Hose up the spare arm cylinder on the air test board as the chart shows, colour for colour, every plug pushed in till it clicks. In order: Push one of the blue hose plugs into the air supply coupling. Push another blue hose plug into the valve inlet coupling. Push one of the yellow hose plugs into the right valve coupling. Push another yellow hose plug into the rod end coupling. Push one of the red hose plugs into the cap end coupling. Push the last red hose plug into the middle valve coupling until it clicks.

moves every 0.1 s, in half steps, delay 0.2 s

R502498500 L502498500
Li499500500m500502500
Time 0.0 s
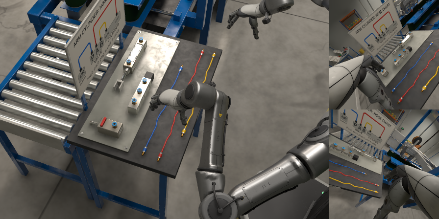C555 R589779543500600500419500559104t509490633i525612635m507613635r489613631e675756579 L515783442500600500581500441104t509510633i525388635m506387635r489387631e548766345

Li497500500m499521498r499511501
Li494500500m498547484r499545493
Li493500500m500557458r500563468
Lm501539455r501551444
Lm502515469r502522452
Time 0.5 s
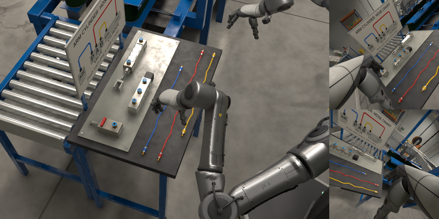C555 R589779543500600500419500559104t509490633i525612635m507613635r489613631e675755579 L515783442500600500581500441087t509510633i520388635m505426625r487421628e548766345

Lm501504488r501504475
Lm500501493r500500492
Lm500500495
Ri499500500m500498500
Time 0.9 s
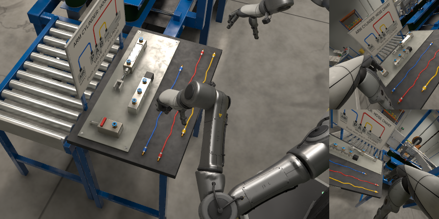C555 R589779543500600500419500559104t509490633i525612635m507613635r489613631e675755579 L515783442500600500581500441073t509510633i517389635m507453584r489457573e548766345

Ri497500500m499479498r500489501
Ri494500500m498453484r499455493
Ri493500499m500443458r499437468
Rm501461455r500449443
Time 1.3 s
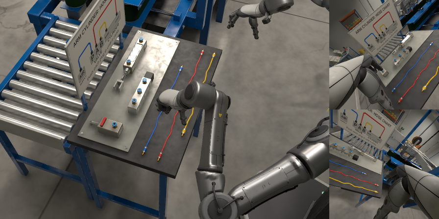C555 R589779543500600500419500559099t509490633i523612635m506597634r489604632e675755579 L515783442500600500581500441073t509510633i517389635m507453580r489457571e548766345

Rm502484469r500478451
Rr501496479
Rm500499493r501500494
Rm500500495r501500497
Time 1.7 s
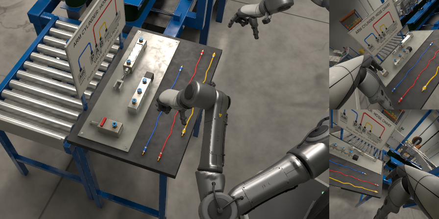C555 R589779543500600500419500559074t509490633i517612634m506547586r488543575e675755579 L515783442500600500581500441073t509510633i517389635m507453580r489457571e548766345

hold
hold
hold
B503497507
B510491523
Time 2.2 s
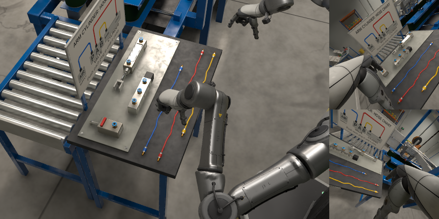C555 R589779543500600500419500559074t509490633i517612634m507547580r489543572e675755579 L515783442500600500581500441073t509510633i517389635m507453580r489457571e548766345

R502500502 B518484540
B524479553
B527477560
B527476561
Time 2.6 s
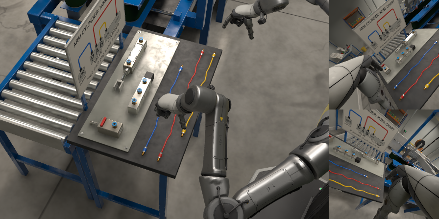C555 R581778541500600500415500553074t509490633i517612634m507547580r489543571e663756584 L513783436500600500585500447073t509510633i517389635m507453580r489457571e552767342

B524478556
B519483545
B512489528
hold
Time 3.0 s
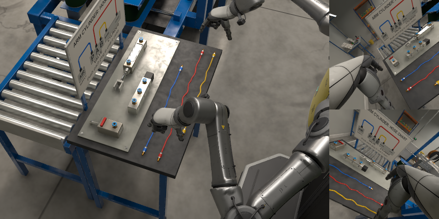C555 R558779537501600500407501538074t509490633i517612634m507547580r489543571e632755593 L510783421500600500593500462073t509510633i517389635m507453580r489457571e565766334

hold
hold
hold
L500500502
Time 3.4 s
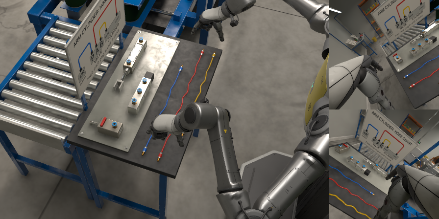C555 R552779534500600500406500533074t509490633i517612634m507547580r489543571e623755594 L510783416500600500594500467073t509510633i517389635m507453580r489457571e569766332

hold
hold
hold
hold
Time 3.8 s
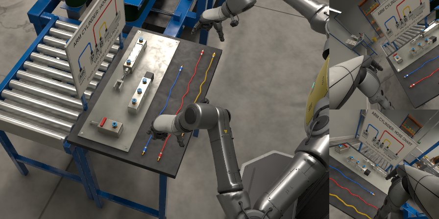C555 R552779534500600500406500533074t509490633i517612634m507547580r489543571e623755594 L510783416500600500594500467073t509510633i517389635m507453580r489457571e569766333

hold
hold
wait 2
R504504500 L504502500
R504516500e498520498 L502516500e496520504
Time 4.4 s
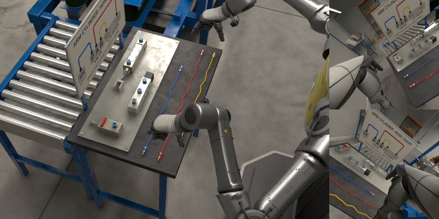C555 R552779534500600500406500533074t509490633i517612634m507547580r489543571e623755594 L510783416500600500594500467073t509510633i517389635m507453580r489457571e569766333

R502532500e498538498 L502532502e496538504
R500546502e500546500 L502546502e498546504
R502546502e502542500 L502544500e500544502
R504538500e500538500 L504538500e498540502
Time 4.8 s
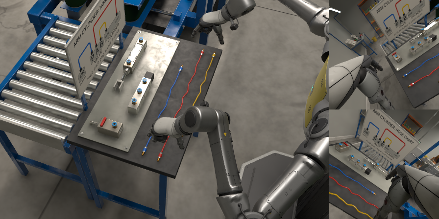C555 R552784534500600500406500533074t509490633i517612634m507547580r489543571e623760594 L510789416500600500594500467073t509510633i517389635m507453580r489457571e569770333

R504536500e498540500 L504536502e496540504
R502536500e498542498 L504536502e496542504
R502534500e498538498 L502532500e496538504
R502526502e498532498 L502526500e494534505
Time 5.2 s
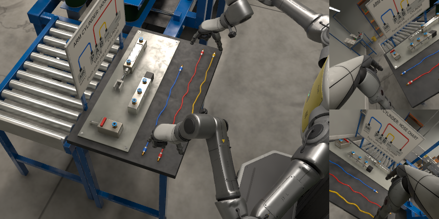C555 R552794534500600500406500533074t509490633i517612634m507547580r489543571e624768594 L510798416500600500594500467073t509510633i517389635m507453580r489457571e570779332

Re496520498 Le492522505
hold
hold
hold
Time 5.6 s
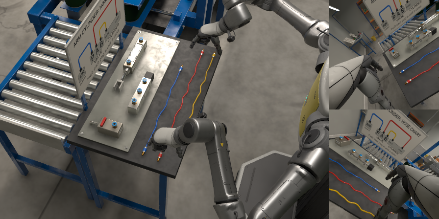C555 R552798534500600500406500533074t509490633i517612634m507547580r489543571e623775594 L510803416500600500594500467073t509510633i517389635m507453580r489457571e569786333

hold
R502500500
hold
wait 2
R504500498498500500500
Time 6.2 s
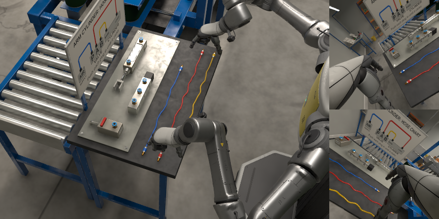C555 R552798534500600500406500533074t509490633i517612634m507547580r489543571e623775594 L510802416500600500594500467073t509510633i517389635m507453580r489457571e569786333

R505502491492502499500
R506506483486504498500e502504502
R509510475479506496500e502502500
R510512465471508495500e502508500
R513512456465510494500e504510502
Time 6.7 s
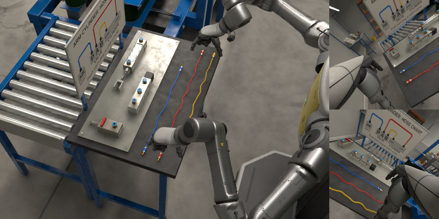C555 R553799531502600493406504535074t509490633i517612634m507547580r489543571e623775594 L510802416500600500594500467073t509510633i517389635m507453580r489457571e569786333

R517510450457514491500e504514500
R520506443450518485500e504516500
R523504437444524482500e508516503
R525496433437530477500e508516501
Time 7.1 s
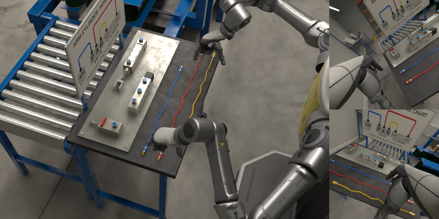C555 R556802520506593465411521540074t509490633i517612634m507547580r489543571e624777594 L510803416500600500594500467073t509510633i517389635m507453580r489457571e569785333

R525486431430534469500e510520503
R521476433425538462500e513520505
R517466438422544452500e513520505
R510456445419550442500e512524503
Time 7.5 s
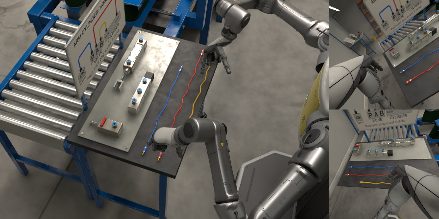C555 R561799503509565425429557541074t509490633i517612634m507547580r489543571e626780595 L510803416500600500594500467073t509510633i517389635m507453580r489457571e569785333

R501448456418554433500e515526504
R491444471415556423500e516530502
R476442485414558413500e516532502
R464444500413560403500e516528502
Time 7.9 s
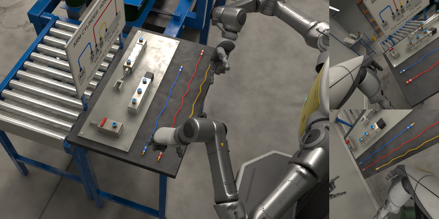C555 R561787491491511401477597513074t509490633i517612634m507547580r489543571e628783596 L510803416500600500594500467073t509510633i517389635m507453580r489457571e569785333

R451452515412560395500e516528502
R443462528410558391500e518530502
R438474537405556390500e520536500
R438486541403556390500e520536500
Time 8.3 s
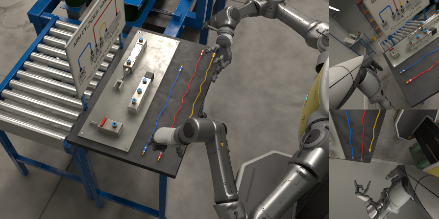C555 R550775492442478422540576449074t509490633i517612634m507547580r489543571e632788597 L510802416500600500594500467073t509510633i517389635m507453580r489457571e569786333

R444498538406556398500
R454508535414552411500
R464510534423550426500
R466512540433550437500
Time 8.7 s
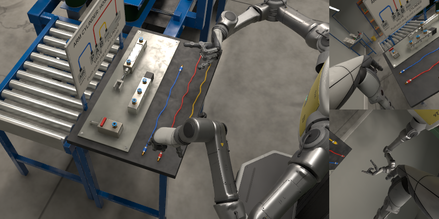C555 R535774502407503464536487407074t509490633i517612634m507547580r489543571e635793597 L510802416500600500594500467073t509510633i517389635m507453580r489457571e569786333

R461512549440554444500
R454516559444556450500
R449520568453558453500e474506487
R450526574459558454500
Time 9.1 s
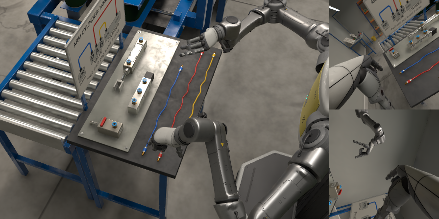C555 R526778512408538490483438423074t509490633i517612634m507547580r489543571e636795597 L510802416500600500594500467073t509510633i517389635m507453580r489457571e569786333

R456530577465558456500
R466530574473556457500e460482484
R479532569479554456500e458478483
R491534561483552456500e458480481
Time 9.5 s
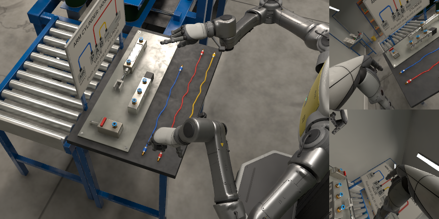C555 R515786529427567509435435460074t509490633i517612634m507547580r489543571e630794594 L510802416500600500594500467073t509510633i517389635m507453580r489457571e569786333

R503532550485548457500
R515528541489542459500
R522524534494538462500
R527520529496534464500
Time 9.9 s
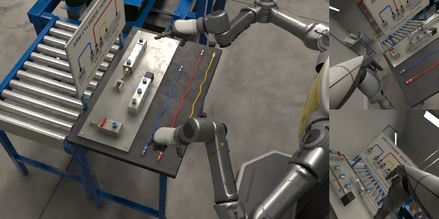C555 R515795541457588519410457496074t509490633i517612634m507547580r489543571e622790591 L510803416500600500594500467073t509510633i517389635m507453580r489457571e569785333

R531514523498530466500
R532508517499526470500
R532506513501522474500
R529502509501518476500
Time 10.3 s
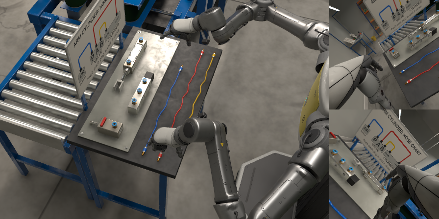C555 R521800547486596523404482519074t509490633i517612634m507547580r489543571e617784588 L510802416500600500594500467073t509510633i517389635m507453580r489457571e569785333

R525500507502514480500
R521498506502510486500
R515498504501506490500
R510498503501504494500
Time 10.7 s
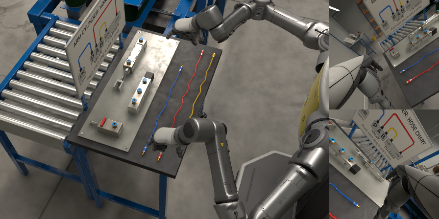C555 R527801549504597524405496531074t509490633i517612634m507547580r489543571e613781586 L510803416500600500594500467073t509510633i517389635m507453580r489457571e569785333

hold
hold
hold
hold
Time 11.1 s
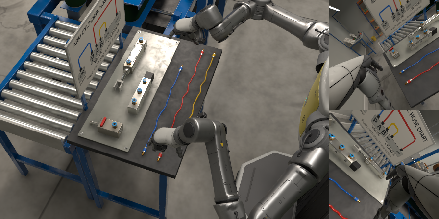C555 R529801549509596525406500534074t509490633i517612634m507547580r489543571e612780585 L510802416500600500594500467073t509510633i517389635m507453580r489457571e569785333

hold
R504496502
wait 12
R504508502t501503501i500495502 L488508519496500502500t500497501i499501501
R504520502t501506501i500490502 L474518537492500503500t501494501i499505501
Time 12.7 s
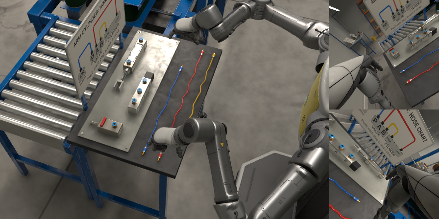C555 R529800550509596525406500533074t509490633i517612634m507547580r489543571e612780585 L510802416500600500594500467073t509510633i517389635m507453580r489457571e569785333

R500530502498500500500t502509501i500487501 L469526546490500503500t502491501i500508501
R502534502t502510500i500489500 L469528546490500505500t502490500i500509500
R504534500t502509500i500491498 L473530543490500505500t501491500i500510500
R504536500t502509498i500491494 L474532541490500505500t502491498i500510497
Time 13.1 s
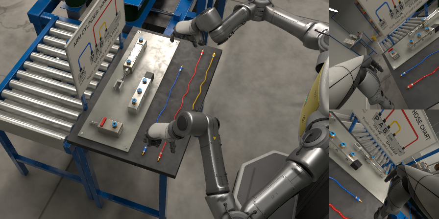C555 R529805550509597524406500534059t510498634i517600636m507547580r489543571e613782585 L504807423499600495594499467061t510502634i516397636m507453580r489457571e563788340

R504542500t502509494i500490491 L474538539490500505500t502491495i500510494
R502544500t503510491i500491490 L474542537490500505500t502490492i500510491
R502548500t502509490i500491494 L477546533490500505500t502491490i500509491
R502550500t502510494i500491498 L481548530490500505500t502491493i500509494
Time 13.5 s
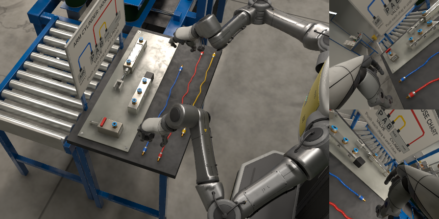C555 R529814550509597524406500533039t512511630i517586628m507547580r489543571e614787585 L497815432496599487594499467041t512489631i516411631m507453580r489457571e557793351

R504556500t502510497i501490499 L485550526490500505500t502491496i501509497
R504556500i501495500 L486554522490500505500t501492499i501510500
R502558500t501505500i501495500 L490558517492502505500i501505500
R502558500t500504500i500496500 L494558515492502505500t501497500i501505500
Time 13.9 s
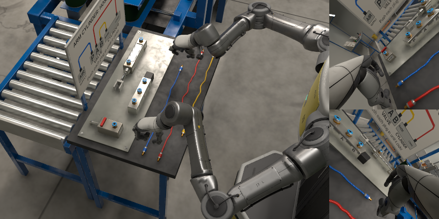C555 R529826550509597524406500534021t515524622i517574624m507547580r489543571e616794585 L492826438494598480594499467023t515477622i517423623m507453580r489457571e554798359

R502554500 L497552506t500496500
R502544500t501504500 L500542504i500503500
R504524500t500503499i500496499 L502524500t501496500
Rt501510497i502489496m500500497r500501498 Lt501494499i501507498m500500499r500500499
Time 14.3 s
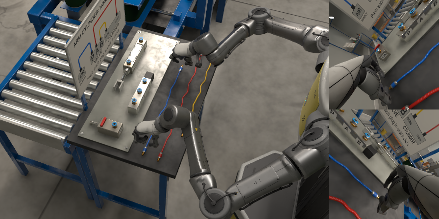C555 R529838550509597524406500534014t516528622i518570624m507547580r489543571e618801584 L490838440491597475594500466015t516472622i518429624m507453580r489457571e554805363

Rt500502500i500501500m500501500r500501500 Lt500499500i500501500m500500501r501500500
R502498500i499504501m500500501 Lt500499500i500499500m500500501
Rm500500502r500500501
hold
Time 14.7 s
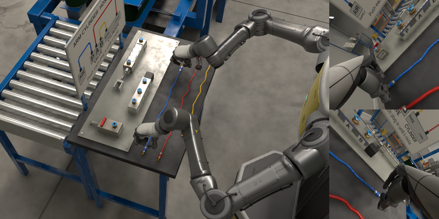C555 R530840549509597524406500533006t517534621i519566622m507547579r489544571e619803584 L490840440491597475594500466009t517468622i518432623m507453580r489457571e555806363

hold
hold
hold
L504496500
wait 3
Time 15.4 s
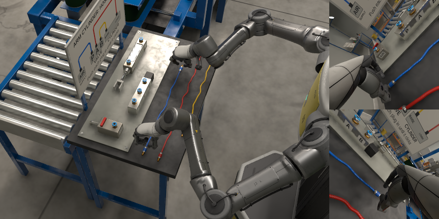C555 R529840549509597524406500533010t517532622i518570623m507547580r489544571e619803584 L491840440491597476594500466010t517468622i518431623m507453581r490457571e555806363

R500510500 L502510502
R500524500e498506496 L502524504
R500530500 L502530502
R500528500500500500500 L502530500
R502524500 L502526500e502508504
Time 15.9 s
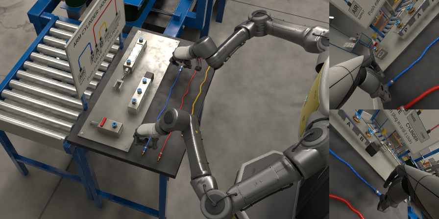C555 R529843549509597524406500534010t517532622i518570623m507547580r489544571e619803583 L491843440491597476594500466010t517468622i518431623m507453581r490457571e555808364

R504520500 L502522500
R504520500 L502518500
R502518500 L504516500
L502508500
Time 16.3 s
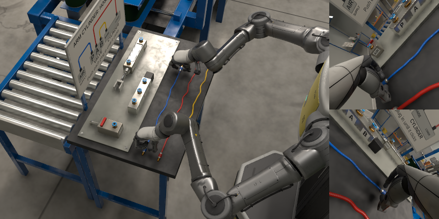C555 R529849550509597524406500534010t517532622i518570623m507547580r489544571e620806583 L491849440491597475594500467010t517468622i518431623m507453581r490457571e556810364

R502508498i500501501
L502508500500500498500t500501500i500500501
Rt500501501 Lt500499500
Rt500504500i500497501 Lt500496500i500503501
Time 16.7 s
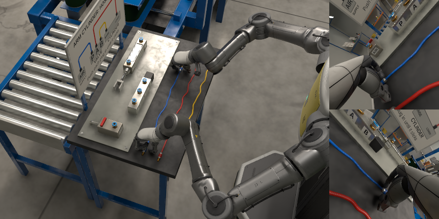C555 R529850550508597524406500534010t517532622i518569622m507547580r489544571e620807582 L491850440491597476594501467010t517468622i518431623m507453581r490457571e557811364

hold
Rt500504500i500497501 Lt500496501i500503501
Rt500504500i500497501 Lt500496501i500504501
Ri500497501 Lt500496501
Rt500504501i500496501 Lt501495500i501504501
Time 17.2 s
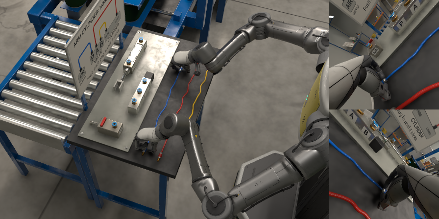C555 R529850550508597524406499534005t517536622i518567623m507547580r489544571e620807582 L490850441491597476594501467006t517464622i518432623m507453581r490457571e557811364

Rt500504501 Lt501495500i500500501
Rt500505498i501495498 Lt500493497i501507497m500500499r499500499
Rt502518491i504482490m500500497r500500497 Lt502480490i504520489m500500497r499500497
Rt504530483i507472481 Lt504469482i507530479m500500496r500500497
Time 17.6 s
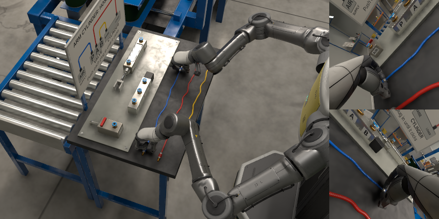C555 R529850549508597524406499534001t518539623i518566624m507547580r489544571e620807582 L491850441491597476594501467001t518460623i519434624m507453580r490457571e557811364

Rt504533481i505470479m500500496r500500497 Lt504467481i507531478m500500496r500500497
R504506500t504533482i504471481m500500497r500500497 Lt504467481i507531479m500500497r500500497
Rt504532482m500500497r500500497 Lt504467482m500500497r500500497
Rt504532483m500500497r500500497 Lt504467482m500500497r500499497
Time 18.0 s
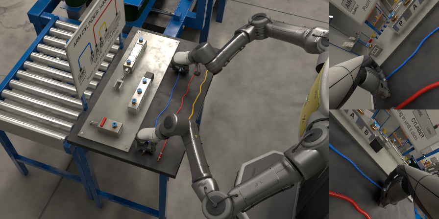C555 R529851549508597524406500534000t518541620i520563621m507547577r489544568e620807582 L491850440491597476594500467000t518459621i519436622m507453576r489457568e557811364

Rt504532483m500500497r500501497 Lt504468482m500500497r500499497
Rt504532482m500500497r500501497 L502506500t504468481m500500497r500499497
R502504500t504532482m500500497r500501497 L502504500t504468481m500500497r500499497
R502496500t504532482m500500497 L502496502t504468481m500500497
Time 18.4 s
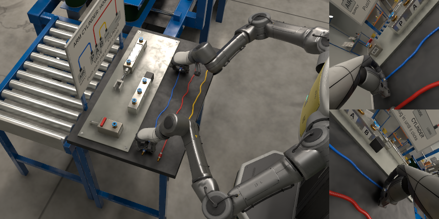C555 R529850549508597524406500534000t518541621i520564621m507547573r489544564e620807582 L491850440491597476594500467000t518458621i519435622m507453572r489456564e557811364

R502482498498500500500t504532482m500501498r500501498 L502482502502498500500t504468481m500499498r500499498
R503460494491502507500t504530483i506472482m500501498 L500460502510496499500t503469483i506529481m500499498r500498499
R505444489483506512500t503525487i505476486m500501498r500501498 L496442502522496498500t503474487i505525485m500499498r500499498
R502438484476508517500t502520490i503481490m500501497r500501498 L492436501530494497500t502479490i504521489m500499497r500499498
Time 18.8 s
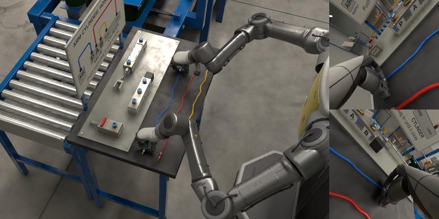C555 R529849549509597523406500534000t518541621i519564622m507547569r489545561e620807583 L491849441492597476594500467000t518458621i519436622m507453569r489455561e556811364

R495438476472508519500t502515494i503486494e511496509 L488438499534494496500t501484493i503516493r500499498
R489442469470508519500t501514494i501487494m500501499e504498504 L484442500536492496500t501485494i503515494m500499500r500499500
R484448464468508520500t502514495i500486494m500500501r500500501 L482448498538492494500t501485494i502515493m500500501r500500501
R481454460468508522500t501514494 L482454498538492494500t501485494
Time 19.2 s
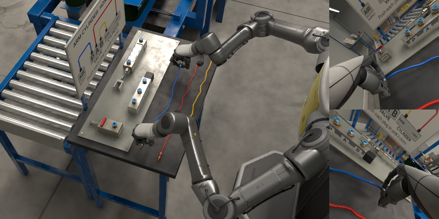C555 R528837545498600507408495539000t518541621i522564622m507549566r489547559e623805585 L489837442494600496596504471000t518459622i520436622m507451566r489453558e557808360

R479458456470508521500 L481458496536492496500t501485493m500500501
R479464452470510521500t502516493i502484492m500500501 L481464496536492496500t501485493m500500501r500500501e511506487
R476470448470510521500t502514494i502486493 L480468498536492496500t501485493
R472474449470508521500t502518492i503483491 L480472498536492496500t501483492i503517491
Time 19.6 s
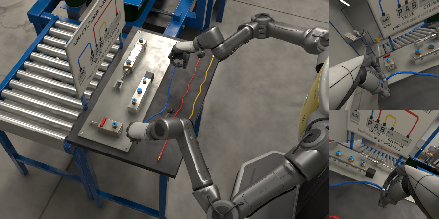C555 R523826535483597484411492546000t518541622i520564623m507549567r489547560e622808583 L484827443498597523597507479000t518459622i519436623m507451567r489453559e560808356

R470476449470508521500t503522489i504480488 L482476500536492498500t501485493i503515492
R472480447470508521500t503525487i505477486 L484480500536492498500t501485493
R472482445468508522500t504528484i506474483 L484482500538492496500t501483492i503517491
R470486443468508522500t504531482i506472481e489544451 L484484502538492496500t501485494i503515493
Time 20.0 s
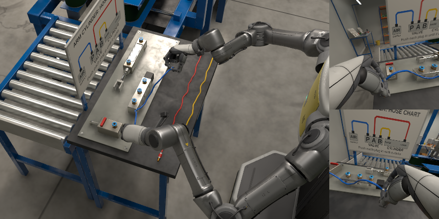C555 R516820523467587464416490554000t518541622i519564622m507549568r489547560e620816576 L480820443498588548599509487000t518459622i519436623m507451567r489453560e562811354

R468490445470510521500t505532481i507471480e490544447 L484486504536492496500t501485494
R468492445470510521500t505532481e491548439 L487492506536492496500t501485493
R468492443468508522500t505532481 L487492506536492496500t501485493
R468496443470508521500t505532481 L489496505536492496500t502483492i503517491
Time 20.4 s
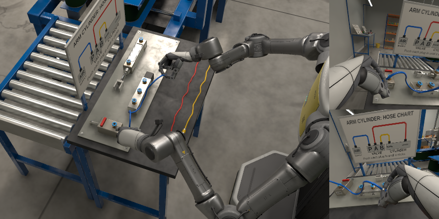C555 R509817510452571449421491561000t518541621i519564622m507549568r489547560e617826566 L476816444498571570600508495000t518459622i519436623m507451567r489453560e566818355

R468498445470510523500t505532481 L490496505538492496500t501485493i502515492
R468500445468510524500t505532481e501548415 L493498507538492496500t502481492i502519490
R468502447468510522500t505532481e498534428 L493500509536492496500t502482492i501518490
R468504449470510521500t505532481e495522440 L495502511536492496500t502481491
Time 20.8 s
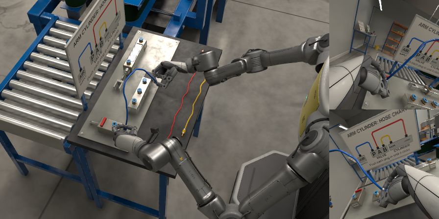C555 R500815497439550438426495567000t518541621i519564622m507549568r489547560e616836550 L472815446495550587600505502000t518459621i522436623m507451567r489453560e570826358

R471504453472508521500t505532481e494514448 L497502512532492496500t502485493i503515492
R485502471481506514500t505532481e496508466 L499502508520494498500t502485493
R497500490t505532481 Lt502485494i503515493
Rt504530483i506472482 Lt502485494
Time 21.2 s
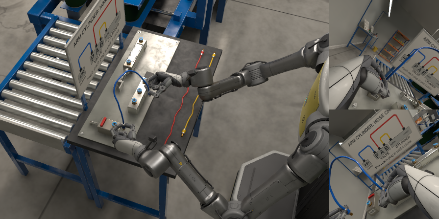C555 R493814486430526434431500573000t518541621i519564622m507549568r489547560e615841537 L470814448491526596600500509000t518459622i519436623m507451567r489453560e575835365

Rt503526487i505476486m500500499r500501499 Lt502484494
Rt503521490i504481490m500501498r500501498 Lt501485493
Rt502516493i503486493 Lt501485493i502515492
Rt502514494i503487494r499500500 Lt502485493
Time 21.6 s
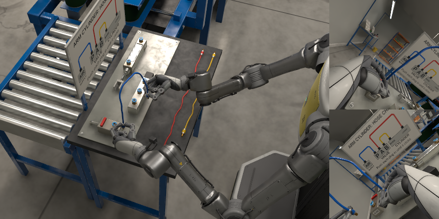C555 R492815484428522434432500574000t518541621i519564622m507549567r489547559e616842535 L470814448490523597600500510000t518459622i519436623m507451567r489453560e575836366

Rt502515494i502487494m500499501r500500501 Lt502485493
Rt502515494 Lt502484493
Lt502484494
Lt502484494
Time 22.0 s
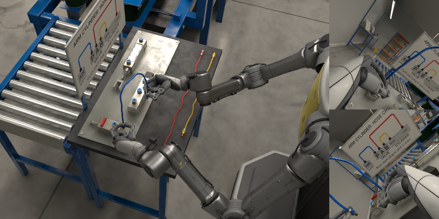C555 R492815484428522434432500574000t518541622i520564622m507549566r489547559e616842535 L470814448490523597599500510000t518459622i519436623m507451567r489453560e575836366

Lt502484493
Rt502515493m500500501r500499501 Lt502484493
R494498505500506500500e491494493 L497498508t502484493
R479498508500518498500e478486482 L486498522t502484493
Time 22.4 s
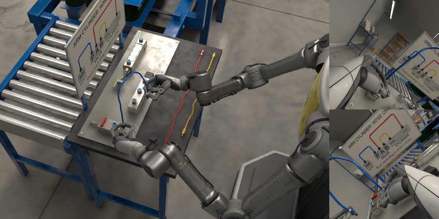C555 R492815484428522434432500574000t518541622i519564622m507549567r489547559e616842535 L470814448490523597599500510000t518459622i519436623m507451567r489453560e575836366

R469500509500528496500e468484467 L477498531498500500500t502484493
R465502510500532496500t502517492i503485492e468486451 L473502533496500498500t502484493
R467504510498532498500t503520490i504482490e471486441 L475504531t502483492i503516491
R471508509498532498500t503524488i504479488 L479506528496498500500t502483492
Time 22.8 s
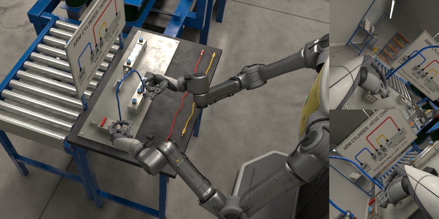C555 R487815486421523443442502581000t518541622i519564622m507549568r489546560e612840531 L467815452491523597600500510000t518459622i519436623m507451567r489453560e572835369

R475514507500532498500t503527485i505476485e472480449 L483512526496498500500t502479490i504520489
R478518504500532496500t504530483i506473483e468472463 L487518524t502479491i504519490
R486520504500528498500t505533480i506471479e471472477 L490522515498500500500t502484493i503514493
R494522503500518498500t504533480e481480488 L495522509498500500500t502485493
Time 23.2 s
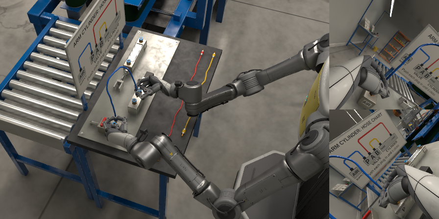C555 R479817489411525462462503592000t518541622i520564622m507549568r489546560e607837520 L461817458490526596599500510000t518459622i519436623m507451567r489453560e568833376

R500516502500510498500t504531482i506472481e489488495 L501514506t502485493
R502504502500504500500t504526486i505476486m500501499r500501499 Lt502485494
Rt503521490i504481490m500501497r500501498 Lt502485494
Rt502516492i503486493m500501498 Lt502485494
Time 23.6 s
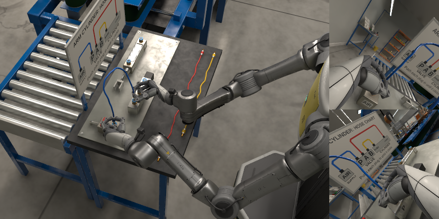C555 R477822489406526476476504597000t518541621i519564622m507549568r489546560e603833517 L459822460491527596600500510000t518459622i520436623m507451567r489453560e567834378

Rt502515493i503487494 Lt502485494
Rt502515493m500499501r500500501 Lt502485493
Lt502485493
Lt502485494
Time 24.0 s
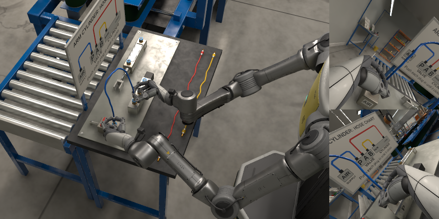C555 R477822490406526476476504597000t518541621i520564622m507550565r489547558e603833517 L459822460491527596600500510000t518459622i520436623m507451567r489453560e567834378

Lt502485494
hold
hold
hold
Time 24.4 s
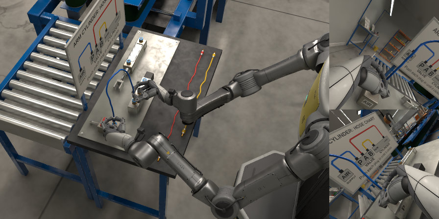C555 R477822490406526476476504597000t518541621i521564623m507549566r489547559e603833517 L459822460491527596599499510000t518459622i520436623m507451567r489453560e567834378

R502504502494500499500 L502502502498500498500
R500508502490500497500e494494503 L502506502498500496500
R500508500492500499500e491490509 L502506502
R502506502t503516492i501485492m500500501r500499501e493490511 L502506502
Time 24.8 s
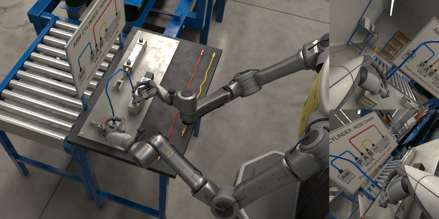C555 R477823490407526476476506597000t518541621i521564623m507549566r489547559e603833517 L459823460491527596599499510000t518459622i520436623m507451567r489453560e567834378

R502506502t503515494i501487494e494494505 L502506502
R502504502500500498500 L504504500
R504504500501500492500t503517493i502485493 L502502500494500499500
R504504500502500486500 L500504500488500497500
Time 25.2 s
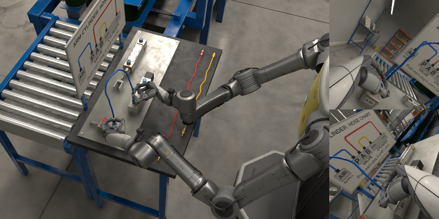C555 R476825490407525475477509597000t518541621i519564622m507549567r489546560e602832519 L459825461491528596599498510000t518459622i520436623m507451567r489453560e567834378

R502506502504500483500t504520490i503482490e488486499 L500506502486500500500
R502510500504500485500t504524488i505478488 L500510500488500499500t503481491i502518490
R500516500503500490500t505527486i506476485e491488507 L498516500492500499500t504477489i503521488
R500520502t505530483i506473482e493490511 L496520498t504473486i501524485
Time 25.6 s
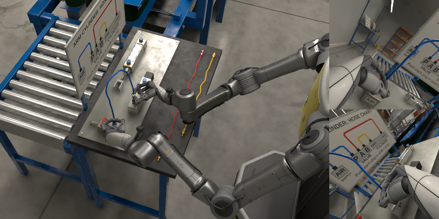C555 R477825490409533475477509597000t518541622i519564623m507549567r489546560e601830518 L459825461491534594599498510000t518459622i520436623m507451567r489453560e566832378

R498526504t505533480i507470478e499496506 L494524499t505469483i500525483
R496528504t505533481i507470479e500502500 L494526501t506466480i504528481
R499526506t505533481 L494528499t507465479i506529480
R501524506t505532481 L495530494t505465479i506529479
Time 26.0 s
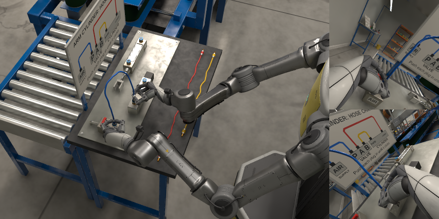C555 R477828490410537476477508597000t518541621i519564622m507549567r489546560e599828520 L459827460491537593599498510000t518460622i520437622m507451567r489453560e566832378

R502520504t505533481 L499524494t505465479
R502520502t504532481i506470479 L501524494t505465479
R502520500t504532481 L502524496t505465479
R500518500t504532482 L502522498t505465479
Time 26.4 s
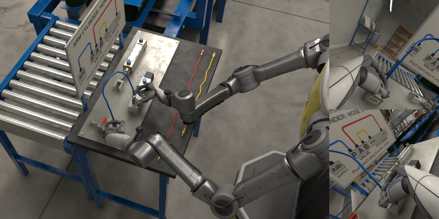C555 R477829490410537476477508597000t518541621i519564622m507549567r489546560e599829520 L459828461491536593599499510000t518460622i520437622m507451567r489453560e566832379

R500510502t504532482 L502514500t505465479
R502502504t504532482 L502506500t504465479
R504500504t504532481 L504504500t504465479
Rt504532481 Lt505465479
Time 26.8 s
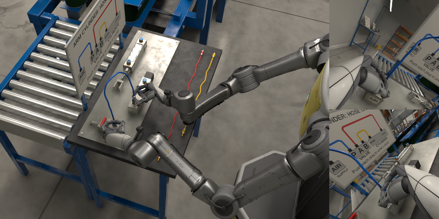C555 R477829490410537476477509597000t518541621i520564622m507549567r489546560e599829520 L459829461491537593599499510000t518460622i520437622m507451567r489453560e566832379

Rt504532481 Lt504465479
Rt504532481 Lt504465479
Rt504532481 Lt505465479
Rt504532481 Lt505465479
Rt504532481 Lt505465479
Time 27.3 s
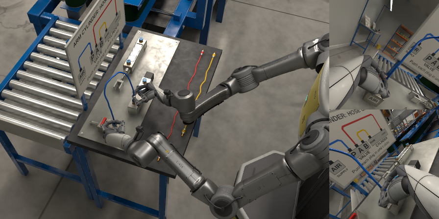C555 R477829490411538476477509597000t518541621i520564622m507549567r489546560e600829520 L459828461491537592599498510000t518460622i520437622m507451567r489453560e566833378

Rt504532481 Lt505465479
R504500502t504532481 Lt505465479
R504498502t504532481 L504498500t505465479
R504494502t503525487i504476485 L506494499t503473486i504524485
Rt501509497i501491496 L506492499t501490496i501509496
Rt500499500i500500501 Lt500501500i500501500
Ri500501500 Li500499500
Lt500501500
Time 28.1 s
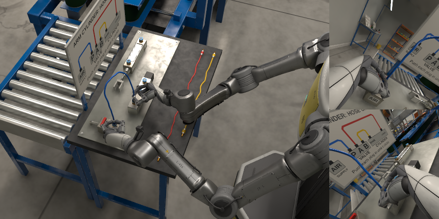C555 R477829490411538476478509597000t518541621i520564622m507549567r489546560e600829520 L459828460491537592599497510000t518460622i520436622m507451567r489453560e566833378

Rt500500499i500500499 Lt500501500i500500499
Rt500498499i500502499 Lt500503500i500499499
Rt499493500i499505500m500499504r500499503 Lt499508500i499495500m500501504r500502503
Rt499492501i499506501m500498507r500498506 Li499493500m500502507r500501505
Rt499495501i499503501m500498508r500497507 Li499495501m500502508r500501506
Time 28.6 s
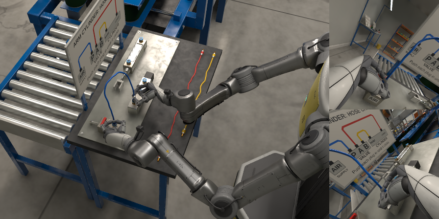C555 R477829490411538476478509597003t518538621i519567623m507549567r489546560e600829520 L459828460492537592599497510004t518462622i519433623m507451567r489453560e566833378

R506498501t499497501i499501501m500500507r500499506 L504498498i499498501m500501507r500501506
R525492509m500500505r500500505 L506492483t500502500i500501501m500500505r500501505
R548486519m500500504r500500503 L515486468r500502504
R566484531t500499500m500500502e535528542 L526482461498500500500i500501500m500500502
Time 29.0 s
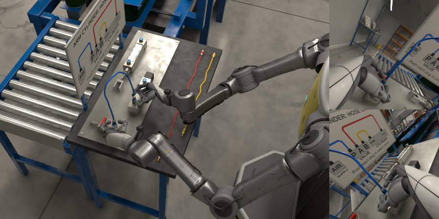C555 R477829490411538476478509597012t516531622i518572624m507547576r489543568e600830520 L459828460492537592599497510013t516469622i518427624m507453576r489455567e566833378

R577482542504498498500e540528556 L536482462494500501500m500500501
R580484552511490489500e542524568 L543482471486504502500
R579486558518484482500t500502500i500498500e539514576 L550484482476508505500t500498500i500502500
R579486562522482477500t500504499i500497499e539504584 L555486490470510505500t500497499i500504499
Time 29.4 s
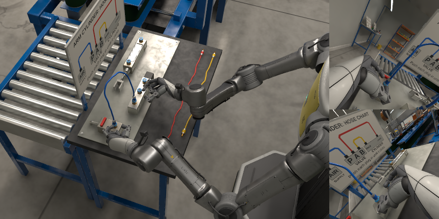C555 R490825496411539476477508597013t516530622i518572624m507547580r489543571e607836529 L464825452491539592599498511014t516471622i518428624m507453580r489457571e570833370

R582488565522482477500t501509497i502491496m500500498r500500498e542496586 L560488495468510504500t501490497i502510496m500500498r500499498
R582490569522482477500t500501500i500499500m500500501r500500501e544492588 L563490501470508503500t500499500i500501500m500500501r500500501
R582494571523482475500r500500501e546486589 L565492507470508503500r500500501
R581494574523480475500e548478589 L565494509470510503500
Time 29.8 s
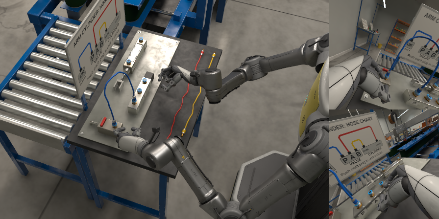C555 R507823509421555472466499594007t517534621i518568622m507547579r489543570e616838547 L476823449494557582600502505007t517467621i518433622m507453579r489456570e572830361

R579496574522482477500e554472587 L568494513470510503500
R577498576522482477500t500499500e558468584 L570496516470510503500i500499500
R577500576521482476500e559462582 L570500518468510504500
R575502576521480476500e563458580 L569502521468510504500
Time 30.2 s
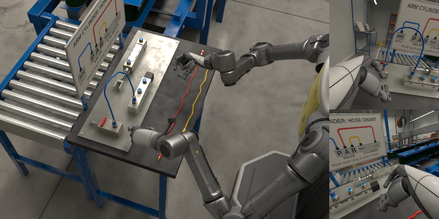C555 R525823524435571473452490587009t517533622i518569624m507547581r489543571e627834566 L490823450497573568600506499010t517468622i518431624m507453581r489456571e572827356

R572502573521480476500e565452575 L567502523470510503500
R568504571521482476500e564448569 L565506523468510504500
R564506567524482477500e563446561 L563506523468510504500
R561510562523482475500e560446554 L559510524468508504500
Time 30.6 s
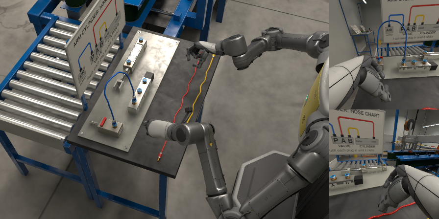C555 R541825541452585478439486578010t517532622i518569624m507547581r489543571e642826583 L504824453498586551599508491010t517468622i518430624m507453581r489456571e569823356

R557510558521482476500e558444548 L557512524468508504500
R550512555520482478500 L553514522468510502500
R548514549522482477500 L549514523470510501500
R541514544522482477500 L543516521470508503500
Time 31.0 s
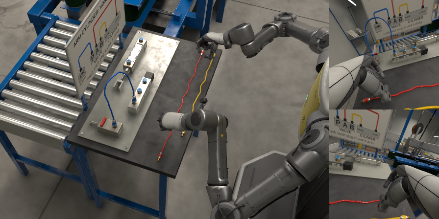C555 R554827555470595488426485566010t517532622i518569624m507547581r489543571e655814595 L517827458497595530598508484010t517468622i518430624m507453581r489456571e564820361

R536518538521482476500 L538518518468508504500
R532520535521482476500 L534520514468508504500
R527520529522482477500 L528520513470508503500
R523522522522482477500 L523524512470508503500e477484543
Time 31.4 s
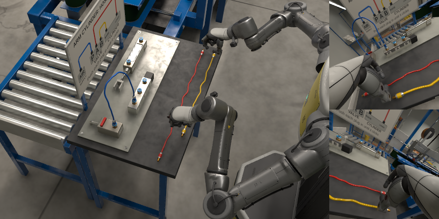C555 R564831565487599501416489553010t517532622i518569624m507547581r489543571e664804601 L526831461496600507597506476010t517468622i518430624m507453581r489456571e558818370

R518524514522482477500 L519526510470508503500
R511526509518484482500 L513528507474508503500
R507526505515488486500 L509526505480506502500e486484522
R504516502509494491500 L504516502488504501500e489484511
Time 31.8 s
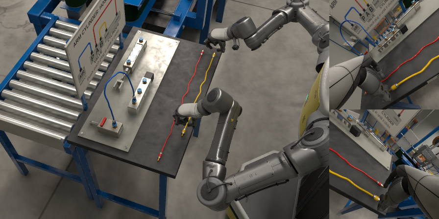C555 R570837572503599516408496539010t517532622i518569624m507547581r489543571e665799604 L531836463493599485595503470010t517468622i518430624m507453581r489456571e554815379

Le496492502
hold
hold
hold
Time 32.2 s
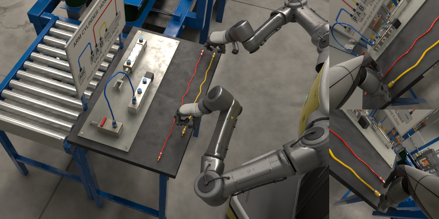C555 R571841573509597524406500534010t517532622i518569624m507547581r489543571e663799603 L532840464491596475594500467010t517468622i518430624m507453581r489456571e552813382

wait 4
R499498494 L502500496
hold
hold
hold
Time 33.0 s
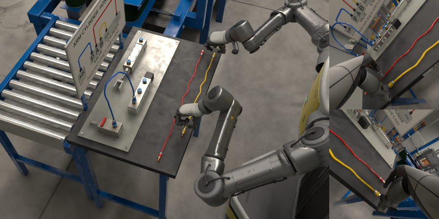C555 R571841573509597524406500534010t517532622i518569624m507547581r489543571e663799603 L532840463491597475594500467010t517468622i518430624m507453581r489456571e552813381

R500510498 L502512500
R498524496502498500500 L500526500500498500500
R500530496 L500532498
R500528498 L502532498
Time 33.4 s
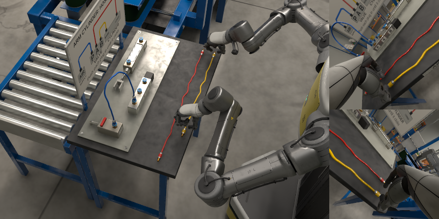C555 R570841573509597524406500534010t517532622i518569624m507547581r489543571e663800603 L532841463491597475594500467010t517468622i518430624m507453581r489456571e552814381

R500524498 L502526498
R502522498 L502522498
R502520498e500508498 L502518498
R502516498e500506498 L502516498
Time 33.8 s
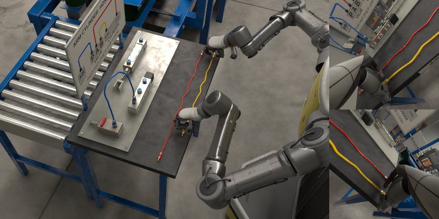C555 R570848572509597525406500533010t517532622i518569624m507547581r489543571e663804602 L532848463492596475595500467010t517468622i518430624m507453581r489456571e554817381

R502512498e500506498 L502512498
Rt500501500i500500501e500506498 Lt500499500i500501501
Rt500504500i500497501 Lt500496500i500504501
hold
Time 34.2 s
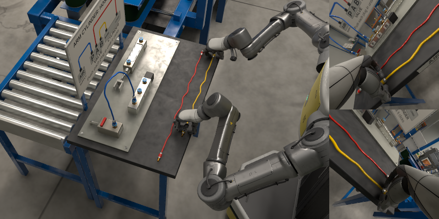C555 R570850572508597525406499533010t517532622i518569623m507547581r489543571e664804601 L532850463491597476595501468010t517468622i518430623m507453581r489456571e555818380

Ri500497501
Rt500503501i500497501 Lt500496501i500504501
R504510496500500498500t500503501i500497501
Rt500504501i500497501 Lt500496501
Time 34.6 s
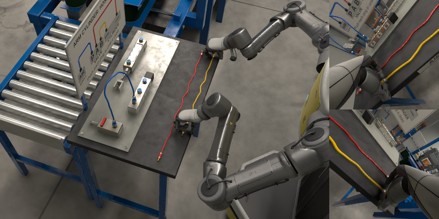C555 R569850572508597525406499533006t517535622i518567622m507547581r489543571e664804601 L531850463491597476595501468006t517465622i518432623m507453581r489456571e555818380

Rt500504500i500497501 Lt501496500i501504501
Rt500504500i500496501 Lt501495500i500499500
Rt500505498i501495498m500500499 Lt501488496i502512495m500500498r500500499
Rt502519492i504482491m500500497r500500497 Lt503475488i505524486m500500496r500500497
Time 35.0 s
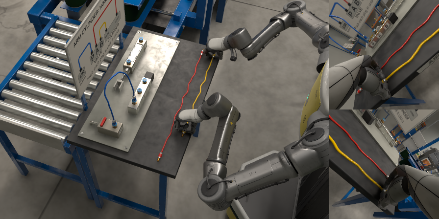C555 R570850572508597525406499533002t518538622i518566623m507547581r489543571e663805601 L531850464491597476595501468002t518462622i518434623m507453581r489456571e555818380

Rt504531484i507472481m500500496 Lt504467481i507532478
Rt504534482i504471480r500500497 Lt504467481m500500496r500500497
Rt504533482m500500497r500500497 Lt504467482m500500497r500500497
Rt504533483m500500497r500500497 Lt504467482i507530480m500500497r500500497
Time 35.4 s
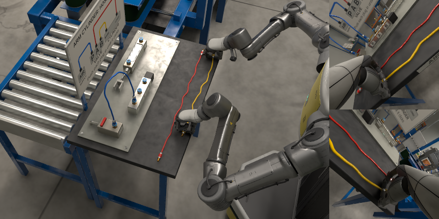C555 R570850572508597525406499533000t518540621i523563621m507547578r489544569e663805601 L531850463491597476595501467000t518459621i519436622m507453577r489456569e555818380

Rt504532483m500500497r500500497 Lt504468482m500500497r500500497
Rt504532483m500500497r500501497 Lt504468482m500500497r500499497
Rt504532483m500500497r500501497 Lt504468482m500500497r500499497
R502506500t504532483i506471481m500500497r500501497 L502506498t504467482m500500497r500499497
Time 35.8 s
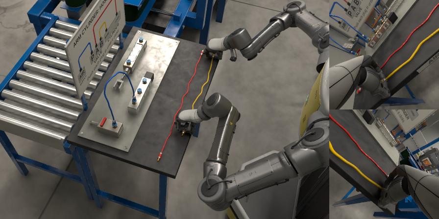C555 R570850572508597525406499533000t518541621i520563621m507547574r489544565e663805601 L532850463491597476595501467000t518459621i519436622m507453573r489456565e555818380

R502496498t504532483m500500497 L502498500t504467482m500499497r500499498
R502484498498500500500t504532482m500501498r500501498 L502486500502500500500t504468482r500499498
R496462498491504507500t504531483i506473482m500501498 L502464502512498499500t504468481m500499499r500498499
R492444497483506514500t503526487i505476486m500501498r500501498 L504444502522494498500t503472485i506527483m500499499r500499499e498490484
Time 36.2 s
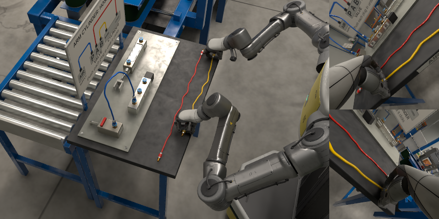C555 R570850572509597524406500533000t518541621i519563621m507547570r489545562e663804601 L532850463491597476595500467000t518459621i519436622m507453569r489455561e555818380

R486436498476506517500t503521490i504481490m500501497r500501498 L501438506530492497500t502477488i505523487m500499498r500499498e500490482
R476436499470508519500t502516494i503486494 L495438513534492496500t501482492i503518491m500499497r500499498e502496484
R466442498470510519500t501514494i502487494m500501499r500501500 L488442517536492496500t501486494i503514493m500499499e505502487
R459448496470508521500t501514494m500501501 L484448522538492498500t501486494r500500501e507508491
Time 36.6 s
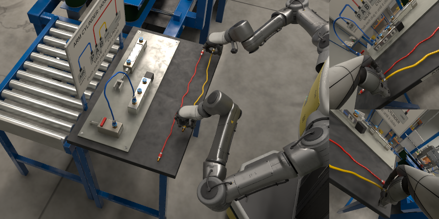C555 R567841571501599513407497537000t518540621i519563622m507548567r489546559e666800603 L532840465493599490596503471000t518459621i519436622m507451567r489453560e555816378

R457454495470508521500t502515494i502486493m500500501 L481454526538492498500t501486494i495514493m500500501
R455458495470508521500t502517492i503485492 L479460528536492496500t502485494
R453464495470508521500t502516493 L477464531536492496500t502481492i503518491m500501501
R451468493468510522500t502517492 L475470533538490498500t503478489i505521488
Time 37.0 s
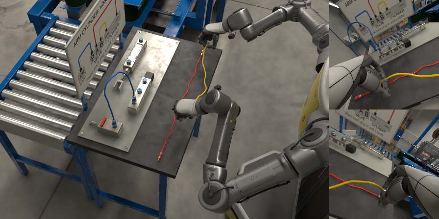C555 R558829570487599490410493544000t518540622i519564622m507549567r489547559e666799603 L528829471496598517597508478000t518459621i520436622m507451566r489453559e556818376

R449472492470510521500t503520491i504481490r500500501 L476474535538490498500t503474487i505524485
R449476492470508521500t503523488i505478487m500500501 L474476537536492498500t504471484i506526482
R449480490470508523500t503527486i505476485e480540480 L474480537536492498500t505468482i507529480
R448484488470510523500t504530483i506473482 L474484539538490498500t505467480i507530478
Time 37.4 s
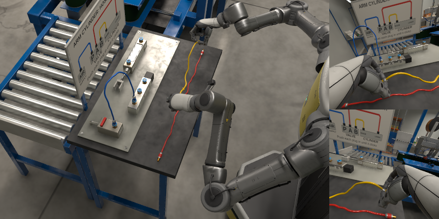C555 R546822568471591469415491552000t518540622i519564622m507549567r489547560e663805601 L523822480497591542599510487000t518459622i519437622m507452567r489453560e558823378

R450486487470510521500t505533481i507471479 L474486541538490498500t505467481
R450488485470510521500t505533481 L472490541538492498500t504467481e525538527
R450490485470510521500t505532481 L472490541538492498500t504467481e528538531
R450494483470508521500t505532481 L474494541538490498500t504467481e532542539
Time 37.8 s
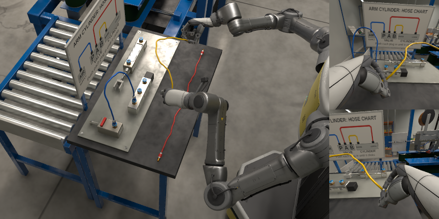C555 R534818565456576452420491559000t518541621i519563622m507549568r489547560e658814596 L516818490495576565599509496000t518459622i519436622m507452567r489453560e563830383

R452496483470508521500t504532481 L475496543538490498500t504467481
R454498481470510521500t504532481 L477498545538490498500t504467481
R456500481470510521500t504532481 L477500545538490498500t504468480
R457502479470510521500t504532481 L477502545538490498500t504468480
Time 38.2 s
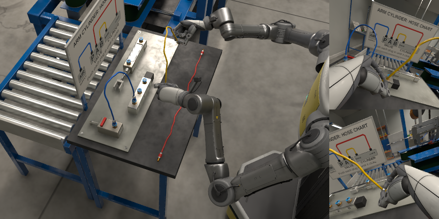C555 R522816562443555440425494566000t518541621i519563622m507549568r489547560e652825588 L510815500492556583600507505000t518459622i519436622m507452567r489453560e568838391

R457502479470510521500t504532481 L479504545538490498500t504468481
R461502478472510521500t504532481 L480504540534490498500t504468481e538526556
R478502484483508514500t504532481 L489504525522494500500t504468481e520512532
Rt504532481 Lt504468481
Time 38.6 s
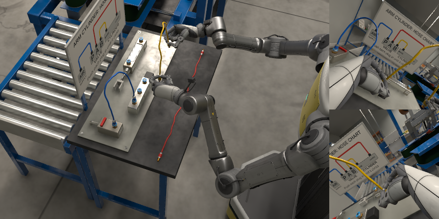C555 R512815557432531434430499571000t518541621i519563622m507549568r489547560e645837574 L504815511487532594599502513000t518459621i519436622m507452567r489453560e578847404

Rt504531482i506472481 Lt504469482i507529480
R502496498t503526486i505476485m500500498r500500499 Lt503474486i505525484m500499499r500500499
Rt502521490i504481490m500501497r500501498 Lt502479490i504520489m500499498r500499498
Rt501516493i502486493 Lt502484493i503515492
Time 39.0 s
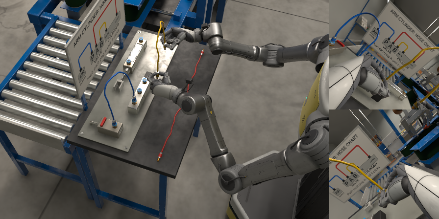C555 R509815556428522434432500574000t518541621i519563622m507549568r489547560e643842567 L502815514485523596599501515000t518459622i519436622m507452567r489453560e580848408

Rt502514494i503487494m500501500 Lt501486494i502514493m499500500r499500500
Rt502514494m500499502r500500501 Lt502485494m500500501r500500501
Rt502515494r500499501 Lt502485493
Rt501515493 Lt502485493m500501501
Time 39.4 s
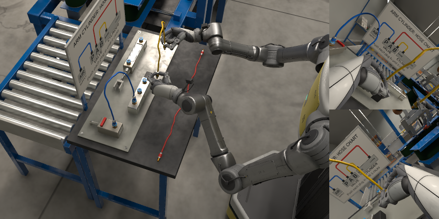C555 R509815556428522434433500574000t518540622i519564622m507550565r489548559e643842567 L502815514485523596599501515000t518459622i520436623m507451565r489453558e580848408

Rt502515493 Lt502485493r500501501
Rt502515493 Lt502485493
R498498496t502514494 Lt502485493m500500501
R479498492500502500500 L494498501500494500500t502485493e499498512
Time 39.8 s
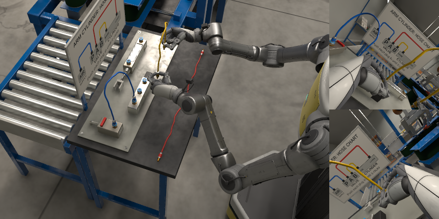C555 R509815556428522434433500574000t518541621i521564623m507549567r489547560e643842567 L502815514485523596599501515000t518460622i519436622m507451567r489453559e581848408

R456498487498504500500 L487498506500486500500t502484493e499496524
R436498481498508498500t502516493i501484492 L479498508498482500500t502484493e495492529
R425500478498510498500t502516493 L477500509498478500500t502485493e491490531
R419500477498510500500t503520491i503481490 L475502509498476500500t502485493e492488533
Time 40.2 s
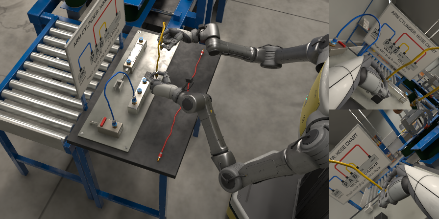C555 R504815555427522435433501575000t518540621i521564623m507549567r489547560e638842564 L500815515480523595598501520000t518460622i519436622m507451568r489454560e581848410

R417502477498512500500t504524488i505479488 L473504511498474500500t502485493e490484535
R419504477498514498500t504527486i505476485 L475506513498472500500t502483493i503515492e488482536
R421508477498514498500t504530483i506473482 L475510511498470502500t502483493e486480536
R431514479498514498500t505533480i507471479 L479514510498470502500t502484494i503514494e490482535
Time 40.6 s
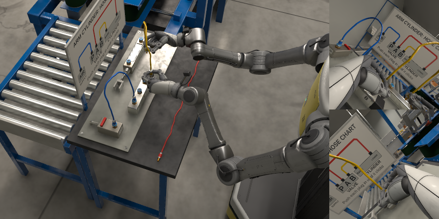C555 R486816550423521439439503579000t518540622i519563622m507549567r489547560e622839552 L494816517464524590593501537000t518460621i519436622m507451568r489454560e579845417

R446516482498514498500t505533480 L485518508498472500500t502484493i503514493e498486538
R466520488498512498500t505532480 L492522505498478500500t502483492i503516492
R483520492t505532481 L496518504500486500500t502485494i502514493
R493512495500504500500t504531482i506472481 L500512500500494500500t502485494
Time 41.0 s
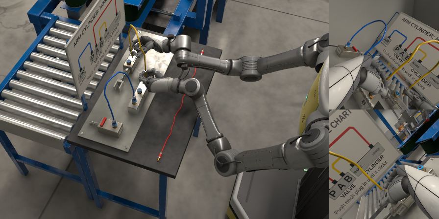C555 R471819547419521446446505584000t518541621i519564622m507549567r489547560e609834539 L488820519445526580583502556000t518460622i520436623m507451568r489454560e577842424

R500502498t504527485i506475484 L502502500t502485494
R502498498500502500500t503523488i504479488m500501499r500501499 Lt502485494
Rt502518492i503484492m500501498 Lt502485494i499515492
Rt502514494i502487494m500500499
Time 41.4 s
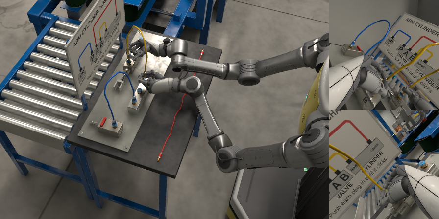C555 R468822546417521448448506585000t518541622i519563622m507549567r489547560e607834534 L487823519440526576579503561000t518459621i522436623m507451568r489454560e579842427

Rt502514494m500500501
hold
Rt502515493m500500501r500499501
hold
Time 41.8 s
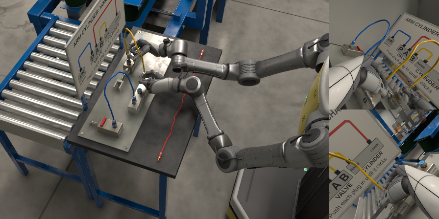C555 R468822546417521449449506586000t518540622i519564622m507549566r489547559e607834533 L487823519440526576579503561000t518460622i519436623m507451568r489454560e578842427

hold
hold
hold
hold
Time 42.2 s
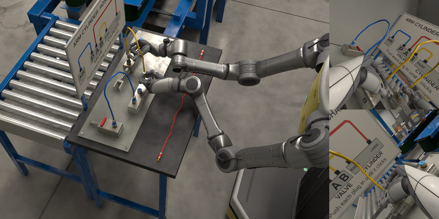C555 R468822546417521449449506586000t518540622i519564622m507549567r489547560e607834533 L487822519440526576579503561000t518460622i519436623m507451568r489454560e578842427

hold
R502498500500500504500 L502500500502500498500
R502502502501500508500 L502504500504500496500
R500504502 L502506500
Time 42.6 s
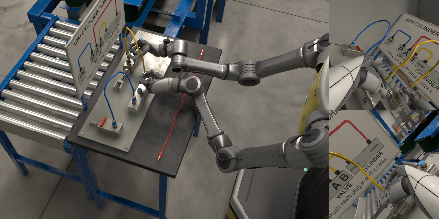C555 R468822546417521449449506586000t518540622i519564622m507549567r489546560e607834533 L487823519441526576579502561000t518460622i519436623m507451568r489454560e578842427

R500504500 L502506498i503514493
R502502498 L502504498
R504504498 L502504498
hold
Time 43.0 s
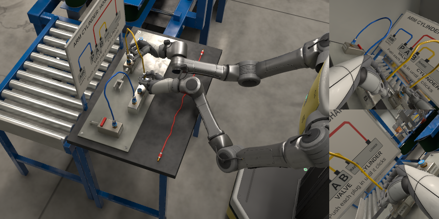C555 R468824546416518449449505586000t518540622i519564622m507549567r489546560e607834533 L487824519441526577579500561000t518460622i519436623m507451568r489454560e579843428

Lt503483492i502516492
L500500498t503483492i502515492
hold
hold
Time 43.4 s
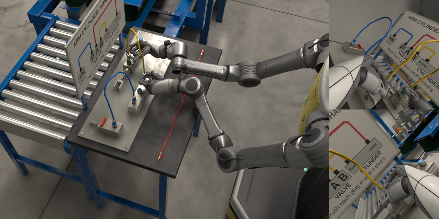C555 R468824546416518449449504586000t518540622i519564622m507549567r489547560e607835532 L487825520441526577579500561000t518460622i519436623m507451568r489454560e579843428

Lt503479490i504519490
Lt504476488i505522487
Lt504472485i505525484
R502498498502500500500 Lt505468481i507529480
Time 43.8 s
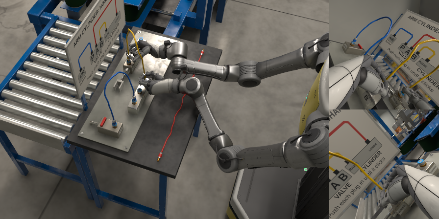C555 R468824546416518449449504586000t518540622i519564622m507549567r489546560e607835532 L487825520441526577579500561000t518460622i519436623m507451568r489454560e579843428

R500500498505500491500 L502500498496500496500t505466480i507530479
R500500498510500483500 L502502496489500493500t506466480
R502502500514500478500 L500504496487500491500t505466480
R502506500514500478500e491478531 L500508496487498489500t505466480
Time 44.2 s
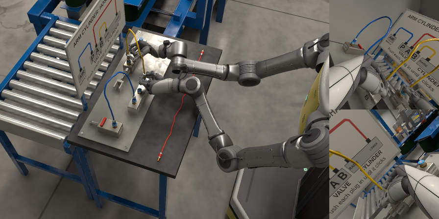C555 R468824546417523449449504586000t518540622i519564622m507549567r489546560e607834533 L487825520442528576579500561000t518459622i519436623m507451568r489454560e579843428

R500512500508500485500t502519491i503483491 L500516496491500493500t505466480
R500520502t503522489i504480489e498490518 L500522496t505467480
R498524502t503526487i505477486e499494512 L495524494t505467480
R496524504t504529484i506474483 L493528495498498498500t505467480
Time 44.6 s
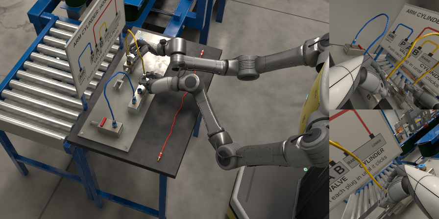C555 R468826546420537452449504586000t518540622i519564622m507549567r489546560e605831538 L487826520443536574579500561000t518459622i519436623m507451568r489454560e578841429

R497528506t504532482i506472481 L493530493t505467480i507530478
R499530508t505534480i507471480 L495530492t505467480
R503528506t504533481i506471479 L497524494t505466480
R502522504t504534480 L500524496t505466480
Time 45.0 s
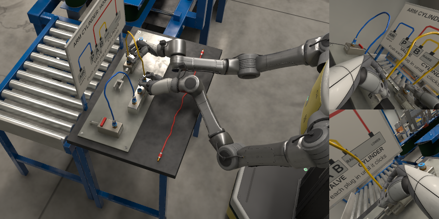C555 R467827546420536451449503586000t518540622i519563622m507549567r489546560e605830539 L487828520443536574579500561000t518460622i519437622m507451568r489454560e579841429

R502522502t504533480 L500524496t505467480
R500520500t504533481 L498524498t505467480
R502512500t504533481 L500516498t505467480
R502504502t504533481 L500506496t504467480
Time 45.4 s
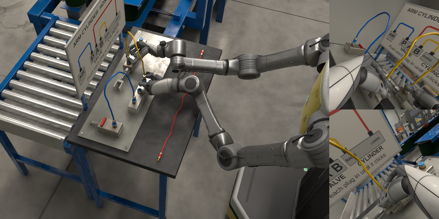C555 R467828546420536452449503586000t518540622i520563622m507549567r489546560e605830539 L487828520443536574579501561000t518459622i519436622m507451568r489454560e579841430

R502502502t504533481i506470479 L502504496t504467480
Rt504533480 Lt505467480
Rt504533480 Lt505467480
Rt504533480 Lt505467480
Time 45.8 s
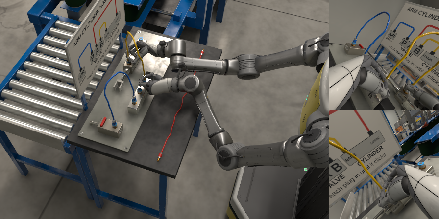C555 R467828546421537452449504586000t518540622i520563622m507549567r489546560e605831539 L487828520443537573579500561000t518459622i519436622m507451568r489454560e579842430

Rt504533481 Lt505467480
Rt504533481 Lt505467480
Rt504533480 Lt505467480
Rt504533480 Lt505467480
R504502500t504533480 Lt505467480
R504498500t504533480 L502500496t505467480e493498495
R504492500t503527485i505475484 L504494496t503472485i505525484
Rt501511496i502489495 L504492496t501489495i502511495
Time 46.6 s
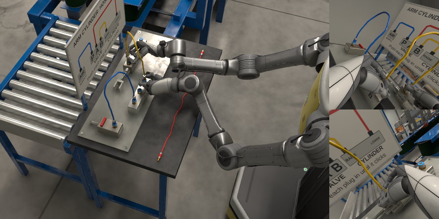C555 R467828546421537452449504586000t518540622i519563622m507549567r489546560e606831539 L487828520443537573579500561000t518459622i519436622m507451568r489454560e579842430

R506492499t500499500i501500500 Lt500500499i500500501
Ri500501500 Lt500501500i500499500
hold
Rt500500499i499500499 Lt500500499i500499499
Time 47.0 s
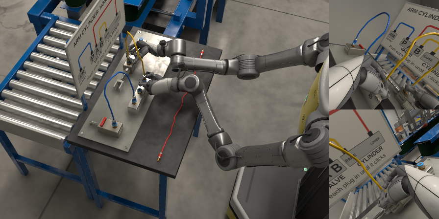C555 R468828546421537452449504586002t518539622i520565623m507549567r489546560e606831539 L487828519443537573579500562002t518461622i519436623m507451568r489454560e578842429

Rt500498499i500502499 Lt500502499i500498499
Rt499492500i500506500m500499503r500499503 Lt499507500i499494500m500501503r500501503
Ri499507501m500498507r500498506 Lt499508500i499494501m500501507r500502506
R502498498i499504501m500498508r500497507 Lt499505500i499497501m500502508r500503507
R504496500i499501501m500499508r500498507 L504498496t499503500i499499501m500500507r500502507
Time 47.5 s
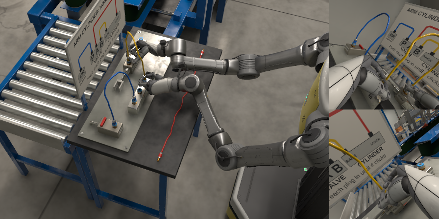C555 R468827546421537452449504586007t517536621i519568622m507549568r489546561e606831539 L487827519443537573579500562006t517464622i519432622m507452569r489454561e578841429

R521492508t500499500m500500506r500499505e513504523 L512492481m500500505e496504482
R544488519t500499500e531514541 L524486461r500500503e485504453
R565482527502498498500 L532482442496502500500m500500502e469498423
R580480531506496495500r500500501 L534482428492506499500e475502416
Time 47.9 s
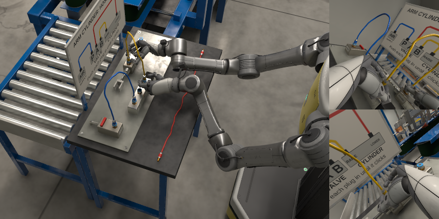C555 R469827547421537452449504586013t516531622i518572624m507547578r489543570e607832541 L488827518443537573579500562014t516470622i518428624m507453578r489457570e578842427

R586482529515492488500m500500501 L532484422481510496500e492508428
R585486527522488481500t500501500i500498500 L526484425473516495500t500499500i500501500e491502433
R585488527524486479500t500502500i500497499 L522486425467518496500t500498500i500502499e480490426
R587490525526484479500t501510497i502490496m500500498r500501498 L520490421465518496500t501490498i502511496m500500498r500499498e475482422
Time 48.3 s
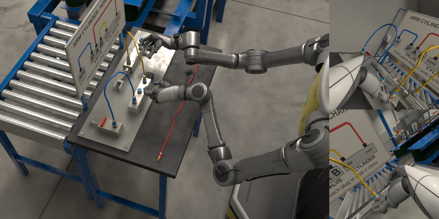C555 R485823553423543452448501585014t516530622i518572624m507547580r489543571e619836554 L495824503446543572581503559014t516470622i518428624m507453580r489457571e575844411

R587492523526484479500t500501500i500499500m499500500r500501500 L518490422467518494500t500499500i500502500m500500501r500500501e475476422
R587492523526484477500r500500501 L518492422467518494500t500494499i501506499m500500499r500500499e475470422
R585496523526484477500m500500501 L513494420465518494500t499504501i499496502m500500501r500500501
R583498521526484477500 L512496422465520494500
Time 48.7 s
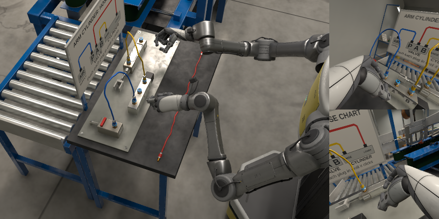C555 R504822559435562456440494580004t517536621i519566622m507547579r489544570e632833571 L500822487457561566588513545005t517465621i519434622m507453579r489456570e571841394

R581500519526484477500 L510500424465520494500
R578502518526484477500 L510502426467518494500e484456427
R572504518526484477500 L508502431467518494500e486452431
R568506517526486477500 L507504433467518496500e489452437
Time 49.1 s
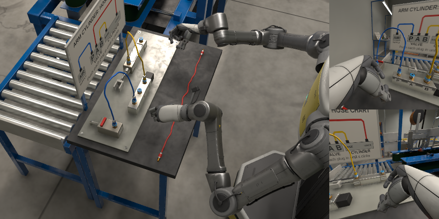C555 R522823565451579463430490571010t517532622i518569623m507547580r489543572e643826584 L503823470469578554594518529010t517468622i518431624m507453580r489456571e567834377

R564508515526486477500 L505508437465518496500
R560510516526486477500 L506512441465518494500
R552512514526486479500 L504512447467518494500
R548516513526486479500 L503514451467516494500
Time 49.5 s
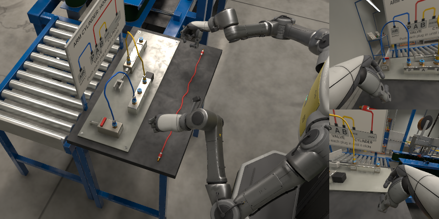C555 R538825569467591476422488561010t517532622i518569623m507547580r489543572e652818593 L505825455478591536597520511011t517468622i518431624m507453580r489456571e566824363

R542518512526486477500 L503516455467516494500
R535518510526486477500 L504518461467518494500
R529520509524486479500 L502520468467518496500
R525522505524486479500 L501522472467518496500
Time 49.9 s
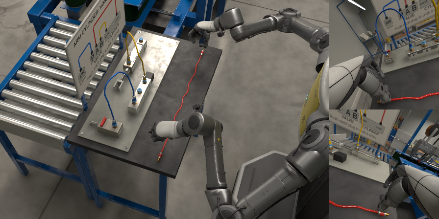C555 R549829573484598492414490551010t517532622i518569623m507547580r489543572e657811598 L506829443485598515599516494011t517468622i518431624m507453580r489456571e564815354

R521524504526486479500 L502524478467518494500
R514524502526486479500 L502524482467516496500
R510528501522488481500 L503528488471514495500
R506530499518490484500e479496496 L501528494477512496500e487488509
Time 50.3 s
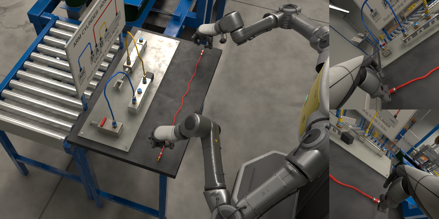C555 R555835575499599510408494540010t517532622i518569623m507547580r489543572e656806599 L507834436490599492597508477011t517468622i518431624m507453580r489456571e562809352

R504520500e486496498 L502518498488508497500
R502504500504498498500 L502504498
hold
R502498498 L502498500500500500500
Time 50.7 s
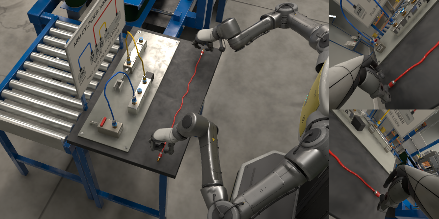C555 R556840576508597524406500533010t517532622i518569623m507547580r489543572e653805599 L507840434491597476595500468011t517468622i518431624m507453580r489456571e560806353

hold
hold
hold
hold
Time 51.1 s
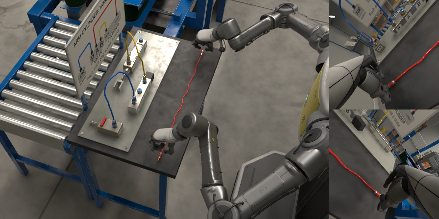C555 R556840576508597524405500533010t517532622i518569623m507547580r489543572e653805599 L507840434492597475595500468011t517468622i518431624m507453580r489456571e560806353

R502512502 L502512500
R500526502500502500500 L500526502
R500530502 L500532502
R500530500 L500532500
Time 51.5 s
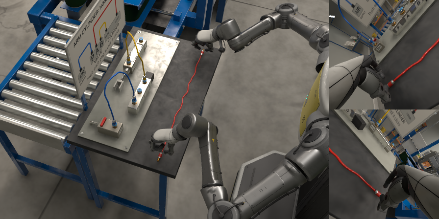C555 R556843576509597524406500533010t517532622i518569623m507547580r489543572e653806599 L507842434492597475595500468011t517468622i518431624m507453580r489456571e560807353

R502526500 L502528500
R502522500 L502522500
R502518500 L502518500
R502516500 L502516500
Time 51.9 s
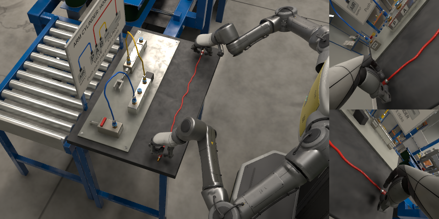C555 R556849576509597524406500534010t517532622i518569623m507547580r489543572e654809597 L506849434492597475595500468011t517468622i518431624m507453580r489456571e562810354

R502512498 L502512500
R502512498t500501500i500500501 Lt500499500i500500501
Rt500504500i500497501 L502512500t500496500i500503501
hold
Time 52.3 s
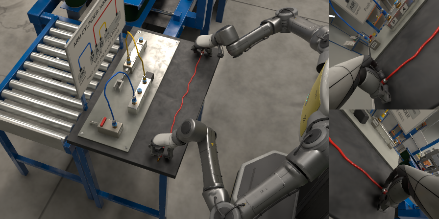C555 R556850577508597524406499534010t517532622i518569622m507547580r489543572e654811597 L506850434491597476595501468010t517468622i518431623m507453580r489456571e563812354

Ri500497501 Li500503501
Rt500503501i500497501 Lt500496501i500503501
Rt500503501 Li500503501
Rt500503501i500497501 Lt500496501i500503501
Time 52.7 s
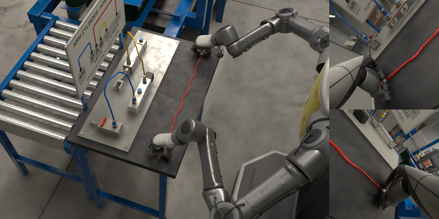C555 R556850577508597524406499534006t517535621i518568622m507547580r489543572e654811597 L506850434491597476595501468006t517465622i518432623m507453580r489456571e563812354

Rt500504500i500497501 Lt501496500i501504501
Ri500497501 Lt501496500
Rt500499500i500496501 Lt501495498i501505498
Rt501512496i502489495m500500499r500500498 Lt502481492i503518491m500500498r500500498
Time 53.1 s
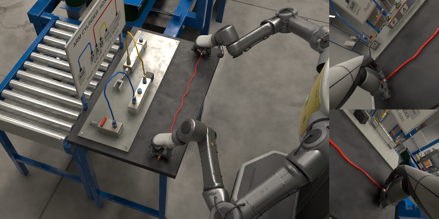C555 R556850577508597524406499534002t518538622i518566623m507547580r489543572e654811597 L506850434491597476595501468002t518462622i519434623m507453580r489456571e563812354

Rt503525489i505477487m500500497r500500497 Lt504470484i506528482m500500496r500500497
Rt504535481i507470479m500500496r500500497 Lt504466482i507530480r500500497
Rt504533482r500500497 Lt504467482m500500497r500500497
Rt504533482m500500497r500500497 Lt504467482m500500497r500500497
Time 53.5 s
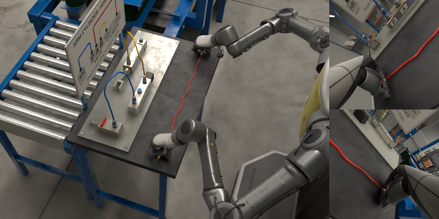C555 R556850577508597524406499534000t518540621i519563621m507547578r489543569e654811597 L506850434491597476595501468000t518460621i519437622m507453577r489456569e563812354

Rt504533482m500500497r500500497 Lt504468482m500500497r500500497
Rt504533482m500500497r500500497 Lt504468482m500500497r500499497
R502508498t504532482m500500497r500501497 L502508500t504468482m500500497r500499497
R502500498t504532482m500500497r500501497 L504498500t504468482m500500497r500499497
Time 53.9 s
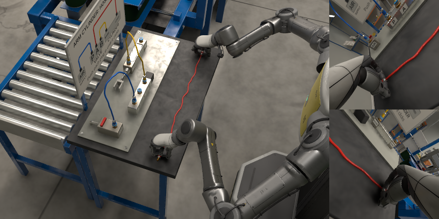C555 R556850577508597524406499534000t518541621i519564621m507547574r489543565e654811597 L506850434491597476595501468000t518459621i519436622m507453573r489456565e563812354

R500486496498500500500t504532482m500500497r500501497 L504486502502500500500t504468482m500499497
R496464496490502505500t504532482m500501497r500501498 L506464503512498499500t504468482r500499498
R494444499483504512500t503531483i506472481 L511444505522496498500t503472485i506526483m500499498
R488436501476506517500t503526487i505476486m500501498r500501498 L511436509530492497500t502477489i504522488m500499497r500499498
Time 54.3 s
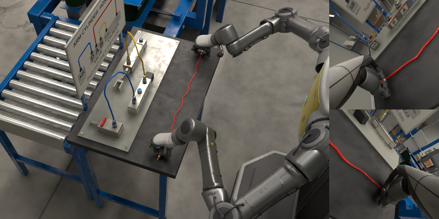C555 R555849576508597522406500534000t518541621i519564622m507547570r489545562e654810597 L506849435492597477595501468000t518459621i519436622m507453569r489455561e563812354

R480436504470508519500t502521491i504480490m500501497e509482509 L508438515534492496500t501482492i503517491r500499498e505492487
R474442505468508520500t501516493i502485493r500501498 L503442526536492496500t501486494i502514494m500499499e503496492
R472448505470508519500t501514494i503487494m500501499r499502499 L501448530536492496500t501486494r500499500
R470454503470508521500t501515494m500500501r500501500 L502454536536492498500t501486494m500500501
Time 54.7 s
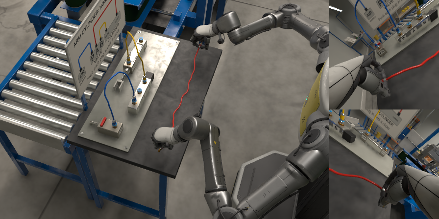C555 R551836576496600503408496539000t518541622i519564622m507549566r489546559e656807599 L508836438494600500596505473000t518459621i525437622m507451566r489453559e564809350

R470460501470508521500t501515494r500500501 L502460538536492498500t502485494r500500501
R468464504470508519500t502517493i502484492 L501464542536490496500t502483493i503516492m500500501
R466468502468508520500t501515493i501486493m500500501 L499468546538490496500t502485494i503514493
R466474500468508522500t501515493 L497474549538492498500t502485493
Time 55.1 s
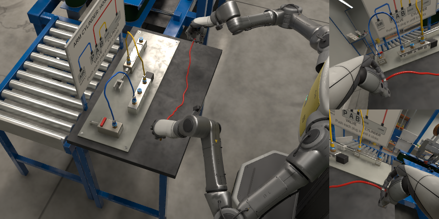C555 R544826576482596481411492546000t518541622i521564623m507549567r489547559e657807599 L508826448496596526598509482000t518460622i519436623m507451567r489453560e565812351

R466476500470508521500t502518492i501483491 L497478549536492498500t502483492i503516492
R466480498470508521500t503522489i503480488 L500480550536492496500t502480490i503519489
R465482496470508521500t503522490i504480489 L498482553538492498500t502480491
R467486496470508521500t502522490 L498486555538492498500t502480491
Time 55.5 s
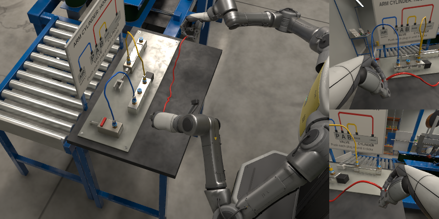C555 R535820575467586461415491553000t518541622i519564622m507549568r489547560e656812597 L507820460496586551599510491000t518460622i519436623m507451567r489453560e566820357

R467488496470508521500t503525487i505477486 L498490555538490496500t503476488i504522487
R467490492470508519500t504528484i506474483 L498490555538490498500t504473486i505525485
R467492490470508519500t504531482i506472481 L496492555536492498500t504470483i506527481e524552558
R469496489470508521500t504531482 L496496557536492498500t505467481i507530479e529550561
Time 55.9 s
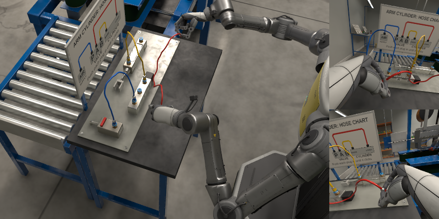C555 R527817574453569445420492559000t518541622i519564622m507549568r489547560e654820592 L506816473494569572600509500000t518459622i519437622m507451567r489453560e569831368

R471498489468508522500t504531482 L496498557538490498500t505467480e536554569
R471500489468510522500t504532481i506470479 L498500557538490498500t505467481e543554576
R472500485470510519500t504532481 L498502555538492496500t504468481
R472502483470508519500t504532481 L498502555538492496500t504468481
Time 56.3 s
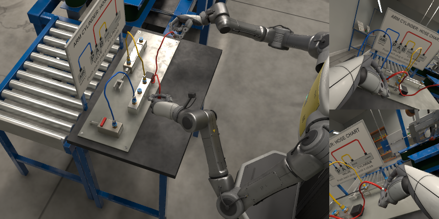C555 R519815571441546434424496565000t518541621i519564622m507549568r489547560e650829584 L504815486490547588599506508000t518459621i519437622m507451567r489453560e575842381

R476504485472508519500t504532481 L500504550534490498500t504468481
R487502489481506512500t504529484i506473482 L502504532522494500500t504468481
Rt504532481i506470479 Lt504468481
R502496496500500502500t504531482i506472481 Lt504469482i506528481
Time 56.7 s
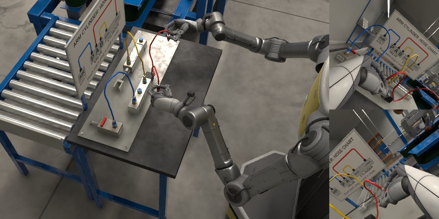C555 R513815568432523430428501570000t518541621i519564622m507549568r489547560e646839573 L503815498486524596599500514000t518459622i519437622m507451567r489453560e585852398

Rt503526486i505476485m500500499r500501499 L500498496500498500500t503474486i505524485m500500499r500500499
Rt503521490i504480489m500501498r500501498 Lt502479490i504520489m500499498r500499498
Rt502516493i503485493 Lt502484493i503515493
Rt501514494i502487494r499500500 Lt501486494i502513494m500501500r499500500
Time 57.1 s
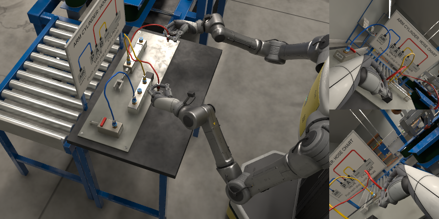C555 R513815568432522430428500570000t518541621i519564622m507549567r489547559e646840571 L503815498485523596599500515000t518459622i519437622m507451567r489453559e587853400

Rt502515494m500499501r500500501 Lt502485493m500501501r500500501
Rt502515494 Lt502485494i501514493
Rt502515493 Lt502485493m500500501
Rt502515493m500500501r500499501
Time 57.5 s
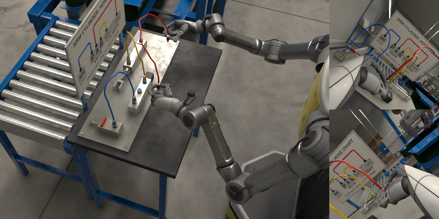C555 R513815568432522430428500570000t518540622i519564623m507549566r489547559e646840571 L503815498485523596599500516000t518460622i519436623m507451566r489453559e587853401

Rt502515493
Rt502515493
Rt502515493
Rt502515493
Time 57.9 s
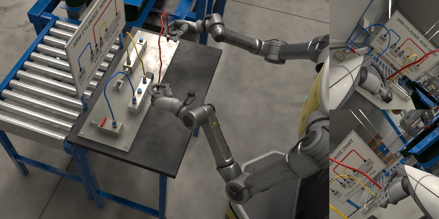C555 R513815568432522430428500570000t518540622i519564623m507549567r489546560e646840571 L503815498485523596599500516000t518459622i520436623m507451567r489453559e587853401

Rt502515493
Rt502515493
Rt502515493
Rt502515493
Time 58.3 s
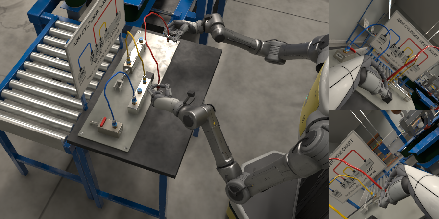C555 R513815568432522430428500570000t518540622i519564623m507549567r489546560e646840571 L503815498485523596599500516000t518459622i520436623m507451567r489453559e587853401

Rt502515493
Rt502515493
Rt502515493
Rt502515493
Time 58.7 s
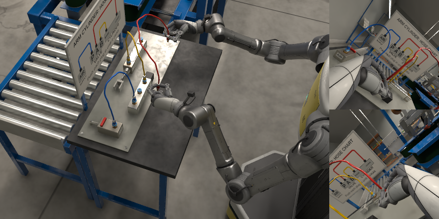C555 R513815568432522430428500570000t518540622i519564623m507549567r489546560e646840571 L503815498485523596599500516000t518459622i520436623m507451567r489453559e587853401

Rt502515493
Rt502515493
Rt502515493
Rt502515493
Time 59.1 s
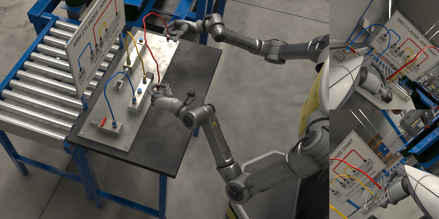C555 R513815568432522430428500570000t518540622i519564623m507549567r489546560e646840571 L503815498485523596599500516000t518459622i520436623m507451567r489453559e587853401

Rt502515493
R500498498t502515493
R486498504t502515493 L494498501500490500500e502500516
R467498514t502515493 L483498506502476498500e504502540
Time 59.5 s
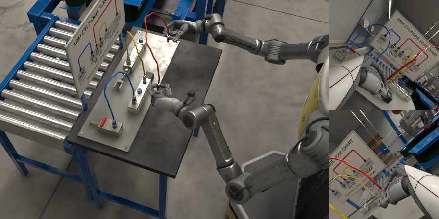C555 R513815568432522430428500570000t518540622i519564623m507549567r489546560e646840571 L503815498485523596599500516000t518459622i520436623m507451567r489453559e587853401

R456498519t502515493 L475498513502468498500t504483492i502516491m500500501r500501501e506500556
R452500521t502518492i503484491 L473500515500466498500t504479490i502520489e505496562
R454498521498500500500t502521490i504481489 L473500513500464498500t504476488i502523486e503492560
R454500521t503525488i505478487 L475500513502464498500t505473485i502526482e496488555
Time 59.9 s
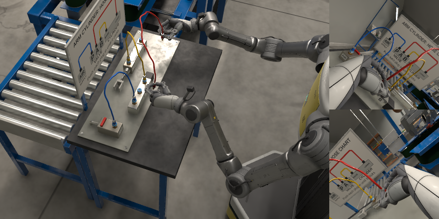C555 R505816571432522430428500570000t518540622i519564623m507549567r489546560e641837573 L498815500468523592595499533000t518459621i523436623m507451567r489453560e588853407

R454500519500502498500t504528485i506475484 L475502513502464498500t506469483i504529480e492484551
R456502519t504531482i506472481 L475502513502464498500t506467480i506530478e485480548
R460504517500502500500t504533480i507470479 L477504511502464496500t506467480i507529479e479474545
R464506516t504533481 L479506510500464496500t506467480e475470543
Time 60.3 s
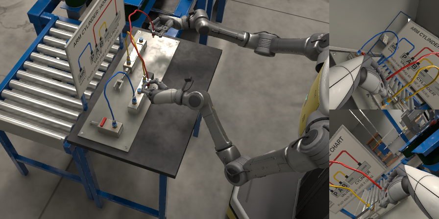C555 R494816576432521429428502569000t518541622i519564622m507549567r489546560e632830574 L491816502446523581583497556000t518459622i519436623m507451568r489454560e588851418

R467506514t505532481 L481506510500464498500t506467481e481470546
R469506513t504532481 L483508510502464498500e490472555
R473510511500500498500t504532481 L487510507502466498500e488470554
R479512506498500498500t504532481 L489514507500466496500e479464547
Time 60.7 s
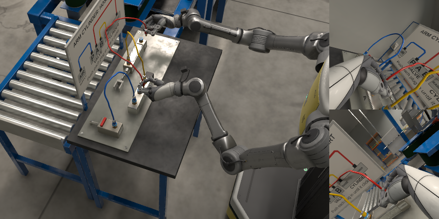C555 R486818580432521429428502570000t518541621i519564622m507549567r489546560e624823574 L485818504427524564565495576000t518459622i519436623m507451568r489454560e584846428

R486514504t504532481 L492516505500470496500e478466537
R492516501t504530483i506473482 L496516502500480498500e485474524
R496510500t503525487i505477486m500501499r500501499 L498510498500488500500e491484513
R500502498t502520490i504481490m500501498r500501498 Lt506470482i507528481m500500499
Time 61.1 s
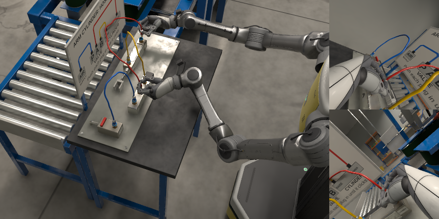C555 R481822582433520429428503569000t518541621i519564622m507549567r489546560e619819573 L483821505415525546545493589000t518459622i519436623m507451568r489454560e580839437

Rt502515494i503486494 Lt505475486i505523485m500499498r500499499
Rt501514494r499500500 Lt504480490i504519490m500499497r500499498
Rt502515493m500499501r500500501 L502500498t504485493i503514493m500500499
Rt501515494 Lt504486493i503513493
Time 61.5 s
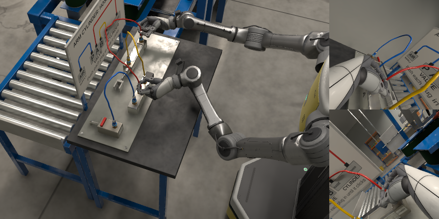C555 R481823582432520429428503569000t518541622i519564623m507550566r489547558e618819572 L482822505413525542542493590000t518459622i519436623m507451566r489453560e579838439

Rt502514494 Lt504485493m500501501r500500501
Rt502514494m500500501
Rt502514493i501486492
Rt502514493
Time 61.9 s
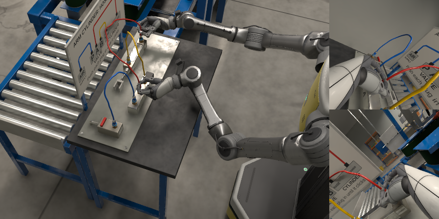C555 R481823582432520429428503570000t518541622i521564623m507549567r489547559e618819572 L482823505413526542542493590000t518459622i520436623m507451566r489453559e580838439

hold
hold
hold
R504496496 Lt504486494i501514493m500500501
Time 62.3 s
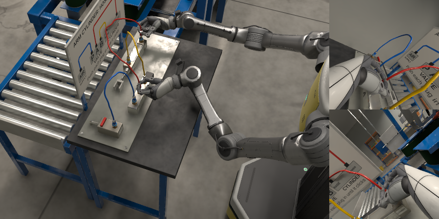C555 R481823582432520429428503570000t518540621i519564622m507549567r489547559e618819572 L482823505413526543542493590000t518459622i520436623m507451566r489453560e580838439

Lt504486494
Lt504485493
Lt504485493
Lt504485493
L502498498502500500500t504485493
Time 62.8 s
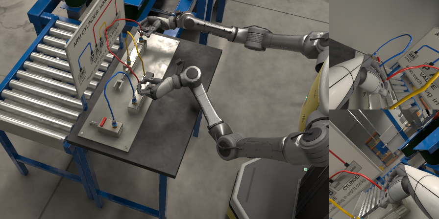C555 R481823582432520429428503570000t518540621i519564622m507549567r489547559e618819572 L482823505413526543542493590000t518459622i519436623m507451567r489453560e580838439

R502498496498500502500 L500500498504500498500t504485493e492494499
R500500496496500502500 L500504498504500498500t504485493e487492495
R500502496496500502500 L500506498t504485493e487492493
R502504496 L500506498t504485493e489494495
R504504498 L502504498t504485493
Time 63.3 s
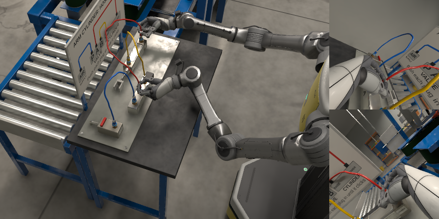C555 R480823582432518429428503569000t518540621i519564622m507549567r489547559e618819572 L482824505413526543542491590000t518459622i519436622m507451567r489453560e578837438

R504502498 L502504498t505484493
R502500496 Lt505481491i504517491r500501501
Lt505477488i504521488
R502498496 Lt505476487i500523485
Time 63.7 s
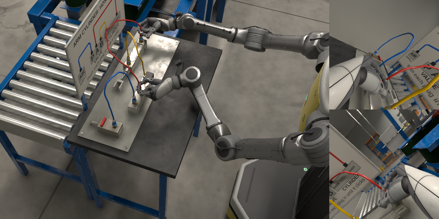C555 R481825582432518429428503569000t518540621i519564622m507549567r489547559e617819571 L482824505413525543542491590000t518459622i520436623m507451567r489453560e577837437

L502498498t505481491i495518489m500500499r500499499
Lt505483492i499517490
Lt506479489i502520488m500499500
Lt506475487i500523485m500500501
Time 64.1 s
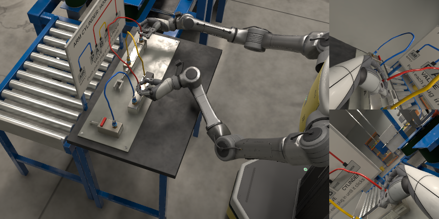C555 R481825582432518429428503569000t518540621i519564622m507549567r489547559e617819571 L482824505413525543542491590000t518459622i521437623m507451567r489453560e577837437

R502496496504500498500 L502498496500500498500t506478489i496520487
R502498496511502491500 L502502498497500492500t507475487i502523485
R502500496516502484500 L502506498494500487500t507472484i504526482r500501501
R502502498518500482500 L504510498494500485500t508469481i505529479e493490507
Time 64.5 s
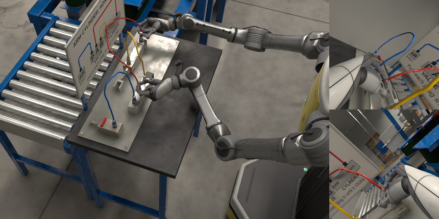C555 R480825582432520429428503570000t518540621i519564622m507549567r489547559e617819571 L482825505414527543542491590000t518459622i521436623m507451567r489453559e577837437

R500508500516500484500t503518492i503484492r500499501 L504516498494500487500t508467480i506530478e488490501
R500514500509500491500t503522490i503480489 L502524498495500490500t508467480e490494497
R498520502t504526487i503477486 L500530496t504468481i506530477e495498494
R494524505t505529484i502475483 L496534496t504468481e500502496
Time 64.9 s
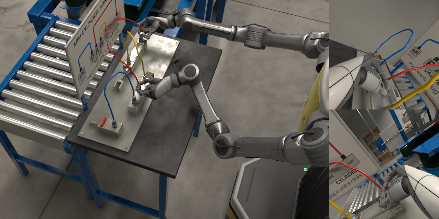C555 R481826582435536433429503570000t518540621i523563622m507549567r489547560e616817572 L482825505416535542542491590000t518459621i520436623m507451567r489454560e576835438

R494526505t505532482i504472481 L496534496t504468481
R499528506t506534480i506472480 L500532496t504468481i506530478
R503528506t504534481i506471480 L504530498t504468481
R504528504t504534481 L506526501t504468481
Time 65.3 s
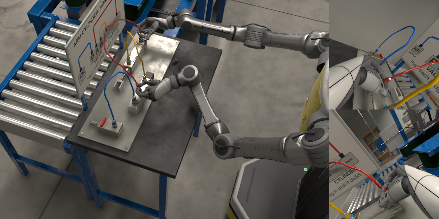C555 R480828582435536433429502570000t518539622i519563622m507549567r489546560e615816572 L481828505417536542542491591000t518459621i520437622m507451567r489454560e575834437

R504522502t504534480 L504522504t504468481
R504520500t504534480 L498508504t503471483i505526482
R504516498t504534480 L498500502t503471484
R504508498t504534481 L500490500t504470482i506527480
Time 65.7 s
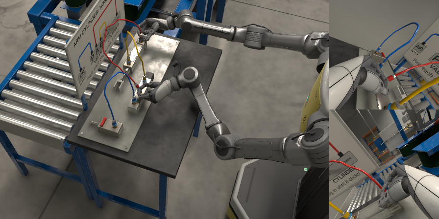C555 R480829582435536433429502570000t518540622i520563622m507549567r489546560e615816572 L482831505417537541541491591000t519455620i520440621m507451567r489454560e576835437

R506502497t504534481 L502486496t504470481
Rt504534480 L502488496t503473484i505525482r500500499
Rt504534480i506471479 Lt502478488i504521487m500499498r500499498
R504502498t504533480 Lt501483491i503516490
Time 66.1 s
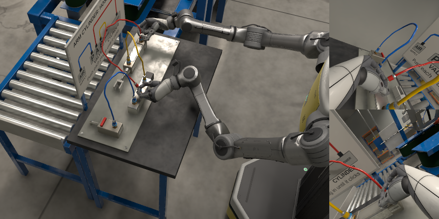C555 R480829582435537433429503570000t518540622i520563622m507549567r489546560e616817572 L482830505417538541541491591000t519455621i520440622m507451567r489454560e576835437

Rt504533480 L502496498t500488494i502512494
Rt504533480 Lt501488494m500500501
Rt504533480 L502498498t501487494r500500501
Rt504533480 Lt501487494m500501501
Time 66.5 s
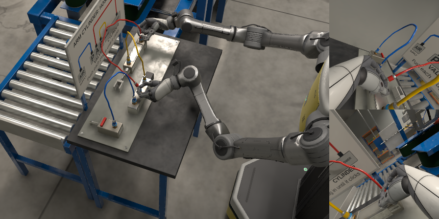C555 R480829582435537433429503570000t518540622i520563622m507549567r489546560e616817572 L482829505417537541541491591000t519456621i520440622m507450566r489453558e576835437

Rt504533480 Lt500487494m500501501
R504500498t504533480 Lt500487493
R506494495t504533480 Lt500487493
R506490495t502521490i503481489 Lt500487493
Rt500503499i500496499 Lt500487493
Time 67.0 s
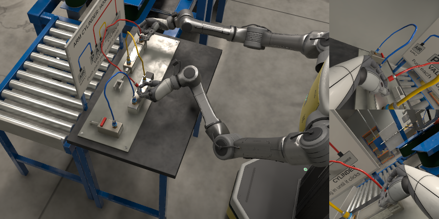C555 R480829582435537433429503570000t518540622i520563622m507549567r489546560e616817572 L482829505417537541541491591000t519456622i520440622m507451567r489453559e576835437

Rt500499500i499500500 Lt500487493
Rt500499500 Lt500487493
Rt500499500i501500499 Lt500487493
Rt500499500i501500499 Lt500487494
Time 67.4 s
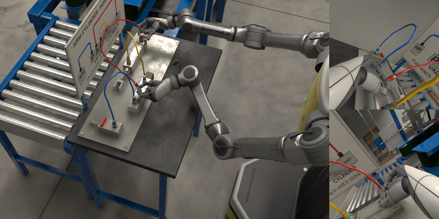C555 R481828583435537433429503570001t518539622i519565623m507549567r489546560e617817573 L482829505417537541541491591000t519456621i520440622m507451567r489453559e576835437

Rt499496499i500502499 Lt500487494
Rt499493500i499505500m500499505r500498504 Lt500487494
Ri499506501m500499506r500499506 Lt500487493
Ri499504501m500500506r500499506 Lt500487493
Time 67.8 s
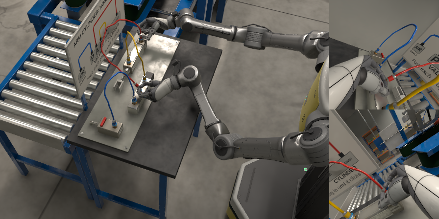C555 R481828582435537433429503570006t517536622i519567622m507549568r489546560e617817572 L482829505417537541541491591000t519456621i520440622m507451567r489453559e576835437

R510494501t499497500m500500506r500499506 L504496498t500487493
R526488513m500499506r500499505 L508492495t500487493
R546482519498498498500i500499500m500499505e536500532 L513488493t500487493
R566474513494496499500e555504540 L517486492t500487494
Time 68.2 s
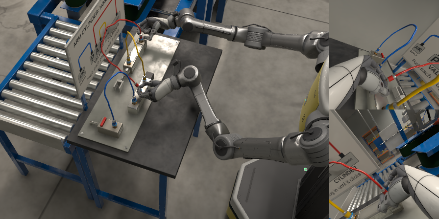C555 R482827583435537433429503570013t516531622i518572623m507548576r489544569e617817573 L482829505417537542541491591000t519456621i520440622m507451567r489453559e576835437

R578468495490492497500 L519482490t500487494
R581466469483486496500 L521480488t500487493
R574466446479484494500 L523480485t500487493
R565468430479484494500 L527480485502502502500t500487493
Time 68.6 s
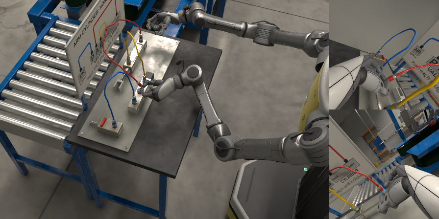C555 R496822584438534429427508568014t516530622i518571623m507547580r489544571e629820581 L486826504417537542541491591000t519456621i520440622m507451567r489453559e577837436

R556470421481484496500 L528480483502506504500t500487494e502514478
R547472414481486496500 L526480483501516506500t500487494
R538474407483486496500 L526480483501522508500t501484492i503515491r500501501
R532478404483486496500 L528482481503524510500t500483491i503516490
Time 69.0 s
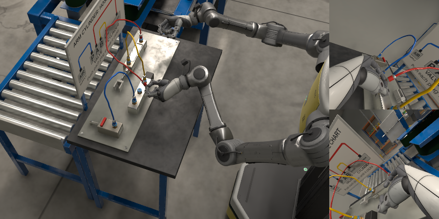C555 R510815570447525419421520558014t516530622i518571623m507547580r489544571e641824584 L492822501418536545545491589000t519456621i520440622m507451567r489453559e578839433

R525480403483486496500 L528482481503526512500t500487493i502512493
R517484400485488496500 L530484481501526512500t500484492i503515491
R509484398486488498500 L528484481501526510500t501480490i504518489e501514436
R503486397486488498500 L526486483503524510500t501479489i504519488e499510438
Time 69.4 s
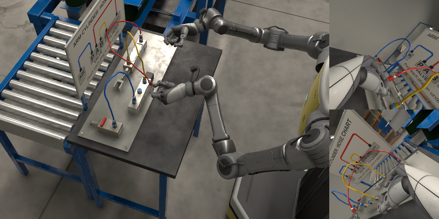C555 R516810549455517412417529548014t516530622i518571623m507547580r489544571e644828582 L498818498426529560561494579000t519456621i519440622m507451567r489454560e579845421

R497488398486490498500 L527490485503524510500t501480489i504518488
R489492401485490496500 L523492485503522508500t501479489i504519488
R483494403488492497500 L519494488503518506500t501480489i504518488
R478498410494494499500 L517494490501514506500t500484492i503515491r500499499
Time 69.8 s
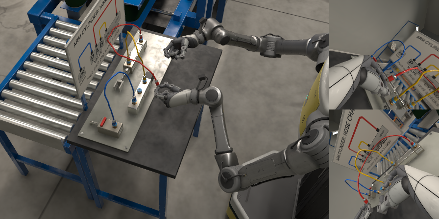C555 R517808528462508408415536538014t516530622i518571623m507547580r489544571e639834575 L504815495436524573575498567000t519456621i520440622m507451567r489454560e580848408

R478498424 L513496493501512506500t500487494i503512494
R479498440 Lt499487494
R485500459 L504498498t500487494i501512493
R494500481 Lt500487494
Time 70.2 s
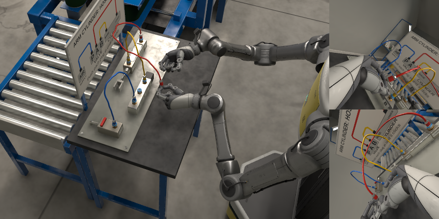C555 R512807510466505406414539534014t516530622i518571623m507547580r489544571e630837565 L507814494442521579581500559000t519456621i522440622m507451567r489453560e581849400

R500498496 Lt500487494r500501501
Lt500487494
Lt500487493
Lt500487493
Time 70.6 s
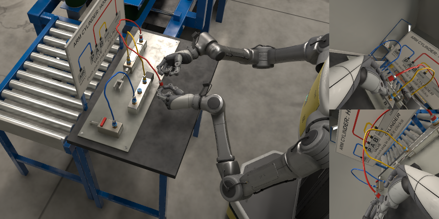C555 R510808506465505406414539534014t516530622i518571623m507547580r489544571e628838561 L507814494443521579581500559000t519456622i519440622m507451567r489453560e581849399

Lt500486493
Lt500486493
Lt500486493
Lt500486493
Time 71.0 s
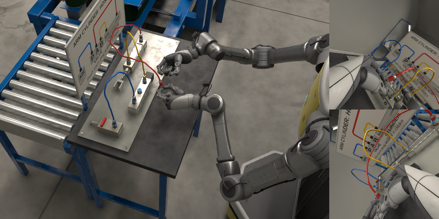C555 R510807506465505406414539534014t516530622i518571623m507547580r489544571e628838561 L507814494443521579581500559000t519457621i519440622m507451567r489454560e581849399

Lt500486493
Lt500486493
Lt500486493
R502498500 Lt500486493
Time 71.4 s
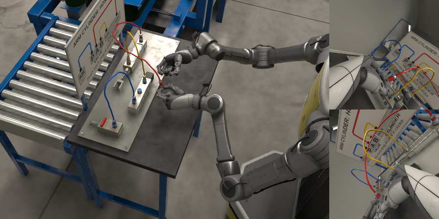C555 R510807506465505406414539534014t516530622i518571623m507547580r489544571e628838561 L507814494443521579581500559000t519457621i519440622m507451567r489454560e581849399

R502500502 Lt500486493
Lt500486493
Lt500486493
Lt499486493
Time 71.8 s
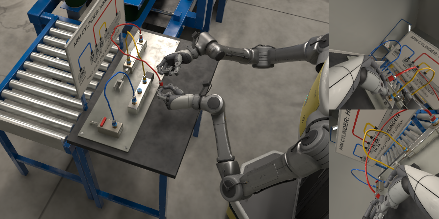C555 R510808506465505406414539534014t516530622i518571623m507547580r489544571e628838561 L507814494443521579581500559000t519457621i519440622m507451567r489454560e581849399

Lt499486493
Lt499486493
Lt499486493
R500498498 Lt499486493
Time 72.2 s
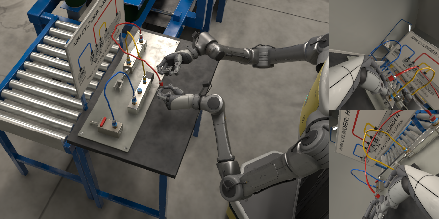C555 R510808506465505406414539534014t516530622i518571623m507547580r489544571e628838561 L507814494443521579581500559000t519457621i519440622m507451567r489454560e581849399

R497498490498498498500 Lt499486493
R492500481496496496500 Lt499486493
R487500473495496494500 Lt499486494
R487502471495494494500 Lt499486494
R489500471 Lt499486493
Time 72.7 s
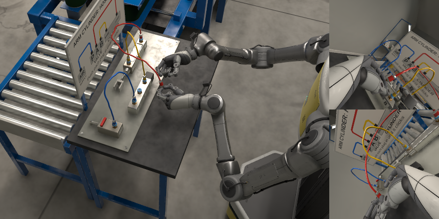C555 R509808504467503406414541531014t516530622i518571623m507547580r489544571e626837560 L507814494443521579581500559000t519457621i519440622m507451567r489454560e581849399

R491500475 Lt499486493
R493500477 Lt499486493
R496498478 Lt499486493
R496498482 Lt499486494
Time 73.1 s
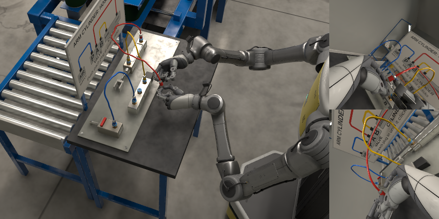C555 R506809498470502405414543528014t516530622i518571623m507547580r489544571e622837557 L507814494443521579581500559000t519457621i519440622m507451567r489454560e581849399

R496498486 Lt499486494
R499498492 Lt499486493
Lt499486493
Lt499486493
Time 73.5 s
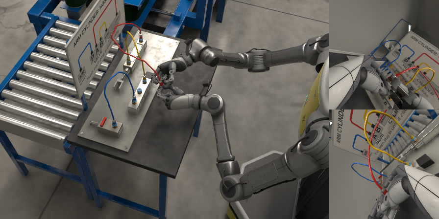C555 R505808495469502405414543529014t516530622i518571623m507547580r489544571e621837554 L507814494443521579581500559000t519457622i519440622m507451567r489454560e581849399

Lt499486494
Lt499486494
Lt499486494
Lt499486493
Lt499486493
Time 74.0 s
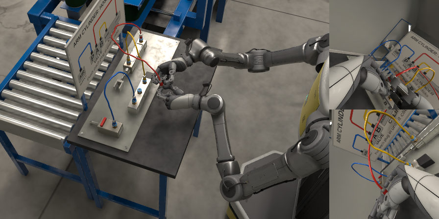C555 R505808495469502405414543529014t516530622i518571623m507547580r489544571e621837554 L507814494443521579581500559000t519457622i519440622m507451567r489454560e581849399

Lt499486493
Lt499486494
Rt500501500 Lt499486494
Rt501505500i500496500 Lt499486494
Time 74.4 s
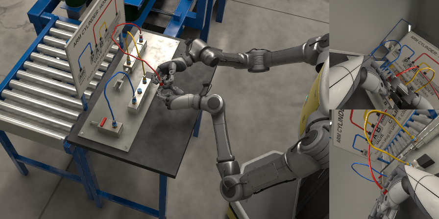C555 R505808495469502405414543529014t516530622i518571623m507547580r489544571e621837554 L507814494443521579581500559000t519457621i519440622m507451567r489454560e581849399

Lt499486493
Rt501505500i501496500 Lt499486493
Rt501505500i501496500 Lt499486493
Rt501505500i501496500 Lt499486494
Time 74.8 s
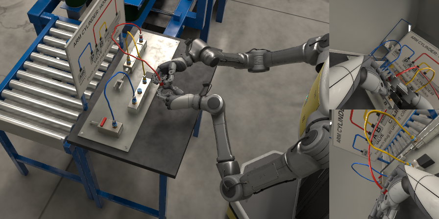C555 R505808495469502405414543529008t517533622i518569623m507547580r489544571e621837554 L507814494443521579581500559000t519457622i519440622m507451567r489454560e581849399

Rt501505500i500496500 Lt498486494
Rt500504499i500496499 Lt498486494
Rt502518492i503483491m500500498r500500498 Lt498486493
Rt503530484i506472481m500500496r500500497 Lt498486493
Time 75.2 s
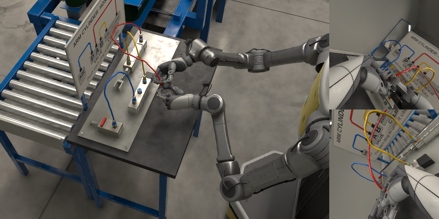C555 R505808495469502405414543529002t518538623i519565624m507547580r489544571e621837554 L507814494443521579581500559000t519457622i519440622m507451567r489454560e581849399

Rt504534480i507469476r500500497 Lt498486494
Rt504533481i507470477m500500497r500500497 Lt498486494
Rt504534481i507469477m500500497r500500497 Lt498486494
Rt504533482m500500497r500500497 Lt498486493
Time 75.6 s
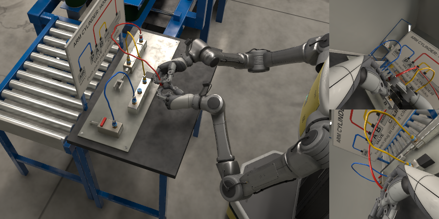C555 R505809495469502405414543529000t518540621i519563623m507547576r489544568e621837554 L507814494443521579581500559000t519457621i519440622m507451567r489454560e581849399

Rt504533482m500500497r500501497 Lt498486494
Rt504533482m500500497r500501497 Lt498486494
Rt504533482m500500497r500501497 Lt498486494
Rt504533482m500500497 Lt498486494
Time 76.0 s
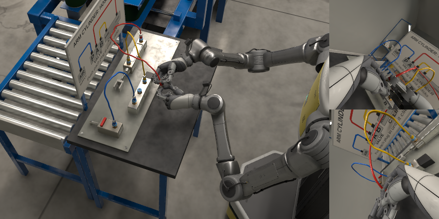C555 R505809495469502405414543529000t518541621i519563622m507547573r489544564e621837554 L507814494443521579581500559000t519457622i519440622m507451567r489454560e581849399

Rt504533482m500501497r500501498 Lt498486494
Rt504533482 Lt498487494
Rt504533482m500501499r500501499 Lt498487494
Rt504533482 Lt498489495i502510494
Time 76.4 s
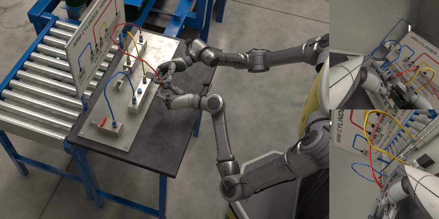C555 R505809495469502405414543529000t518541621i519564622m507548569r489545561e621837554 L507814494443521579581500559000t519457622i519440622m507451567r489454560e581849399

Rt504533482 Lt499496498i501504498
Rt504533482 Lt500501500i500499500
Rt504533482
Rt503532482 Lt500501500i500499500
Rt503532482 Lt500501500i500499500
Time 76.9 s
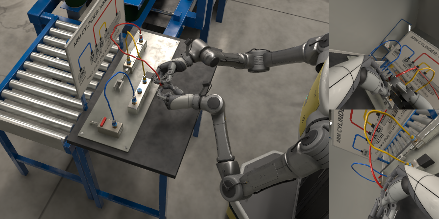C555 R505809495469502405414543529000t518542621i519564623m507548568r489546560e621837554 L507814494443521579581500559000t518458622i520440622m507451567r489454560e581849399

Rt503532482 Lt500503500i500497500
Rt503532482 Lt499508500i499493501m500501503r500501503
Rt503532482 Lt498510500i498491501m500502507r500501506
Rt503532482 Li499494501m500502508r500501506
Rt503532482i508467476 Lm500500507r500501506
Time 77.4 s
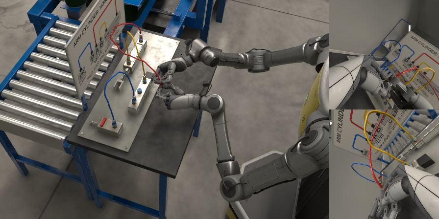C555 R505808495469502405414543529000t518542621i519564623m507548568r489546560e621837554 L507814494443521579581500559002t518462622i519436622m507452568r489454561e581849399

Rt503532482 Lm500499505r500502505
Rt503532482 L502498498t500502500i500499500m500499504
Rt503532482 L510498483
Rt503532482 L518498464500502500500r500500501e506504465
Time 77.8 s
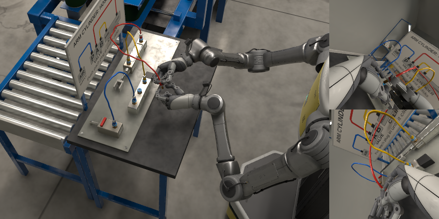C555 R505808495469502405414543529000t518542621i519564623m507548568r489546560e621837554 L507814494443521579581500559012t516469622i518430623m507453578r489456569e581849399

Rt503532482 L514500448500508500500e505500435
R502498498500502500500t503532482 L505504439498518500500e502492409
R498500498504512500500t503532482e499506488 L495508436496526500500e498478388
R494502501510526499500t503532482 L485512437496532498500e492460376
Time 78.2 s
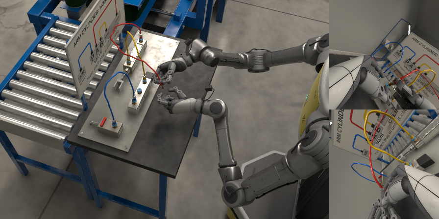C555 R505808495469502405414543529000t518542621i519564623m507548568r489546560e621837554 L510815487445521580582500557014t516471622i518429623m507453580r489457571e583850392

R492504501514532498500t503532482 L475514438496536498500
R490504501514534500500t503532482 L469514439496538498500
R486504504514534500500t503532482e491516455 L463516442496538498500
R484504504514536500500t503532483e487504469 L460518444496538498500
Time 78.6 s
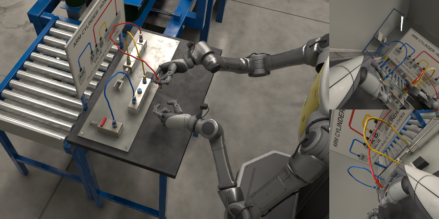C555 R503810495455509411420542544000t518542621i519564623m507548568r489546560e621840548 L507818475464524590593501537014t516471622i518429623m507453580r489457571e582842366

R483506506514536500500t503532483e483498476 L454520447496538498500
R483504506514534500500t503532483e481494478 L452518449496536498500
R483506506514534500500t503532482e478488480 L453516453496528500500
R483506506512534501500t503532482e474486481 L459514460496520500500
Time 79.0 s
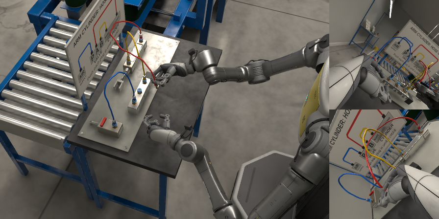C555 R499811497434518427435535567000t518542621i519564623m507548568r489546560e619842541 L500822463491527596600500509014t516471622i518429623m507453580r489457571e578825346

R483506506512534501500t503532482e472488469 L475506477498512500500
R481506506514534500500t502532483e471490457 L491500491498504500500
R480506504514536498500t502532483e470488451 L502498500
R482506504514536498500t502532483
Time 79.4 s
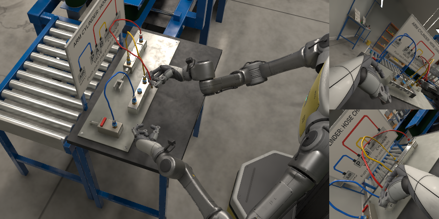C555 R494813499418524447454528584000t518542621i519564623m507548568r489546560e614840536 L492826455507529596600500493014t516471622i518429623m507453580r489457571e573810340

R482508504514534500500t502532482
R480508504514534500500t502532482
R482510504514534498500t502532482
R484510502514534498500t502532483e462464466
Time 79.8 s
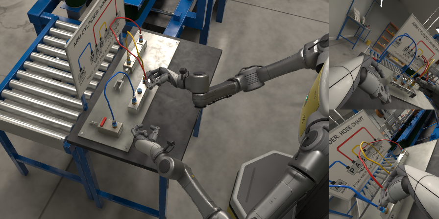C555 R489815501408529473477518596000t518542621i519564623m507548568r489546560e608837526 L492826454507529595600500493014t516471622i518429623m507453580r489457571e572809339

R486510502514534500500t502532483e457454477
R487508506514534500500t502532483e457450473
R488510503514532498500t502532482e458448466
R490510501512530499500t502532482e462450462
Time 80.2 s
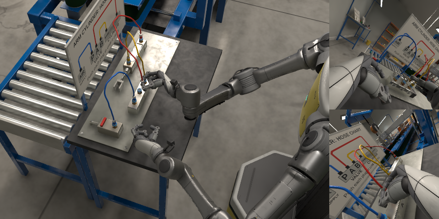C555 R484818502405531500502508600000t518542621i519564623m507548568r489546560e601831519 L492826455507529595600500493014t516471622i518429623m507453580r489457571e572809339

R492514505506520499500t502532482e475464473
R496516504t502532483e489482489
R500510504t502532483e496492498
R502504504t502532483
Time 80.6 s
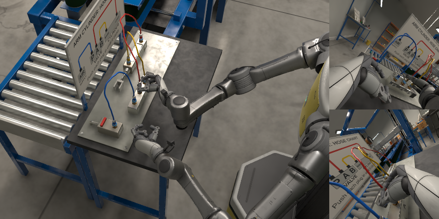C555 R481821504407530522523499597000t518542621i519564623m507548568r489546560e594822512 L492826454507529595600500493014t516471622i518429623m507453580r489457571e572809340

Rt502532482i508467475
Rt502532482
Rt502532482
Rt502532483
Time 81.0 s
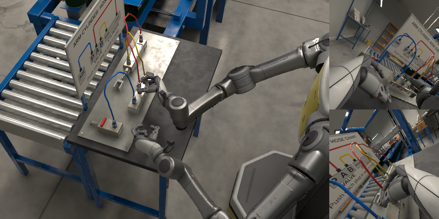C555 R481823504407530522523499597000t518542621i519564622m507548568r489546560e593821513 L492826455507529595600500493014t516471622i518429623m507453580r489457571e572809340

Rt501532483
Rt501532483
Rt501532482
Rt501532482
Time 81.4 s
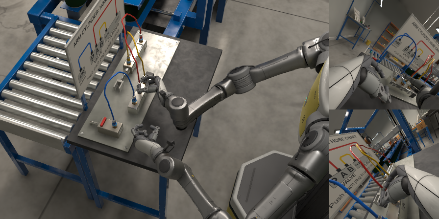C555 R481823504407530522523500597000t518542621i519564622m507548568r489546560e593821513 L492826455507529595600500493014t516471622i518429623m507453580r489457571e572809340

Rt501532483
Rt501532483
Rt501532483
R502496504t501532482 L504496504
Rt501532482
Rt501532483
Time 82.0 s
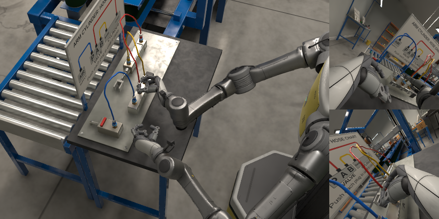C555 R481823504407530522523500597000t518542621i519564622m507548568r489546560e593821513 L492826455507529595600500493014t516471622i518429623m507453580r489457571e572809340

R504498500t501531483
Rt501532483
R504500500502500502500t501532483
R502504500502500504500t501532483
R502506500501500506500t501532483
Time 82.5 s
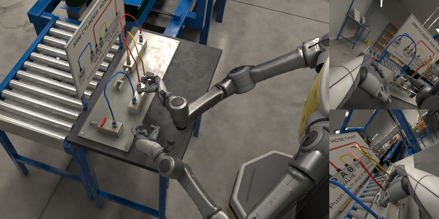C555 R481823504407530522523499597000t518542621i519564622m507548568r489546560e593821513 L492826455507529595600500493014t516471622i518429623m507453580r489457571e572809340

R502506502500500504500t501532483
R502506502t501532483
R502506502t501532483
Rt501532483
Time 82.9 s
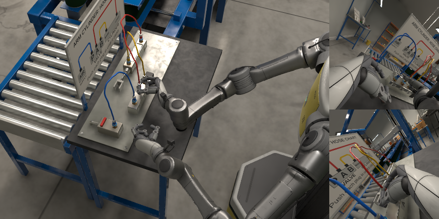C555 R481825504406527522523499597000t518542621i519564622m507548568r489546560e594822513 L492826455507529595600500493014t516471622i518429623m507453580r489457571e572809340

R504500502t501531483
Rt500532483
Rt500532483
Rt500532483
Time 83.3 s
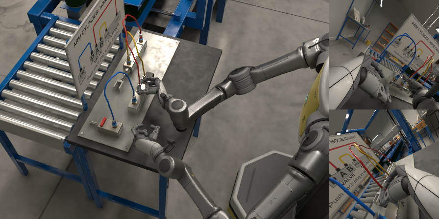C555 R481825504406527522523499597000t518542621i519564622m507548568r489546560e594822512 L492826455507529595600500493014t516471622i518429623m507453580r489457571e572809340

Rt500532483
Rt500532483
Rt500532483
Rt500532483
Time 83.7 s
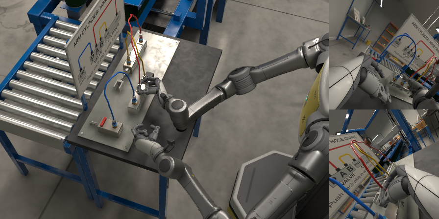C555 R481825504406527522523499597000t518542621i519564622m507548568r489546560e594822512 L492826455507529595600500493014t516471622i518429623m507453580r489457571e572809340

Rt500531483
Rt500531483
R502500502500500498500t500532483
R502502500497500492500t500532483
R502504500497500488500t500531483
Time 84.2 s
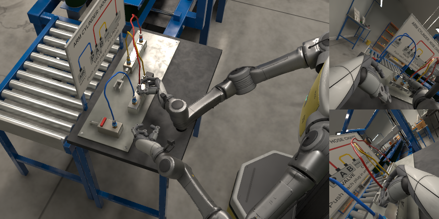C555 R481825504406527522523499597000t518542621i519564622m507548568r489546560e594822512 L492826455507529595600500493014t516471622i518429623m507453580r489457571e572809340

R502506502496500486500t500531483e492488499
R504512502497500488500t500531483
R502518502t500532483e494492501
R502520502t500532483e494492503
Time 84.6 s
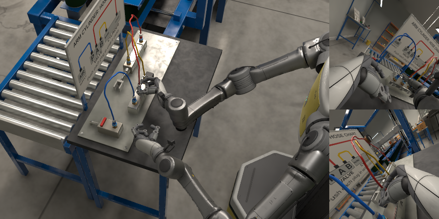C555 R481826504409534522523499597000t518541621i519564622m507548568r489546560e593821512 L492826455507529595600500493014t516471622i518429623m507453580r489457571e572809340

R502522504t500531483i507467476e496496500
R503524506t500531483e498500502
R504518504t500531483e498498504
R506514501t500531483e498498500
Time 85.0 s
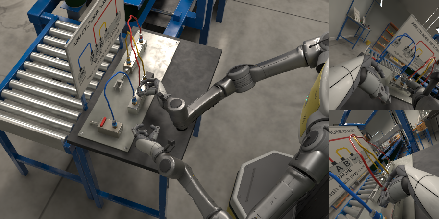C555 R481829504410537522523499597000t518542621i519564622m507548568r489546560e592819513 L492826455507529595600500493014t516471622i518429623m507453580r489457571e572809340

R506508499t500531484e499500494
R504508498t500531484
R502508498t500531484
R500504500t500531484
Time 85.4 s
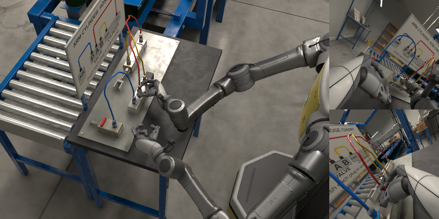C555 R481831504410537522523499597000t518542621i520564622m507548568r489546560e592819514 L492826455507529595600500493014t516471622i518429623m507453580r489457571e572809340

R502496502t500530484
R504492504t500531484
Rt500531484
Rt499531483
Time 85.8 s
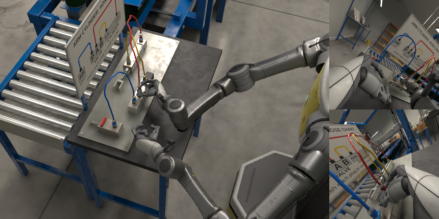C555 R481831504410537522523499597000t518542621i519565622m507548568r489546560e592819514 L492826455507529595600500493014t516471622i518429623m507453580r489457571e572809340

Rt499531483
Rt499531483
Rt499531483
Rt499531483 L502498502
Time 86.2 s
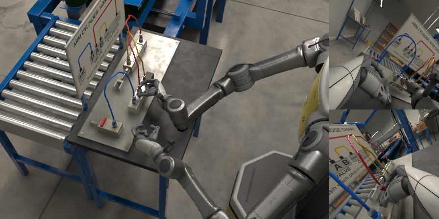C555 R481830504410537522523499597000t518542621i519564622m507548568r489546560e592819515 L492826455507529595600500493014t516471622i518429623m507453580r489457571e572809339

Rt499531483
Rt499531483
Rt499518493i504479489
Rt500502499i500497499
Rt500500499i501500500
Rt500500499i500501499
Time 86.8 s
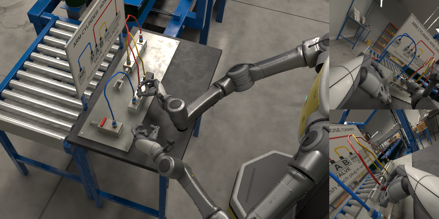C555 R481830504410537522523499597000t518541621i519564622m507548568r489546560e592819515 L492826455507529595600500493014t516471622i518429623m507453580r489457571e572809340

hold
Rt500500499i500500499
Rt500498500i500503500
Rt500498500
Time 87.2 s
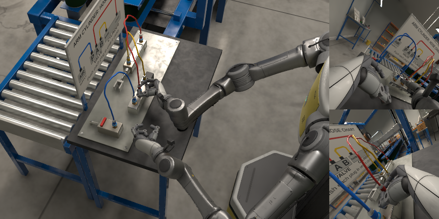C555 R481830504410537522523499597002t518539621i519567622m507548568r489546560e592819515 L492826455507529595600500493014t516471622i518429623m507453580r489457571e572809340

Rt500498500
Rt500496500m500499504r500499504
R502492502497500494500t499496501i499500501m500498507r500497507e490486503
R504482500496498484500m500498508r500497507e487476511
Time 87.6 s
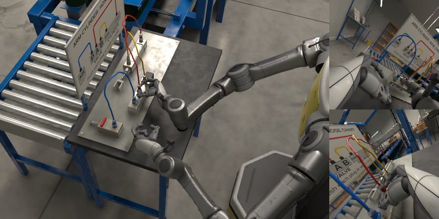C555 R481830504410537522523499597006t518537621i519569622m507548568r489546560e592819515 L492826455507529595600500493014t516471622i518429623m507453580r489457571e572809340

R506474499496496478500t500498501m499500507r500499506
R506472501493494477500m499501505r500500504
R504476502494496481500t500499500m500500502
Rm500500502
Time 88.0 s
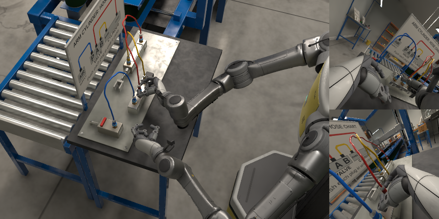C555 R481828504413546519521499598009t517533622i518570623m507546577r489543568e590816517 L492826455507529595600500493014t516471622i518429623m507453580r489457571e572809340

Rr500500501
R504498502
hold
hold
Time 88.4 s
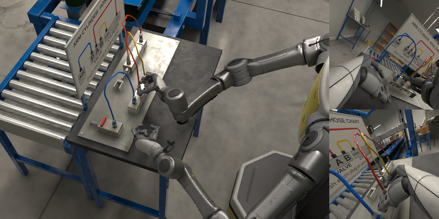C555 R482825504417554516519499598010t517532622i518570623m507546580r489543571e589814517 L492826455507529595600500493014t516471622i518429623m507453580r489457571e572809340

hold
R502498502
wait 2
R502496502
R500496504t500501500i500499500
Rt501504500i501495500
hold
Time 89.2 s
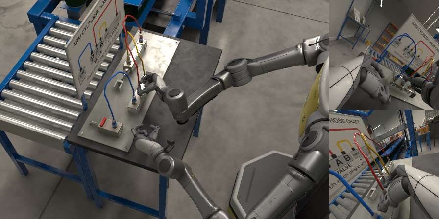C555 R482825504417554517519499598010t517532622i518570623m507546580r489543571e589814518 L492826455507529595600500493014t516471622i518429623m507453580r489457571e572809340

Rt501504500i501495500
Rt501504500i500495500
Rt501504500i500495500
Rt500499500i500499499
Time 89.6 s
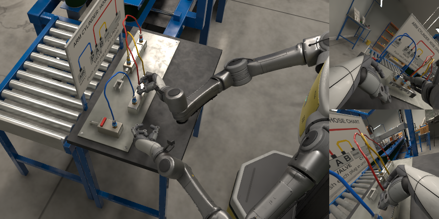C555 R482825504417554517519499598003t517537622i519565624m507547580r489543571e589814518 L492826455507529595600500493014t516471622i518429623m507453580r489457571e572809340

Rt501512495i503487492m500500499r500500499
Rt503526487i506475483m500500497r500500497
Rt505535481i507469477m500500496
Rt504534481r500500497
Rt504535480m500500497r500500497
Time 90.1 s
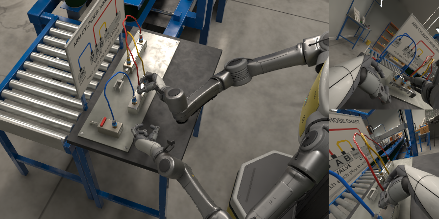C555 R482825504417554517519499598000t518539622i520562622m507547579r489544570e589814518 L492826455507529595600500493014t516471622i518429623m507453580r489457571e572809340

Rt504534480m500500497r500500497
Rt504534480i507468477m500500497r500501497
Rt504534480m500500497r500501497
Rt504534480m500500497r500501497
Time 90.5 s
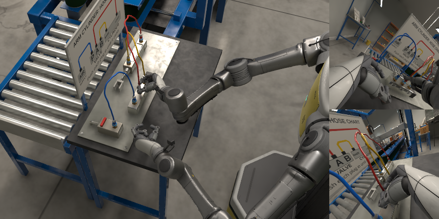C555 R482825504417554517519499598000t518539622i519563623m507547574r489544566e589814518 L492826455507529595600500493014t516471622i518429623m507453580r489457571e572809340

Rt504535479i507467475m500500497r500501497
Rt505535479m500501497
Rt504535479r500501498
Rt504534479m500501498r500501499
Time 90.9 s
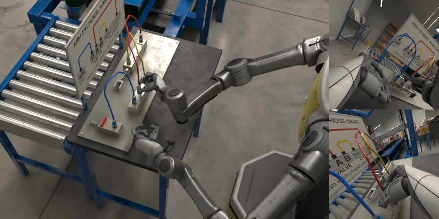C555 R482825504417554517519499598000t518540622i519563623m507547570r489545562e589814518 L492826455507529595600500493014t516471622i518429623m507453580r489457571e572809340

Rt504534479m500501499
Rt504535479
R502504504498500502500t504535479
R502508504494500503500t504535479
R502514504t504534479
R500518504t505534479
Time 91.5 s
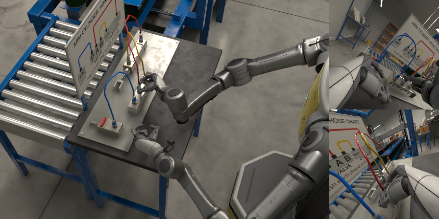C555 R482825504417553516519500598000t518540622i520563623m507548568r489546560e589814518 L492826455507529595600500493014t516471622i518429623m507453580r489457571e572809340

R499522506t505534479
R497524508t505534479
R501522508t505534480
R505518506t505534480
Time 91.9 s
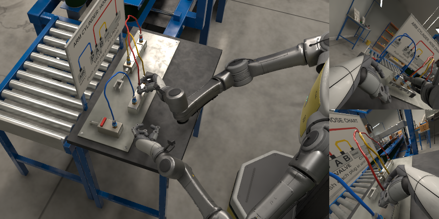C555 R482826504416553515519502598000t518540622i520563623m507548568r489546560e590814518 L492825455507529595600500493014t516471622i518429623m507453580r489457571e572809340

R504520504t505534480
R504520500t505534480
R500520500t505534480
R498518500t505534480
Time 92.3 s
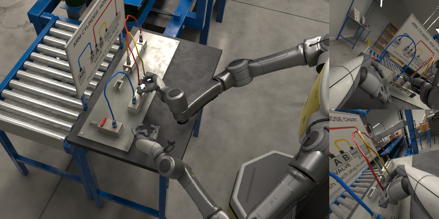C555 R481826504416552515519502598000t518540622i520563623m507548568r489546560e590815518 L492826455507529595600500493014t516471622i518429623m507453580r489457571e572809340

R502510502t505534480
R504504504t505533481i507466476
R505502506t505533480
Rt505534480
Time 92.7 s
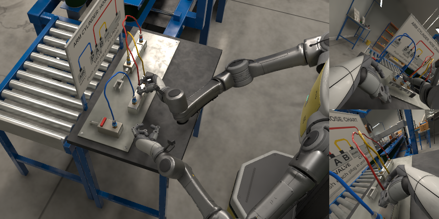C555 R481826504417553515519502598000t518541622i520564623m507548568r489546560e590815517 L492826455507529595600500493014t516471622i518429623m507453580r489457571e572809340

Rt504534480
Rt504534480
Rt504534479
Rt504534479
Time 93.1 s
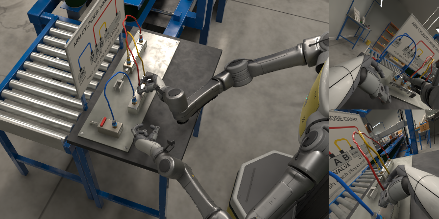C555 R482826504417553515519502598000t518541622i519564623m507548568r489546560e590815518 L492826455507529595600500493014t516471622i518429623m507453580r489457571e572809340

Rt504534479
Rt504534479
Rt504534479
R504498502t504534479
R504494502t504533480
R504492502t503525487i505474484m500499503r500499502
Rt500506496i501491495m500499506r500499506
Rt499493500i499505500m500499511r501496508
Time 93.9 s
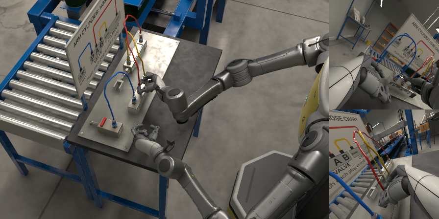C555 R481826504417554515519502598000t518541622i519563623m507548568r489546560e590815518 L492826455507529595600500493014t516471622i518429623m507453580r489457571e572809340

Rt499491500i499507501m500500509r500498508
Rt499491500i499509501m500500506r500499505
Rt499496500i499504500
Ri500501500
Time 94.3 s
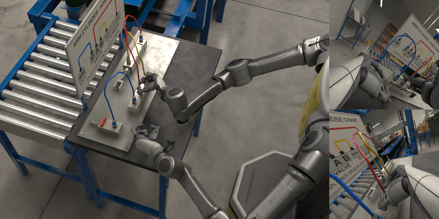C555 R482825504417553515519502598008t517534622i518568624m507547579r489543570e590815518 L492825455507529595600500493014t516471622i518429623m507453580r489457571e572809340

R506498501i500499500
R524492499e503504512
R546484495i500499500e511514523
R562480493e517524526
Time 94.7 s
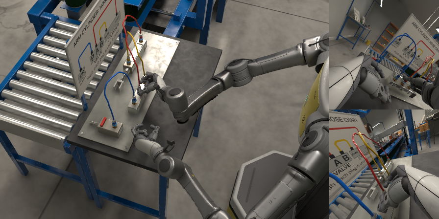C555 R483825504417553515519502598011t517531622i518571624m507547580r489543571e590815518 L492826455507529595600500493014t516471622i518429623m507453580r489457571e572809340

R570478496500498500500t500498500i500502500e522528532
R566478501500486500500t499494500i499506500
R559482508500472500500t499491500i499509500
R556484512500466500500t498490500i498510500
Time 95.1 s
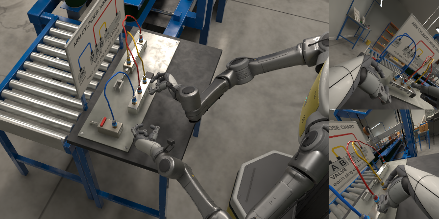C555 R496821503416553513517502599013t516530622i518571624m507547580r489543571e593820525 L492826455507529595600500493014t516471622i518429623m507453580r489457571e572809340

R556484512500466500500i499507500
R554484514500466500500
R552484516500466500500e555532558
R551484521500466502500
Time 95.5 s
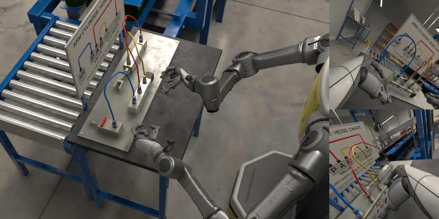C555 R507818504416553492492502600029t515520622i516582624m507547580r489543571e602826540 L492826455507529595600500493014t516471622i518429623m507453580r489457571e572809340

R547486521500468502500
R530492513500480500500
R513496505
R502498500
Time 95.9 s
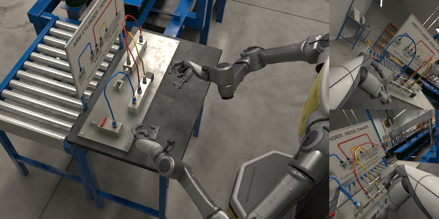C555 R517815507420553473469502595030t515519622i516583624m507547580r489543571e613831553 L492826455507529595600500493014t516471622i518429623m507453580r489457571e572809340

hold
hold
hold
hold
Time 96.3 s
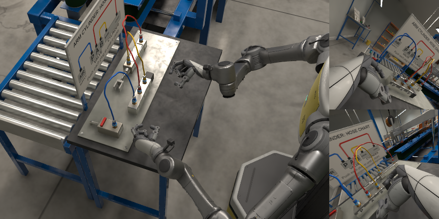C555 R517815507420553472468502595030t515519622i516583624m507547580r489543571e615831555 L492826455507529595600500493014t516471622i518429623m507453580r489457571e572809340

hold
hold
hold
hold
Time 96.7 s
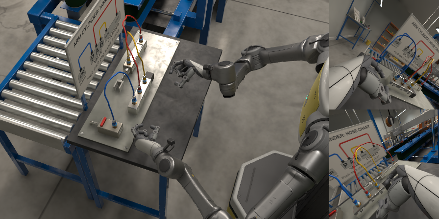C555 R518815507420553472468502595030t515519622i516583624m507547580r489543571e615831555 L492826455507529595600500493014t516471622i518429623m507453580r489457571e572809340

hold
hold
hold
hold
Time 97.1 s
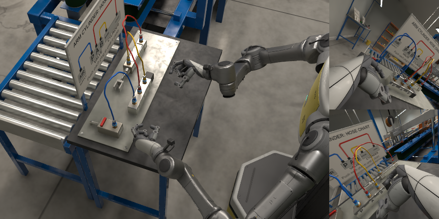C555 R518815507420553472468502595030t515519622i516583624m507547580r489543571e615831555 L492826455507529595600500493014t516471622i518429623m507453580r489457571e572809340

done
